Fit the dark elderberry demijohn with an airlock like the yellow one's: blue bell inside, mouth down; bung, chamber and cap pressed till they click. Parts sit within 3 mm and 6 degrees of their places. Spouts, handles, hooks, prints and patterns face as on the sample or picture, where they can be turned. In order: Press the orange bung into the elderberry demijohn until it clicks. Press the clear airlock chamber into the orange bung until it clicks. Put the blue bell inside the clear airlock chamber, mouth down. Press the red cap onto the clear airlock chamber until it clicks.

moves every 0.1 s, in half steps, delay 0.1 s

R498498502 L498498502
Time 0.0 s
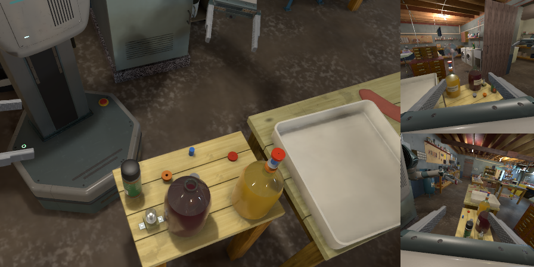C557 R424670351588527540542496409128e322722345 L541681438492518402401489506128e498691570

R504504501502500502500
R513512499503500505493
R531530497506502512500
R554548496508502520494
R579566497510504527500
R597580499511504533494
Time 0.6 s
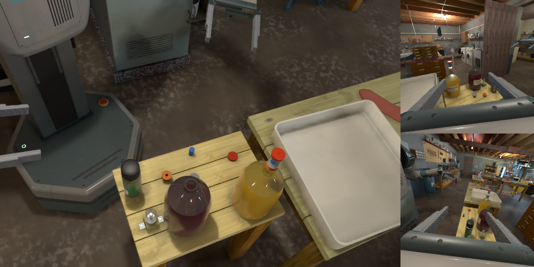C557 R429675351586532540542502409115e326722342 L541681438492518402401489506128e498691570

R610586504512504536500
R617588510512504536495e605504464
R620586515512508536500e617508471
R621582519510512535495e625510481
R620578523508518537500e628506486
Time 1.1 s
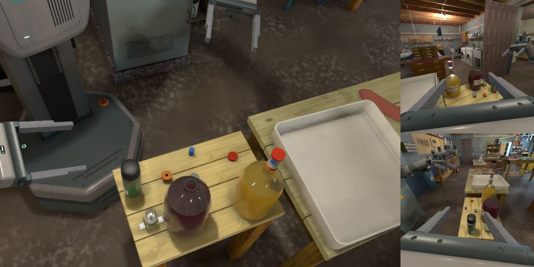C557 R452692352578547542537520409099e345722336 L541681438492518402401489506128e498691570

R619574529506522538495e635504492
R616570532505526540500e640502499
R612568538503530542495e646500507
R607566543503532542500
R600566547503532542496
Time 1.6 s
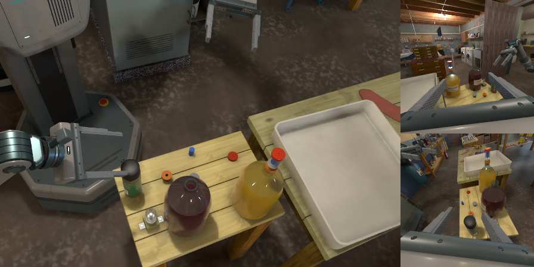C557 R475707358568566533515532406089e372723336 L541681438492518402401489506128e498691570

R589566549503530542500
R579566549503530542495e615478516
R567568546503530540500e597464499
R556568543502532537497e582458492
R543564536499536531500e565462492
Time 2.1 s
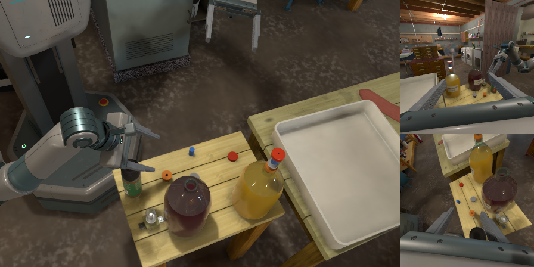C557 R493721367552582522486534407077e395718338 L541681438492518402401489506128e498691570

R534556530493540521497e551466491
R526550522487544513500e541466489
R518546519484546509497e538464486
R515544516482548506500e542460487
R511544513482548506497e547458490
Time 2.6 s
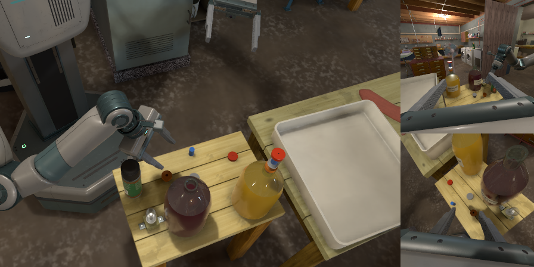C557 R499732373544590503456525414071e404711336 L541681438492518402401489506128e498691570

R508544510482548506500e553456494 L498498500
R503544507484546507497e556456498
R499542504484546507500e559454503
R498542502484546507497e564452508
R496540499482548506500e567452513
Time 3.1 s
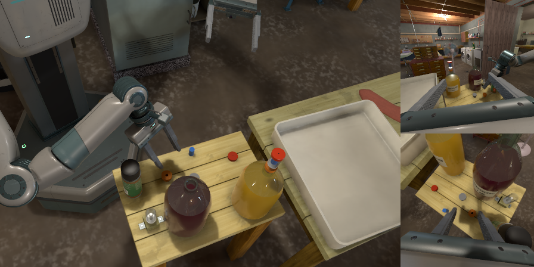C557 R501741374537591479429513430062e415702336 L541681438492518402401489506128e498691570

R495540497482548506500e570452518
R493536494482546506500e566456523
R493532496485542505497e560462526
R491524496488534506500e550468524
R493518496491524504500e537474517
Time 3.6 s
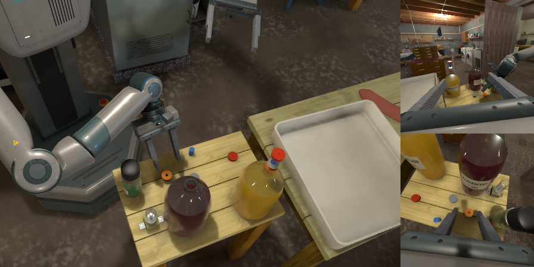C557 R500749374524588459411503455059e428694340 L542681438492518402401489506128e498691570

R495510497495514503500e524482512
hold
hold
hold
hold
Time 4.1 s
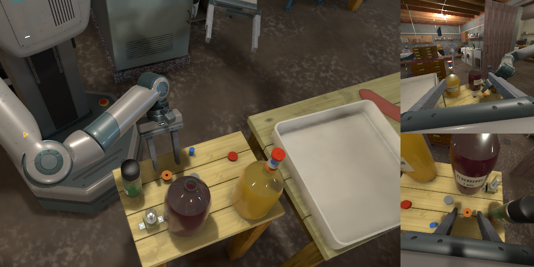C557 R500751373518587455407500462059e430692341 L541681438492518402401489506128e498691570

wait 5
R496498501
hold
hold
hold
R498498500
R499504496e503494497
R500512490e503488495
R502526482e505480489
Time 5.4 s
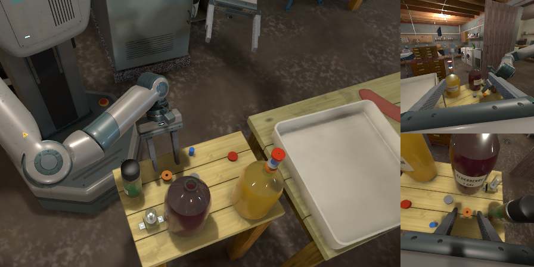C557 R499752373518587455407500462059e430691340 L541681438492518402401489506128e498691570

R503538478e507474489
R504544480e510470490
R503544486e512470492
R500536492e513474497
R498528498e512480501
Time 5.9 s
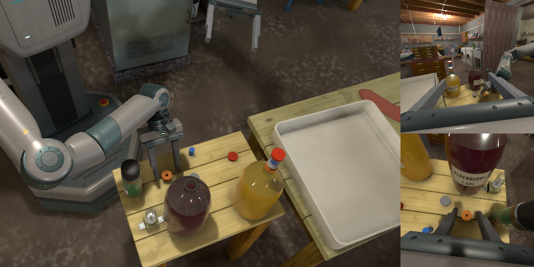C557 R500760370518587454407500462059e432686338 L541681438492518402401489506128e498691570

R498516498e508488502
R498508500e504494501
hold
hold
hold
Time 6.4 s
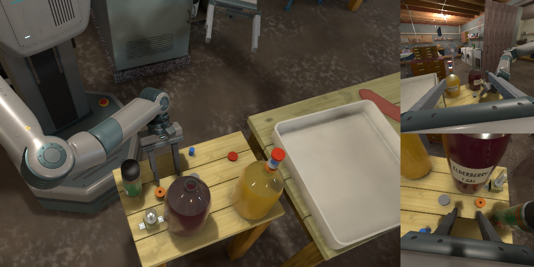C557 R500763369518587455407500462059e433684338 L541681438492518402401489506128e498691570

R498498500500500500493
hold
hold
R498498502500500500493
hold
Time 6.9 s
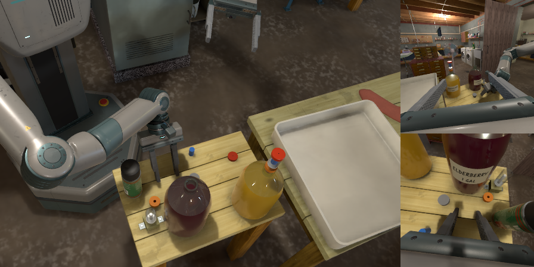C557 R500763369518587455407500462045e433684338 L541681438492518402401489506128e498691570

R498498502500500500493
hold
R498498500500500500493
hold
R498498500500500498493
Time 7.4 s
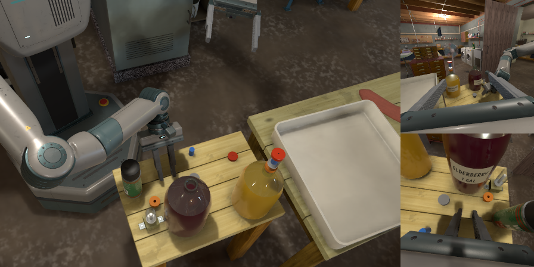C557 R500763369518587455407500462031e433684338 L541681438492518402401489506128e498691570

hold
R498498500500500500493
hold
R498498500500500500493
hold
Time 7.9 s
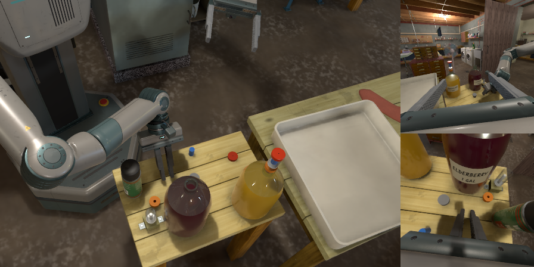C557 R500763369518587455407500462010e433684338 L541681438492518402401489506128e498691570

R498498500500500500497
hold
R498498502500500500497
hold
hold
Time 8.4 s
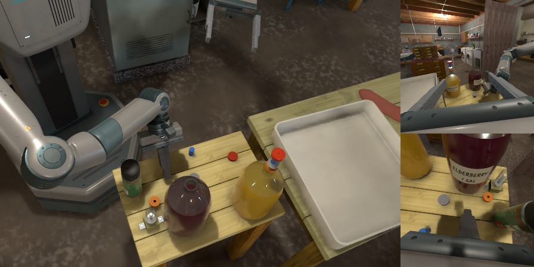C557 R500763369518587455407500462000e433684338 L541681438492518402401489506128e498691570

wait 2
R497496497498504500540
R495494495494508499540
R492488488490516498539e518484510
R490484481486522499500e531468515
R485476474482530498500e541454519
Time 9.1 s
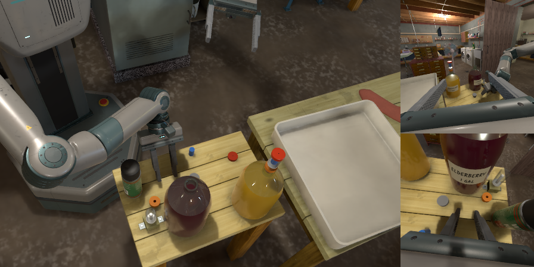C557 R500762368516586451406499467042e435683340 L541681438492518402401489506128e498691570

R482472469480536498500e543456526
R478470468478540497500e540466530
R479468466476542499500e540470534
R477468466476542499500e539472536
R479468466476542499500e533480534
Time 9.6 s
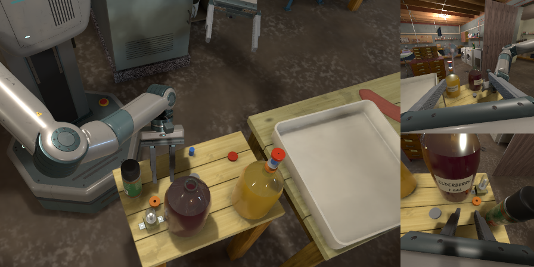C557 R496757362503578437400498492042e442676345 L541681438492518402401489506128e498691570

R478470470478538497500e526490530
R481474475480534498500
R484478480484526498500
R489486487490518500500
R493492494494510501500
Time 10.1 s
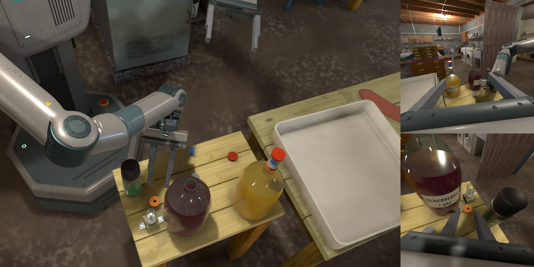C557 R493752357488568428401499516042e446674349 L541681438492518402401489506128e498691570

hold
hold
R498498500
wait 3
R495506493
R495514485
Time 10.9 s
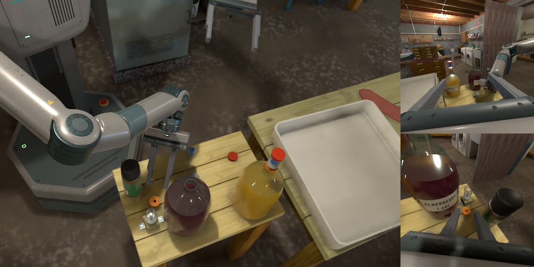C557 R493751356486567427402499519042e446675350 L541681438492518402401489506128e498691570

R492528472
R492538463
R490540463
R491536467
R494530474
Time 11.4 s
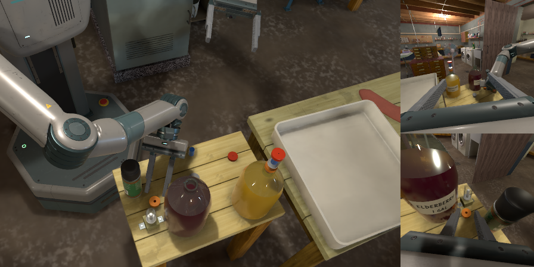C557 R491758351485567427402499519042e444678348 L541681438492518402401489506128e498691570

R495524478
hold
hold
hold
R498500500
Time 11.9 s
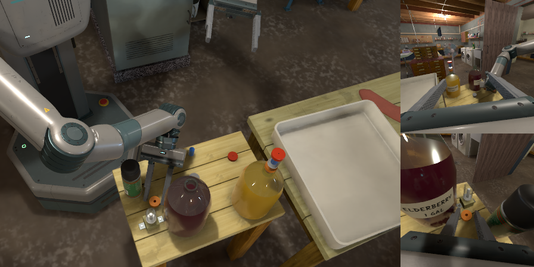C557 R491762347486567427402499519042e442679347 L541681438492518402401489506128e498691570

R498500500500500498493
hold
R498498500500500498493
R498498500500500500500
R498498500500500500493
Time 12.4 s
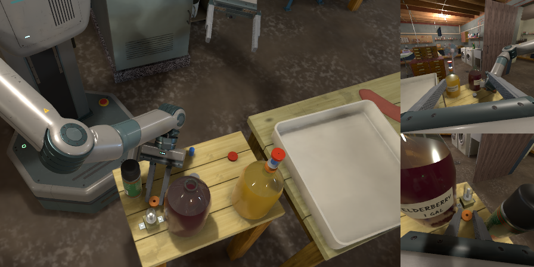C557 R491762347486567427402500519031e442679346 L541681438492518402401489506128e498691570

hold
hold
R498498502500500500493
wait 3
R498486500
R499472504
R502450517500498500500
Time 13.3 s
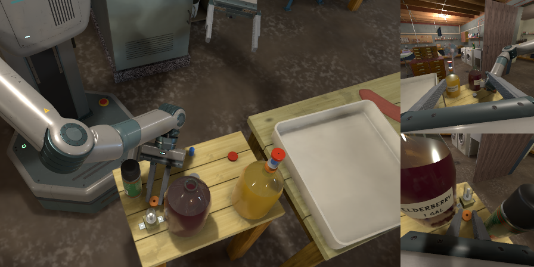C557 R491761347486567427402500519028e442678346 L541681438492518402401489506128e498691570

R506438538500496500500
R515438571500490500500
R521446599498486500500
R524446604498480500500
R524436592498476500500e545450545
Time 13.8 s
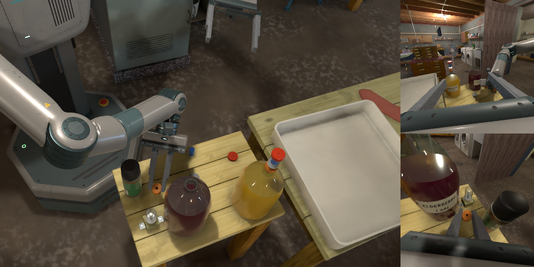C557 R493751358490567426401500513028e447674351 L541681438492518402401489506128e498691570

R525414553500470500500e534412514
R523392516500462500500e519378482
R520374482502458500500e501348459
R519364461502456500500e484340445
R518358449500456502500e465342439
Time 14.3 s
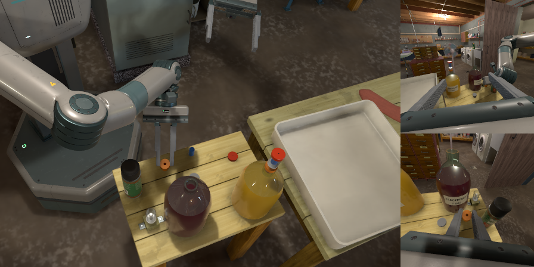C557 R499732366508567426401500489028e451651348 L541681438492518402401489506128e499691570

R519362445500456502500
R517376444500454500500
R518394447500452500500
R515420454500452500500
R515438462498450500500
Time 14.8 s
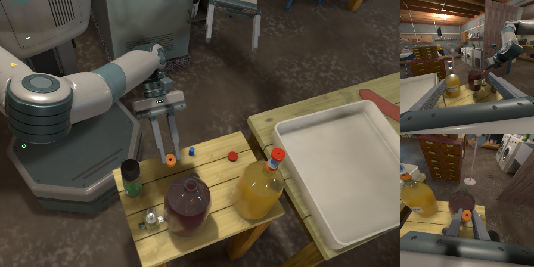C557 R503708355530567432409500459028e438627334 L541681438492518402401489506128e499691570

R511450468500450500500e422444439
R511456470500450498500e417452440
R509462471500452498500e417460442
R506468473500458498500
R505476479500466500500
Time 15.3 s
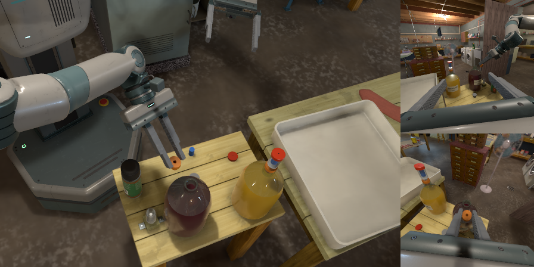C557 R505699348551567446427500431028e422618322 L541681438492518402401489506128e498691570

R504482484500478500500
R502488492500486500500
hold
hold
hold
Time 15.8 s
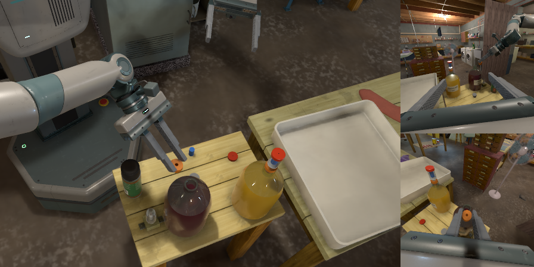C557 R506696346558567454438500422028e416616319 L541681438492518402401489506128e498691570

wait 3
R506498493
R516500485
R533500473
R546502461e507506504
R546504461
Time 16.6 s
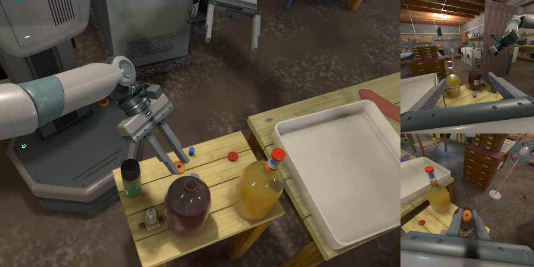C557 R510696343558567454437500422028e416617319 L541681438492518402401489506128e498691570

R538510468
R523514481
R510520490
R501522496
R498522500
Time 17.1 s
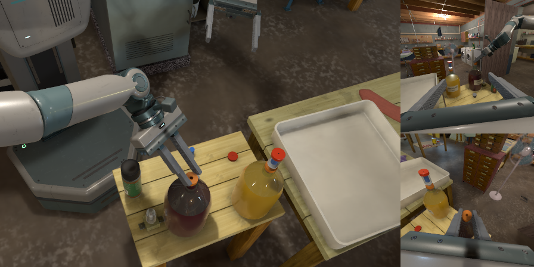C557 R516699338558567454438500422029e418620319 L541681438492518402401489506128e498691570

R498522502500500500504
R498520502
R498514502500500500504
hold
hold
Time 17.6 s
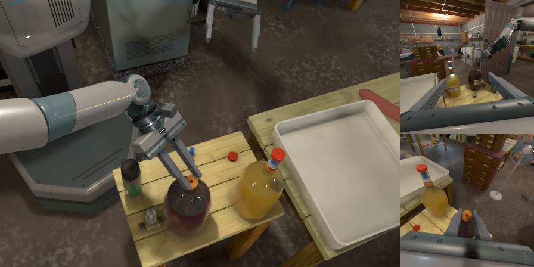C557 R516703338558567453437500422031e418623319 L541681438492518402401489506128e498691570

hold
R496498501500500500504
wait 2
R496502501
R496506501
hold
R496506501500500500514
hold
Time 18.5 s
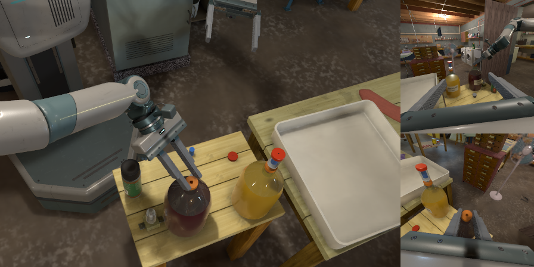C557 R516704338558567453438500422032e419624318 L541681438492518402401489506128e498691570

hold
hold
R498496498
R500490498e503486505
R500482498e501482504
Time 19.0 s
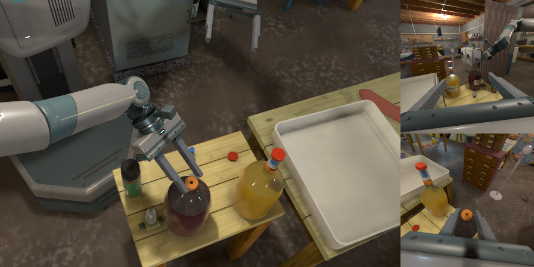C557 R516704338558567453437500422046e419624318 L541681438492518402401489506128e498691570

R500476498
R500474500
hold
R498486500
R498494500
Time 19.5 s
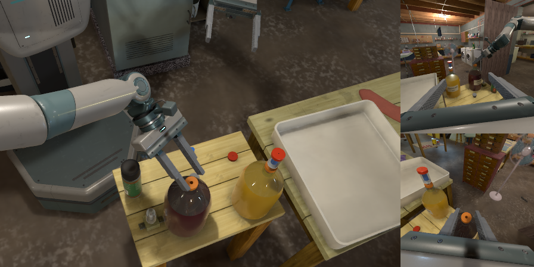C557 R517701338558567453437500422046e418621319 L541681438492518402401489506128e498691570

hold
hold
R498498500500500500493
hold
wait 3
R498498502500500500493
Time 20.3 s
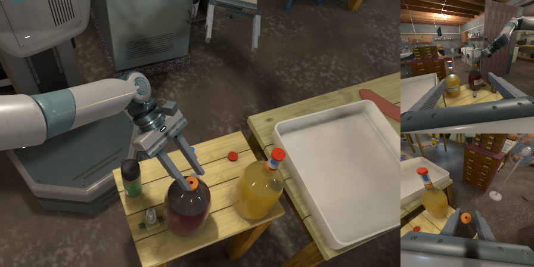C557 R517700338558567453437500422039e418621319 L541681438492518402401489506128e498691570

hold
R498498502500500500493
hold
R496498499500500500493
hold
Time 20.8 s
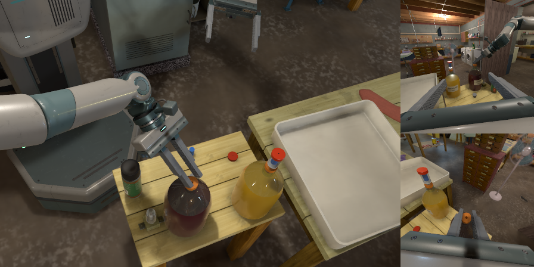C557 R517700338558567453437500422018e418621319 L541681438492518402401489506128e498691570

hold
R498502500
R498510502
R498522502
R495536503
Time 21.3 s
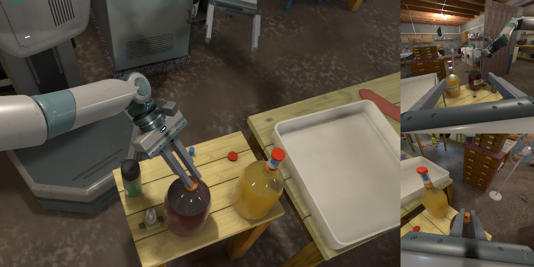C557 R517702338558567453437499422018e419622319 L541681438492518402401489506128e498691570

R493542503
R491548504e510532500
R491552502
hold
hold
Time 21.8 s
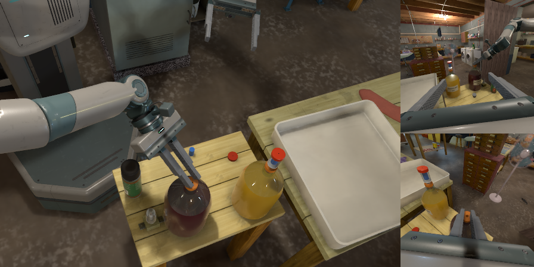C557 R517703338560563452437500422018e419625319 L541681438492518402401489506128e499691570

hold
R495526497
R495502497
R494488499
R489476502e490470500
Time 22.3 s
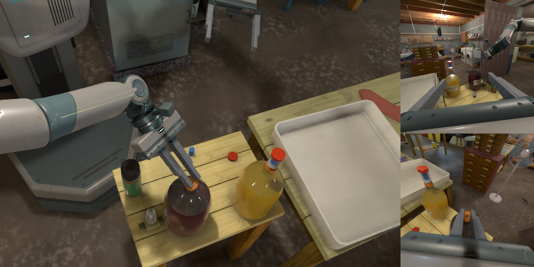C557 R516703338559565453438500422018e419624319 L542681438492518402401489506128e499691570

R480466506503498505500e486464499
R471460510502494502503e477462495
R465474509501484506500e461470483
R464494504502472509503e448480476
R461512499501462513500
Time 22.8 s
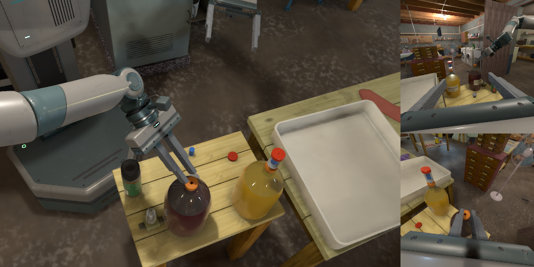C557 R512698339559568457443498418024e413618317 L541681438492518402401489506128e498691570

R455526498503456515500
R451534497502454517500
R452538495502452517505e432492472
R456542494502452517500
R461546491502452517503
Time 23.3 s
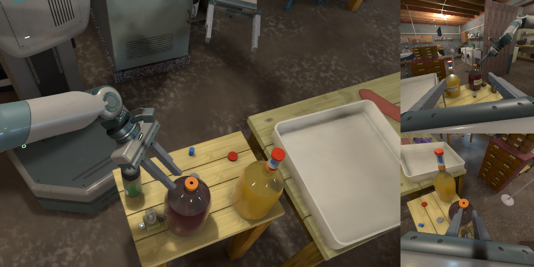C557 R504705339562575477471495404029e399616311 L541681438492518402401489506128e498691570

R465550490502452517500
R468552487502452517503e471496491
R470552487500452516500e479500493
R471554485500452516505e485508493
R465564484501452515500e484526488
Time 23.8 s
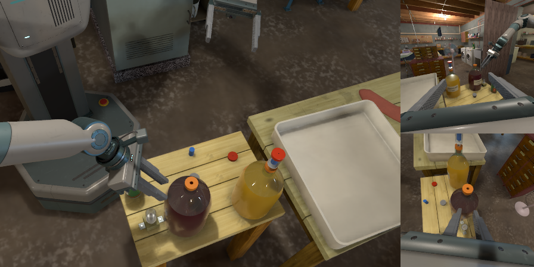C557 R498715336556583498505494400040e393615308 L541681438492518402401489506128e498691570

R456576478503452515505e478552481
R446588475503452515500e465586472
R440594474502452517504e462598471
R437592478501456515500
R443582481501460513500
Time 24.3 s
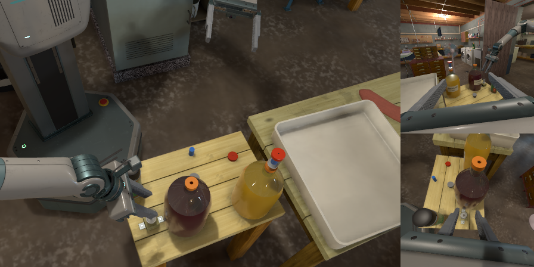C557 R488732331544588515536498407049e387629304 L541681438492518402401489506128e498691570

R454562487500468510500
R467542491501478506500
R480522496499486504500
R490510498500494502500
hold
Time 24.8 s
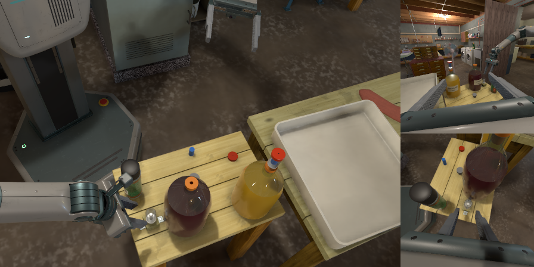C557 R482741329537590522550500413049e384638302 L541681438492518402401489506128e498691570

hold
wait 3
R503506503
R510516509
R523532516
R534544522
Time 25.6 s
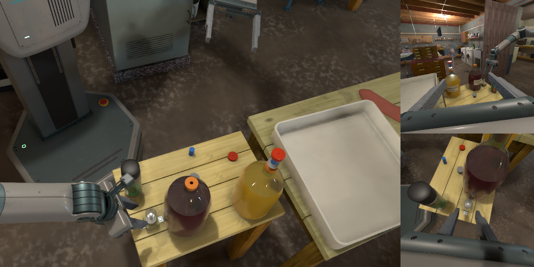C557 R483743330537590522550500414049e386639303 L541681438492518402401489506128e498691570

R540548523
R538544523
R531534519
R523524516
R514512509
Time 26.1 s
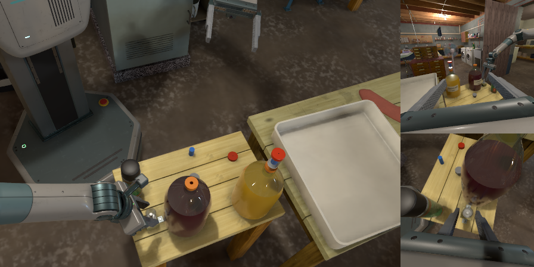C557 R490752334537590522550500414049e395645305 L541681438492518402401489506128e498691570

hold
R502500500
hold
R498498500500500500493
hold
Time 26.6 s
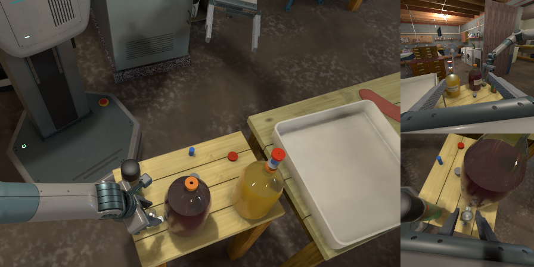C557 R492753335537590522550500414042e396646306 L541681438492518402401489506128e498691570

R498498502500500500493
hold
R498498502500500498493
hold
R498498500500500500493
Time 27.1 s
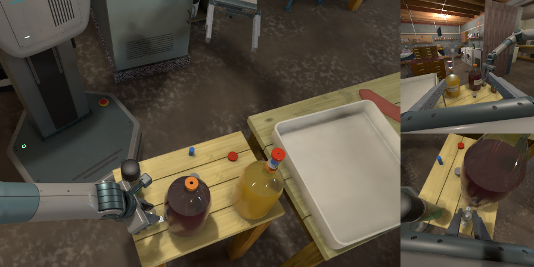C557 R492753335537590522550500414030e396646306 L541681438492518402401489506128e498691570

hold
hold
hold
R498488500
R498474500e500480498
R498450500
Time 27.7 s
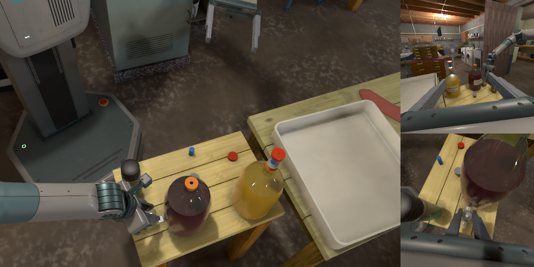C557 R492752335537590522550500414029e396645306 L541681438492518402401489506128e498691570

R498430502
R497414503500504500500
R495402503500508500500
R492394506500520500500
R492388508500532500500e486398509
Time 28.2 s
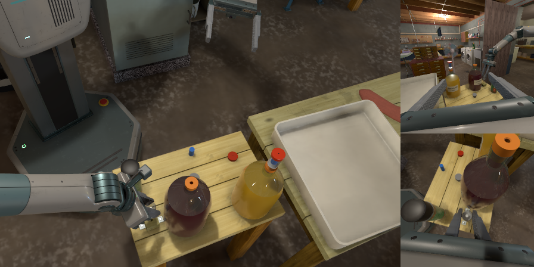C557 R491738335538590521548500412029e393633305 L541681438492518402401489506128e498691570

R497382514500542500500e494386517
R503378515500546500500e501384525
R512374519500546500500e509386533
R518372519500548500500
R522370519500548500500
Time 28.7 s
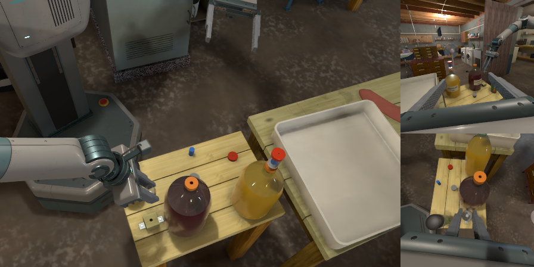C557 R492714338542590509522500402029e393611310 L541681438492518402401489506128e498691570

R524370520500548500500
R521380517500544500500e516410547
R515394514500538500500e512420546
R510418510500528500500e510440537
R506442508500520500500e506460526
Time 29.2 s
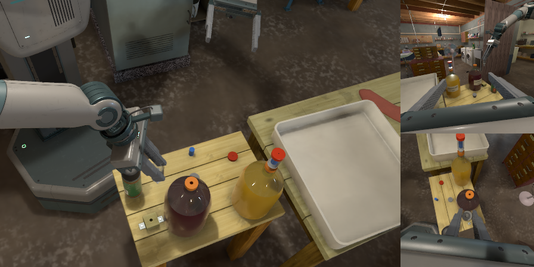C557 R497691341543590496491500400029e395593319 L541681438492518402401489506128e498691570

R503468505e505478513
Re503492505
hold
R498496500
hold
hold
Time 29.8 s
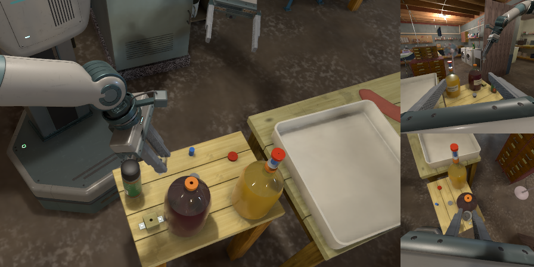C557 R498685342542590493485500401029e395590320 L541681438492518402401489506128e498691570

hold
R509498498
R521498497
R547500492
R570500489
R585502488
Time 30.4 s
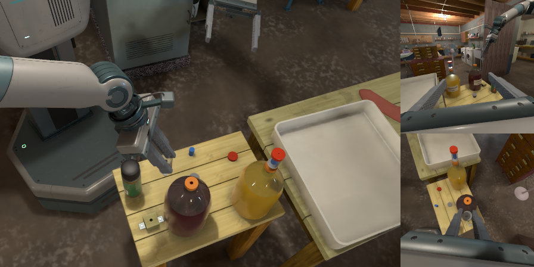C557 R504685341542591493485500401029e400592321 L541681438492518402401489506128e498691570

R587502487500500498500
R570506491
R547512492e542522512
R523518497
R509520498
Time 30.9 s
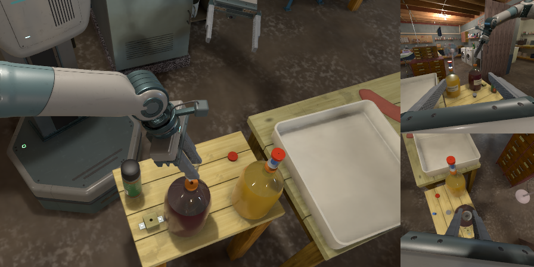C557 R517687339542590494485500401029e410597324 L541681438492518402401489506128e498691570

R500520500
R498522500
R496524501
R496524499
R498518500
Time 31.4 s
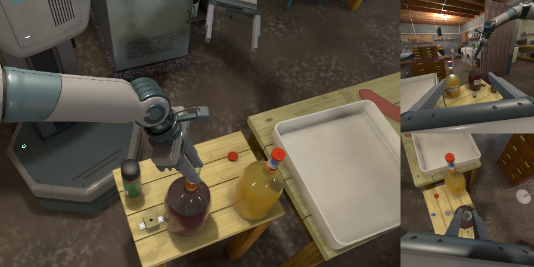C557 R517692339542590494485500401029e412600323 L541681438492518402401489506128e498691570

hold
hold
hold
R498504500
R498510500
hold
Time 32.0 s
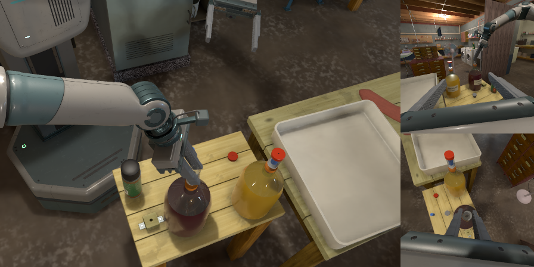C557 R517694339542590494485500401029e412601323 L541681438492518402401489506128e498691570

R498506500500500500513
hold
hold
hold
hold
hold
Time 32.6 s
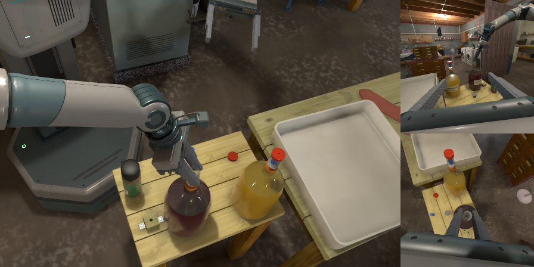C557 R517695339542590494485500401042e413601323 L541681438492518402401489506128e498691570

hold
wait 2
R496490501
R498480502
R498464500
R500450500
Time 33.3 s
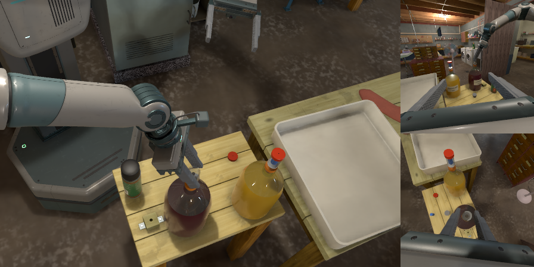C557 R518694339542590494485500401042e412600323 L541681438492518402401489506128e498691570

R498450500
R498458500
hold
R498488500
hold
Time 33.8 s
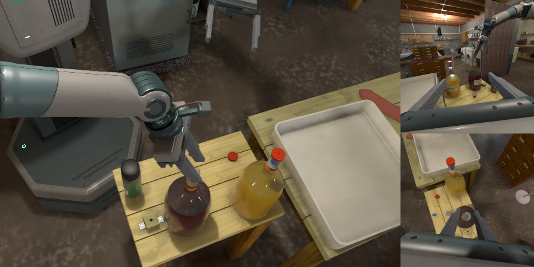C557 R518686339542590494485500401042e411598324 L541681438492518402401489506128e498691570

hold
R498498502500500500493
hold
R496498501500500500493
hold
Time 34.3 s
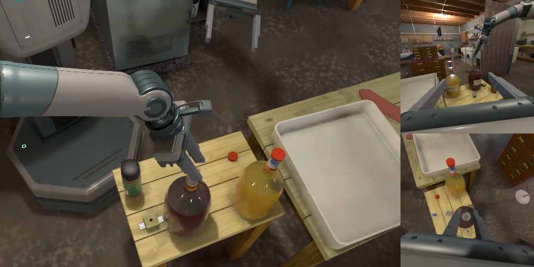C557 R518686339542591494485500401028e411598324 L541681438492518402401489506128e498691570

R496498499500500500493
hold
R498498500500500500497
R498504502
R498512502
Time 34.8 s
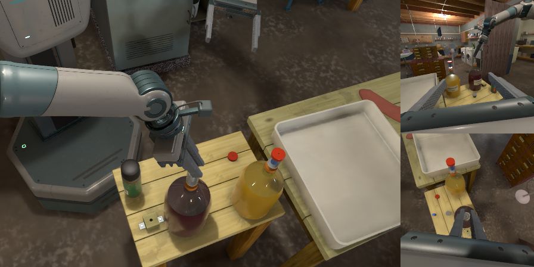C557 R518686339542591494485500401018e411598324 L541681438492518402401489506128e498691570

R496524501
R496536501
R493544503e512514501
R491556504500500500500e515518499
R491566504
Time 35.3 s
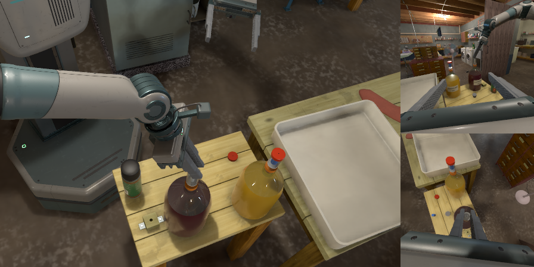C557 R518688339544590493485500401018e411598324 L541681438492518402401489506128e498691570

R491570502
R491572502
hold
hold
hold
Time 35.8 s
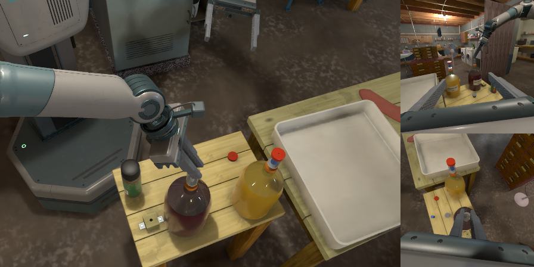C557 R518689339547588493485500401019e411598323 L541681438492518402401489506128e499691570

R491570504504500511497
hold
R491572504
R491574504504502511495
R491574504
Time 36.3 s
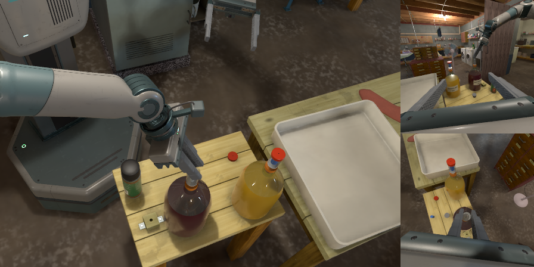C557 R518688339547588492485499401023e411598323 L541681438492518402401489506128e499691570

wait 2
R496536501506502512505
R498502500
R496486499
R489474504503500507500
R481460512
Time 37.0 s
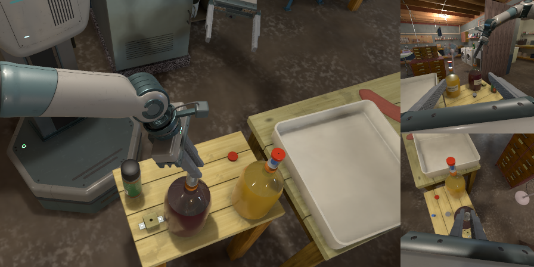C557 R518688339542590494485501401018e411598324 L542681438492518402401488506128e499691570

R480460518
R484474515
hold
hold
hold
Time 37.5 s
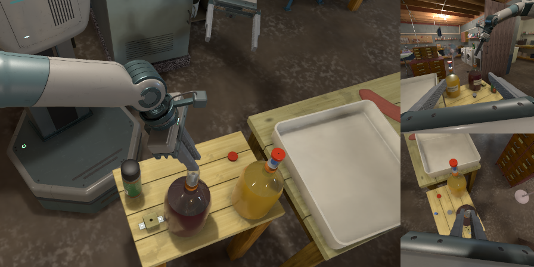C557 R515683341542590493485500401017e409594324 L541681438492518402401489506128e498691570

R498498500500500498500
hold
hold
hold
R497496512500500500521 L498498500
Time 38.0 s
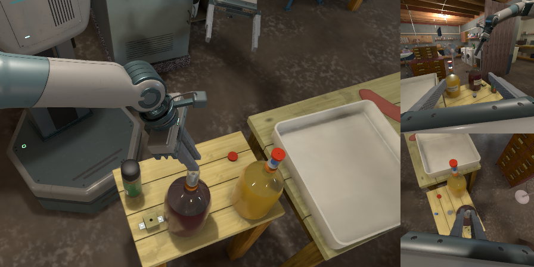C557 R515683341543590494485500401017e408594324 L541681438492518402401489506128e498691570

R494496525500498498500
R494498552498496498500
R493508576499496496500
R492530597499494496500
R492558607
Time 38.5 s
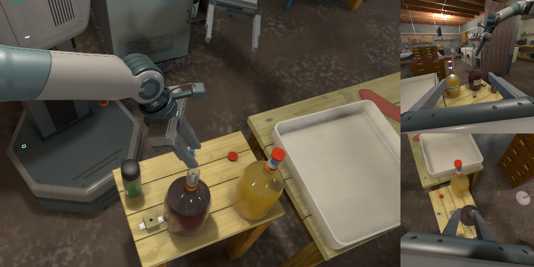C557 R515683349544590494486500401038e411592327 L541681438492518402401489506128e498691570

R493586601501494496500
R495604593501496496500e571528532
R497616584501496496500e575546529
R498620580
R501622576500496498500
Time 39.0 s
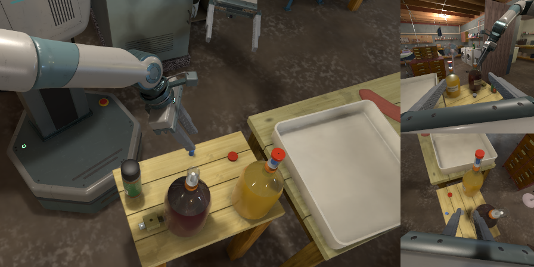C557 R515701368547588495489500401038e424597333 L542681438492518402401489506128e499690570

R504624575e576596517
R506624573499498496500e574606519
R506622573499498496500e571612522
R506622573e566618525
R506620571500498498500e561622528
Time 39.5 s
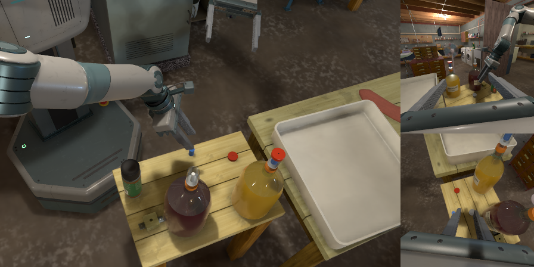C557 R516726382548588495491500400038e438617337 L542681438492518402401489506128e499690570

R505612567500498498500e553612530
R505598559e536614521
R504574544e524602514
R501552531500498498500e508584502
R500526516
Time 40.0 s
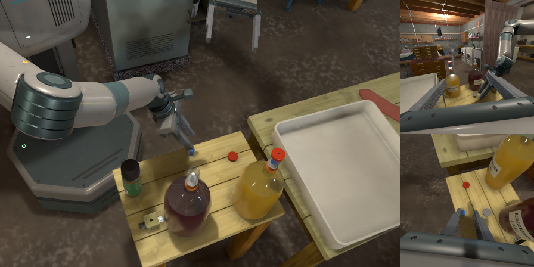C557 R518746394548587496492500400038e445638341 L542681438492518402401489506128e499690570

hold
hold
R498498502
hold
hold
hold
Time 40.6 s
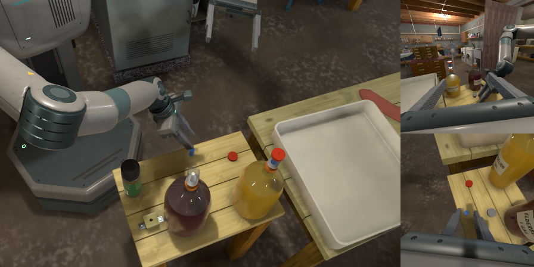C557 R518749395549587497493500400038e445641340 L542681438492518402401489506128e499691570

R502506500
R506516499
R515530499
R520542501e505556507
R518548500e501570504
R513546499e498568502
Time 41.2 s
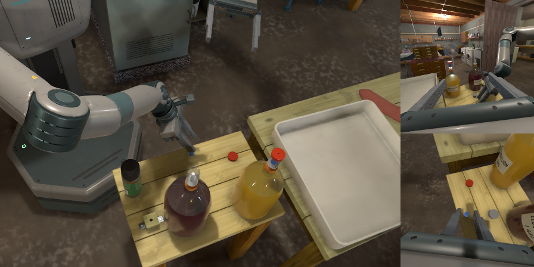C557 R521755395549587497493500400038e446648341 L542681438492518402401489506128e499691570

R506538499
R502528500
R500518500
hold
hold
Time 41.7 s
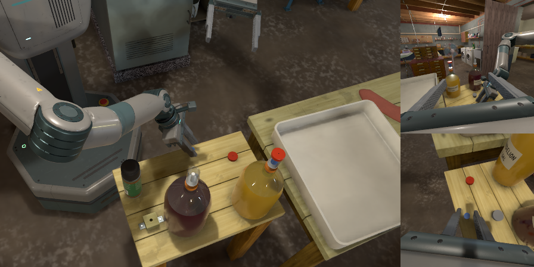C557 R522761395549587497493500400038e445655341 L542681438492518402401489506128e499691570

hold
R498498502500500500493
hold
hold
R498498500500500500493
hold
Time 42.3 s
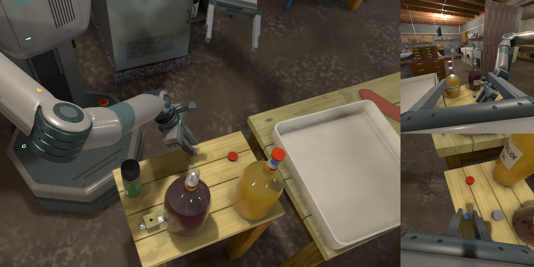C557 R522761395549587497493500400024e445656341 L542681438492518402401489506128e499691570

R498498500500500498493
hold
R498498502500500500494
hold
hold
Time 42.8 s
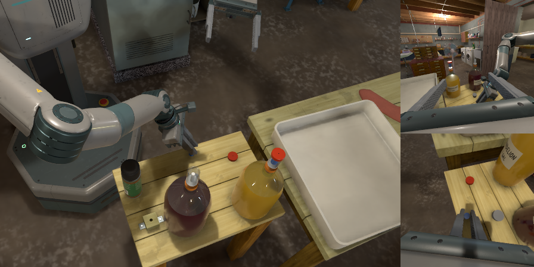C557 R522761395549587497493500400018e445656341 L541681438492518402401489506128e499691570

hold
hold
R498488500
R498474498
R495446493e496458491
R494422482500502498500e493436486
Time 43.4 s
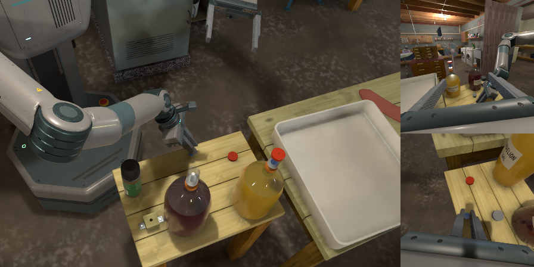C557 R522759395549587497493500400017e445653341 L542681438492518402401489506128e499691570

R490400463500506500500
R484390445500508500500
R481382430500508500500e457400455
R478380423500508500500e451398456
R477380421500510500500e442394456
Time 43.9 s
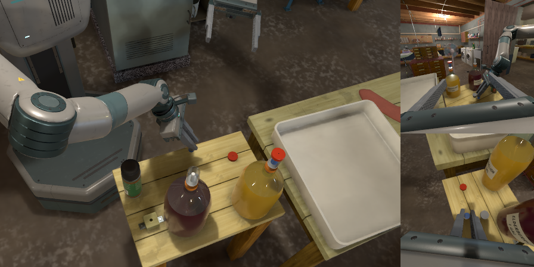C557 R520740386549587495489500401017e438635333 L542681438492518402401489506128e498691570

R473380418500510500500e437398459
R470382415500510500500e434402465
R468384415500510500500e428406465
R468384417500508500500e423410468
R468386415500508500500e420416472
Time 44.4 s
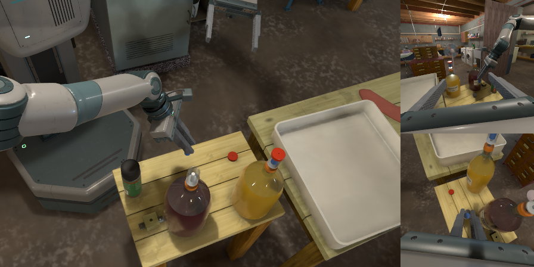C557 R515716370549587491482500402017e424616325 L541681438492518402401489506128e498691570

R470384415500510502500
R472384416500510502500
R478380417500512502500
R481382420500510500500e430438490
R484390427500510500500
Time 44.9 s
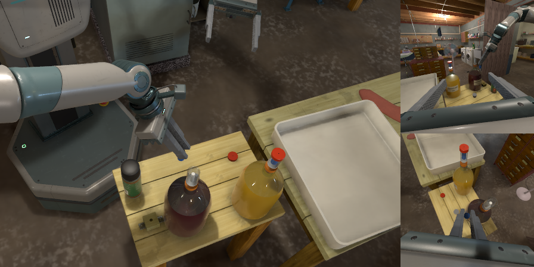C557 R510694353547587488476500403017e409601321 L541681438492518402401489506128e499691570

R486402435500508500500
R489426450500506500500
R491448465
R494472480500504500500
hold
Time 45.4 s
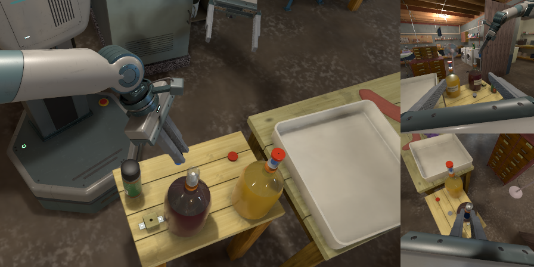C557 R508678342547587486471500404017e400595320 L541681438492518402401489506128e499691570

hold
hold
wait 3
R509498498
R520498494
R540500488
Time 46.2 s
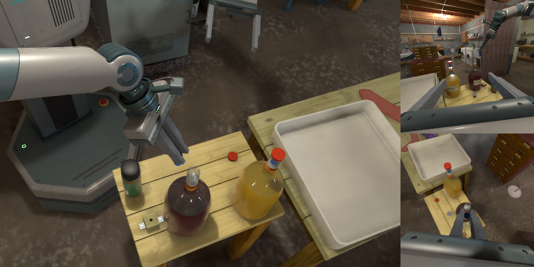C557 R508677341546587486470500404017e401595320 L541681438492518402401489506128e499691570

R551502483
R547510484
R533518489498500498500
R515524495e522514503
R504528499e514512501
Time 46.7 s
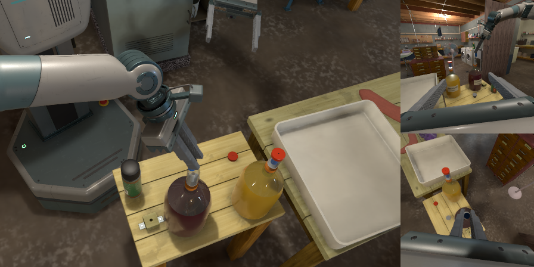C557 R517679339546587486470500404017e407599321 L542681438492518402401489506128e499691570

R500530500e511514498
R498532500e511516498
R498532500
R496528499
R496518501
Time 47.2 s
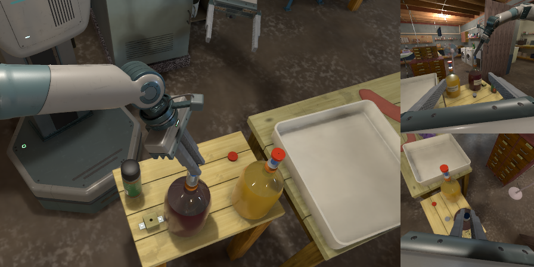C557 R517685338547587485470500404017e409601321 L542681438492518402401489506128e498691570

hold
hold
hold
hold
R498498500500500500523
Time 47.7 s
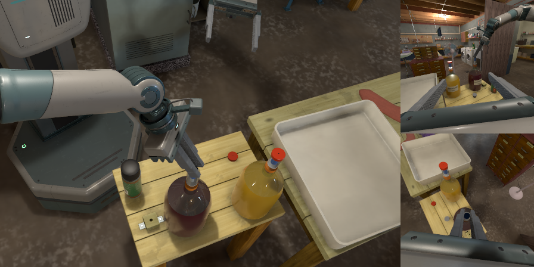C557 R517687339547587485470500404017e409602321 L542681438492518402401489506128e498691570

hold
hold
hold
R496492501
R491482502
R492470508500498500500
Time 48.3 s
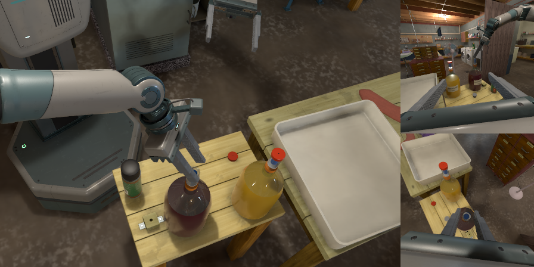C557 R517686339547587485470500404040e409601321 L542681438492518402401489506128e498691570

R495462515
R512468529500494500500
R537486543500492498500
R563512557498488498503
R583538570498486498500e587534540
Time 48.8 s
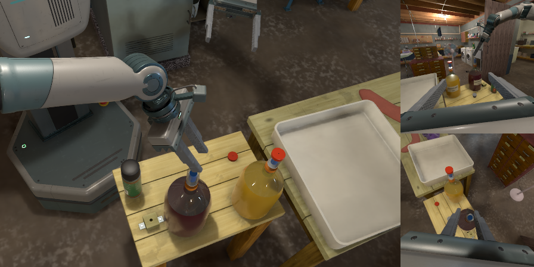C557 R521682344548587487474500403043e413600323 L541681438492518402401489506128e498691570

R586564575498486498500e595546544
R581584576501488496500e596556546
R570600573501490496503e591568543
R562608571501492496500
R553614572500494498500
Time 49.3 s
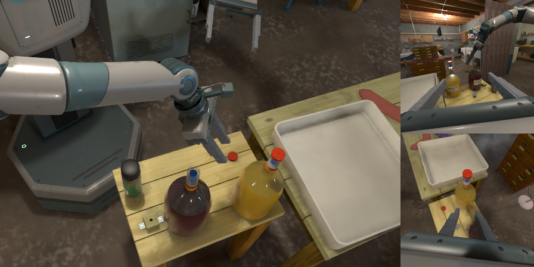C557 R537699359549586491482500402046e431611332 L542681438492518402401489506128e499690570

R549616573498494498500
R542618575498494498504
R536618576498492498500
R529618578500492498500e562590553
R527618578500492498500e557590556
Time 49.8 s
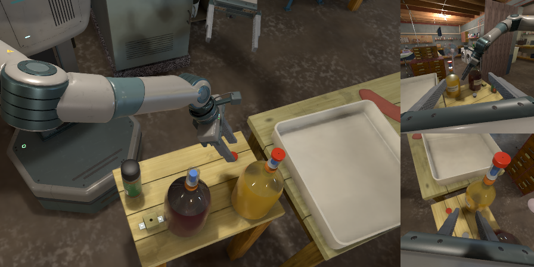C557 R546722373550586493487500401050e444628341 L542681438492518402401489506128e498690570

R527620580501492496503e550608552
R527620580e540624550
R524614575500494498500e532632548
R521604568498494498500e520628546
R516584555498494498500e517606543
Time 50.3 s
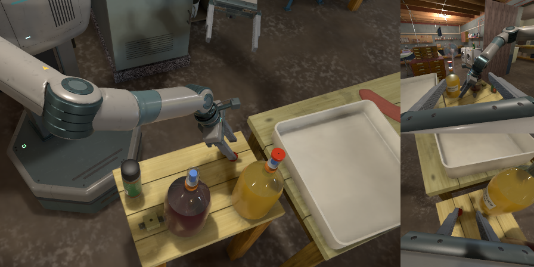C557 R552746388551586496491500400053e452650351 L542681438492518402401489506128e499690570

R511562541e510574535
R506538526
hold
hold
hold
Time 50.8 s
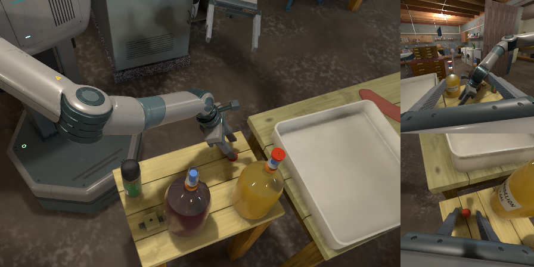C557 R554755394552585496493500400053e454660355 L542681438492518402401489506128e499690570

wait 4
R502504500
R508514500e498530510
R515530499e498554518
R518542500
R516546500
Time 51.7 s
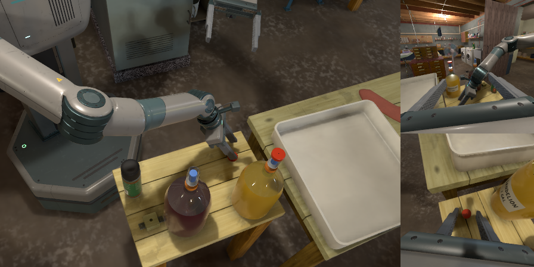C557 R556758394552585496493500400053e454666357 L542681438492518402401489506128e499690570

R512544501
R506536499
R500530500
R498518500
hold
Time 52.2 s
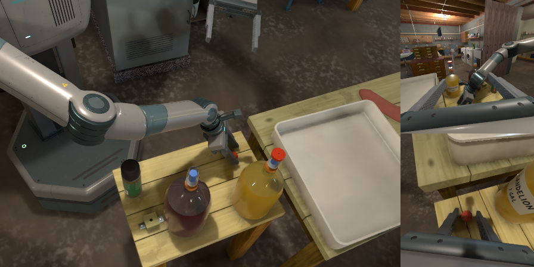C557 R558766394552585496493500400053e454672361 L542681438492518402401489506128e499690570

hold
hold
R498498500500500500493
hold
R498498500500500500493
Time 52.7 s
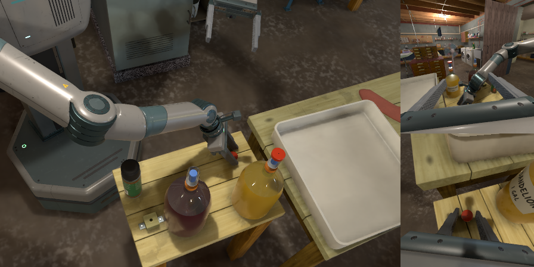C557 R558767394552585496493500400046e454673361 L542681438492518402401489506128e499690570

hold
R498496500500500500493
hold
R498496500500500498493
hold
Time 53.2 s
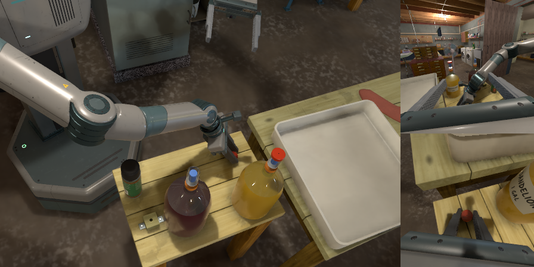C557 R558767394552585496493500400034e454673361 L542681438492518402401489506128e499690570

hold
R498498502500500500500
hold
hold
hold
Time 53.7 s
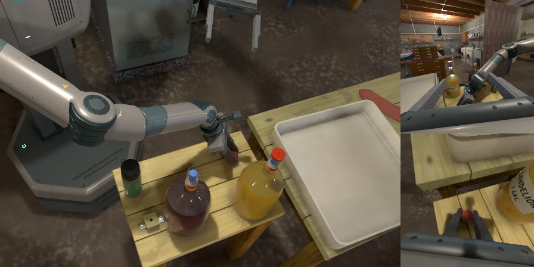C557 R558767394552585496493500400034e454673361 L542681438492518402401489506128e499690570

R498486500
R497472497
R492444492
R481422483500502500500
R465402465500504500500
R450390448500506500500e471414420
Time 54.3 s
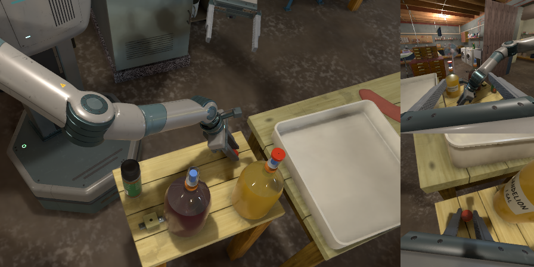C557 R557759393552585496493500400034e453666355 L542681438492518402401489506128e499690570

R439386435500508500500
R434384430502508500500
R434386430502508502500
R434384430500508502500e444410424
R437382432500508502500e443406434
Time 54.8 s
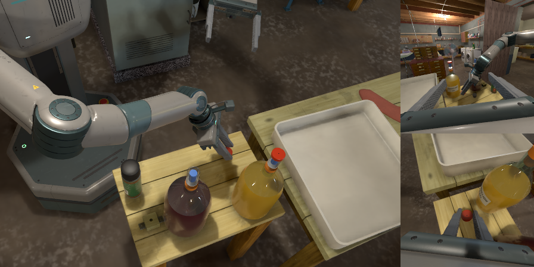C557 R545737380552585494488500401034e443648338 L541681438492518402401489506128e499691570

R439378433500508500500
R444376438
R448370441500506500500
R451368444e439410460
R455366447500504502500e444410469
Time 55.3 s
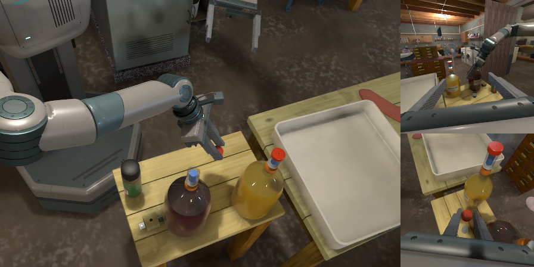C557 R534713367552585491483500401034e430630326 L542681438492518402401489506128e499691570

R457366447e441412472
R455370447502504500500e436420473
R445384436500506500500
R431402425500510500500
R422434419500514500500
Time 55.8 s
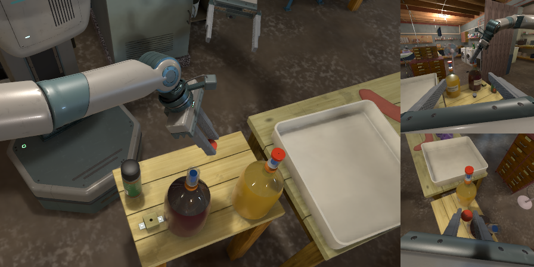C557 R525688356552585490480500402034e416614320 L542681438492518402401489506128e498691570

R422462417500516500500
R447490424500514500500
R477508437500510502500
R504518456e499512496 L498498502
R517518471
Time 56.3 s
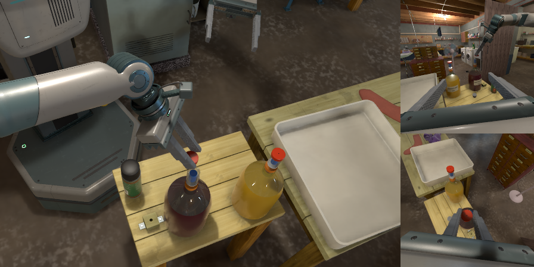C557 R515682341550585485472500404034e405613314 L541681438492518402401489506128e498691570

R515512487
R508504494
hold
hold
hold
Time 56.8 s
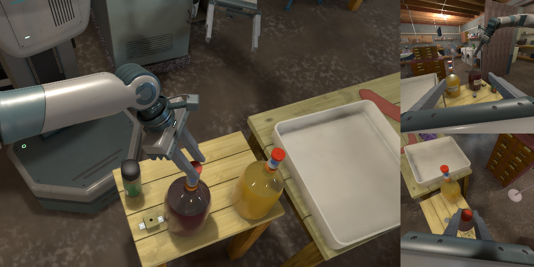C557 R517685338550585485471500404034e407614314 L541681438492518402401489506128e498691570

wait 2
R498502502
R496508501
R496512501
R496514499
R498514500
R498512500
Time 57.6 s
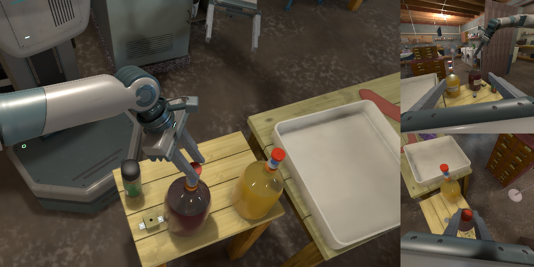C557 R517687338550585485471500404034e407616314 L541681438492518402401489506128e498691570

R498508502
hold
hold
hold
R496500499
R496502499
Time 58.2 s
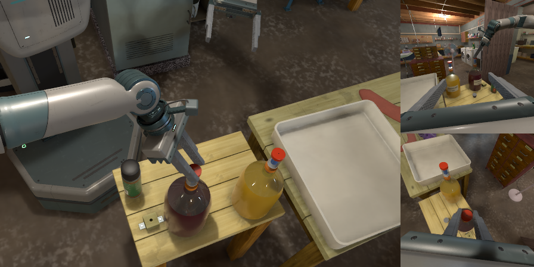C557 R517688338550585485471500404034e407616314 L541681438492518402401489506128e498691570

hold
R498500500500500498513
hold
hold
hold
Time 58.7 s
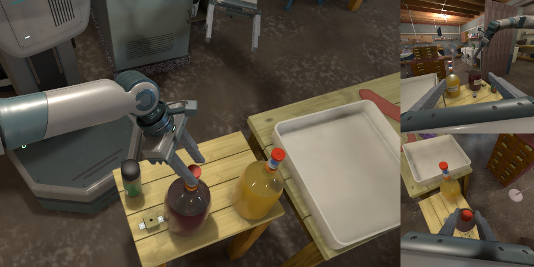C557 R517689338550585485471500404047e407617314 L541681438492518402401489506128e498691570

hold
R498490502
R498482500
R500476500
R500474500
hold
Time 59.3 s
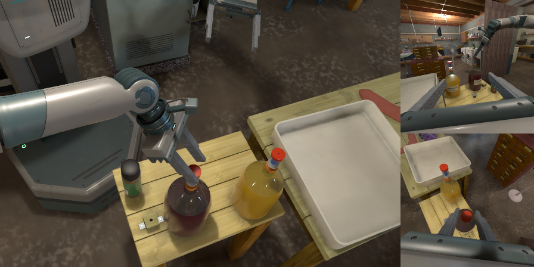C557 R518686338550585485471500404047e407616314 L541681438492518402401489506128e498691570

hold
hold
R498496500
R498496500500500500493
hold
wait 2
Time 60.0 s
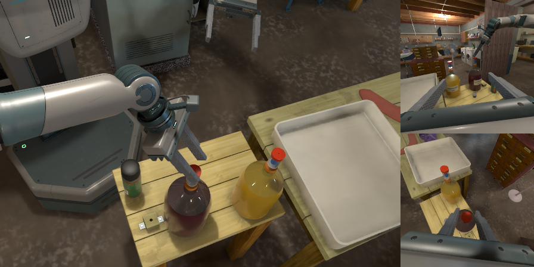C557 R518685338550585485471500404047e407615314 L541681438492518402401489506128e498691570

R498498502500500500493
hold
R498498502500500500493
hold
R496498499500500500493
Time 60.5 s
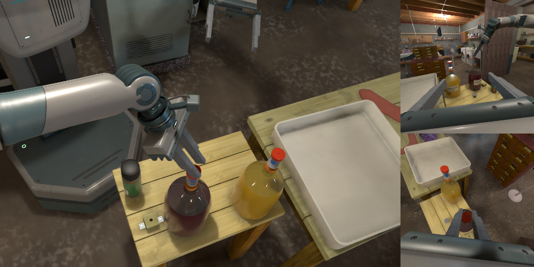C557 R518685339550585485471500404028e407615314 L541681438492518402401489506128e498691570

hold
R496498499500500500497
hold
R498502502
R498508502
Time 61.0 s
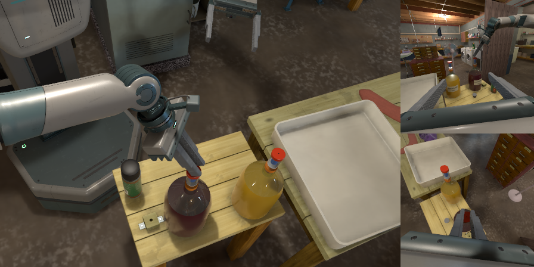C557 R518685338550585485471500404018e407615314 L541681438492518402401489506128e498691570

R498518502
R496528499
R496536499e507518497
R494544501e507522497
R494556501e511526498
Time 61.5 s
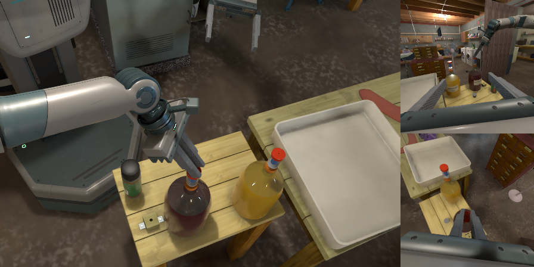C557 R518687338551585485471500404018e407616314 L541680438492518402401489506128e498690570

R494564501
R494568499
R494566499
hold
hold
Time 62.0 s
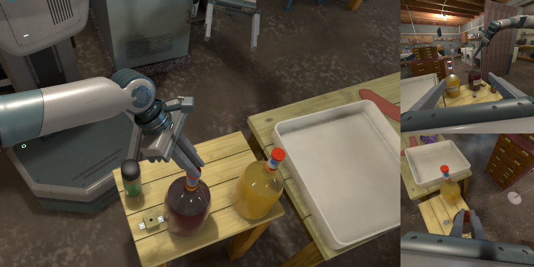C557 R518687339554583483471500404018e406617313 L541680438492518402401489506128e499690570

R494558499
R494548499
R496530499
R496510499
R498500500
R498492500
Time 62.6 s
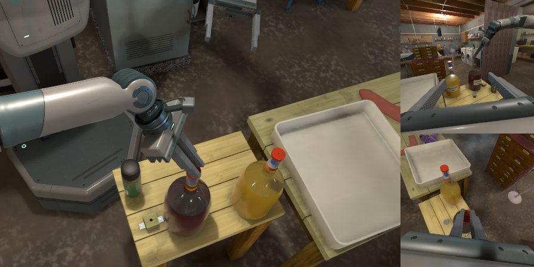C557 R518687339552584484471500404018e407616314 L541681438492518402401489506128e499691570

R496490499
R496490499500500500530
R496492501
hold
hold
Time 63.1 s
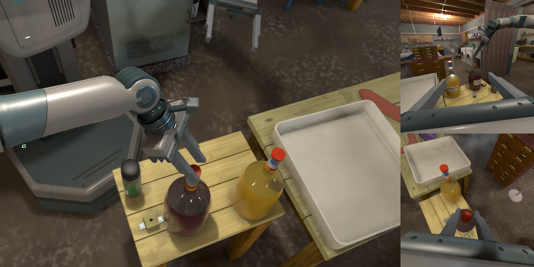C557 R518686338550585485471500404048e407616314 L541681438492518402401489506128e498691570

hold
R498504500
R498510500
R498516502
R498516502
hold
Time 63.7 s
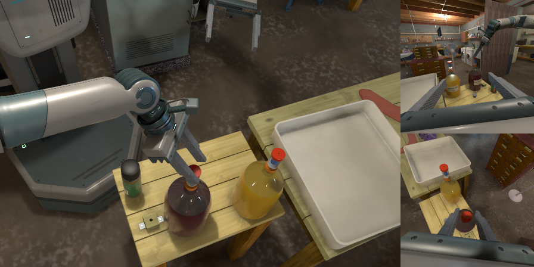C557 R518688338550585485471500404048e407617314 L541681438492518402401489506128e498691570

hold
R496500499
R496500499500500500493
hold
hold
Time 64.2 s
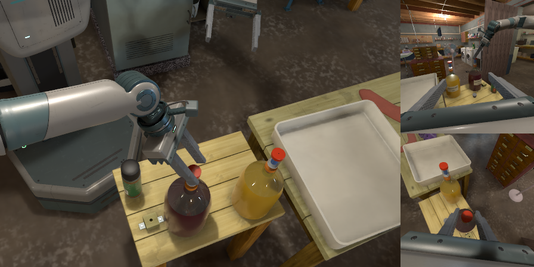C557 R518689338550585485471500404041e407617314 L541681438492518402401489506128e498691570

R498498500500500500493
hold
R498498502500500500493
hold
R498498502500500500493
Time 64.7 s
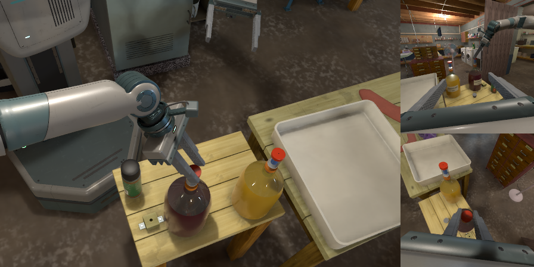C557 R518689338550585485471500404034e407617314 L541681438492518402401489506128e498691570

R498498502500500500504
R498494502
R498492502
hold
hold
R496492501500500500523
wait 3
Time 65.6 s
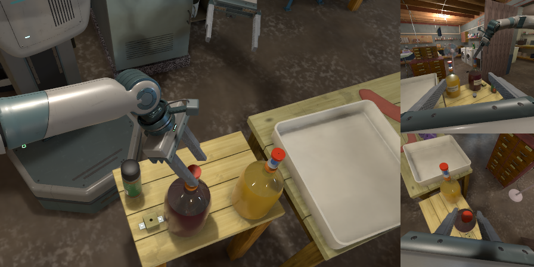C557 R518688339550585485471500404057e407617314 L541681438492518402401489506128e498691570

R496500499
R489494502498500498500
R480488506499500496510
R460478512498500491500e464484488
R439468517496500489512e446476484
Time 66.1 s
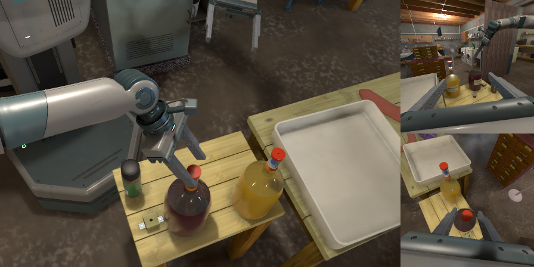C557 R516687339551585484471500404067e405616313 L541681438492518402401489506128e498691570

R416456526495500485500e429472480
R401448529496500483508e413474476
R401446531496500483500e415478479
R410452527497500485503e422482482
R432464521496500489500e445486490
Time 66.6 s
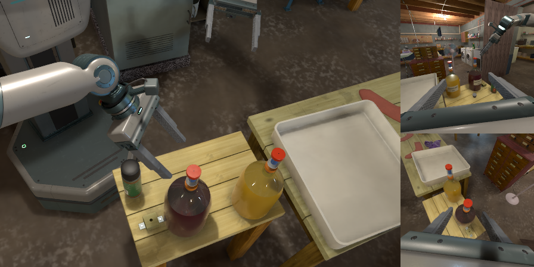C557 R500679344560578482471500404090e389611309 L541681438492518402401489506128e498691570

R452476514498500491500
R473486508
hold
R493496503
hold
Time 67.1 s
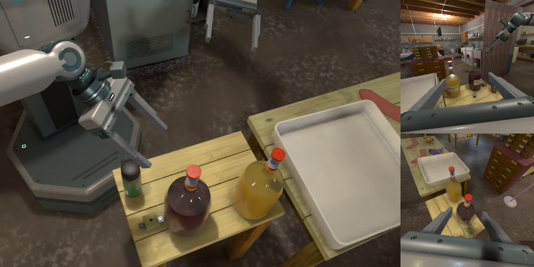C557 R492675346563575481471500404090e384610308 L541681438492518402401489506128e498691570

hold
hold
hold
hold
hold
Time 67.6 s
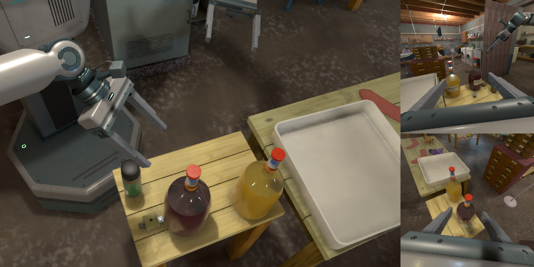C557 R492675346563575481471500404090e384610308 L541681438492518402401489506128e498691570

hold
hold
hold
hold
hold
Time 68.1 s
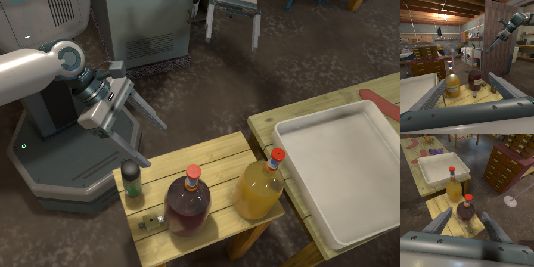C557 R492675346563575481471500404090e384610308 L541681438492518402401489506128e498691570

done
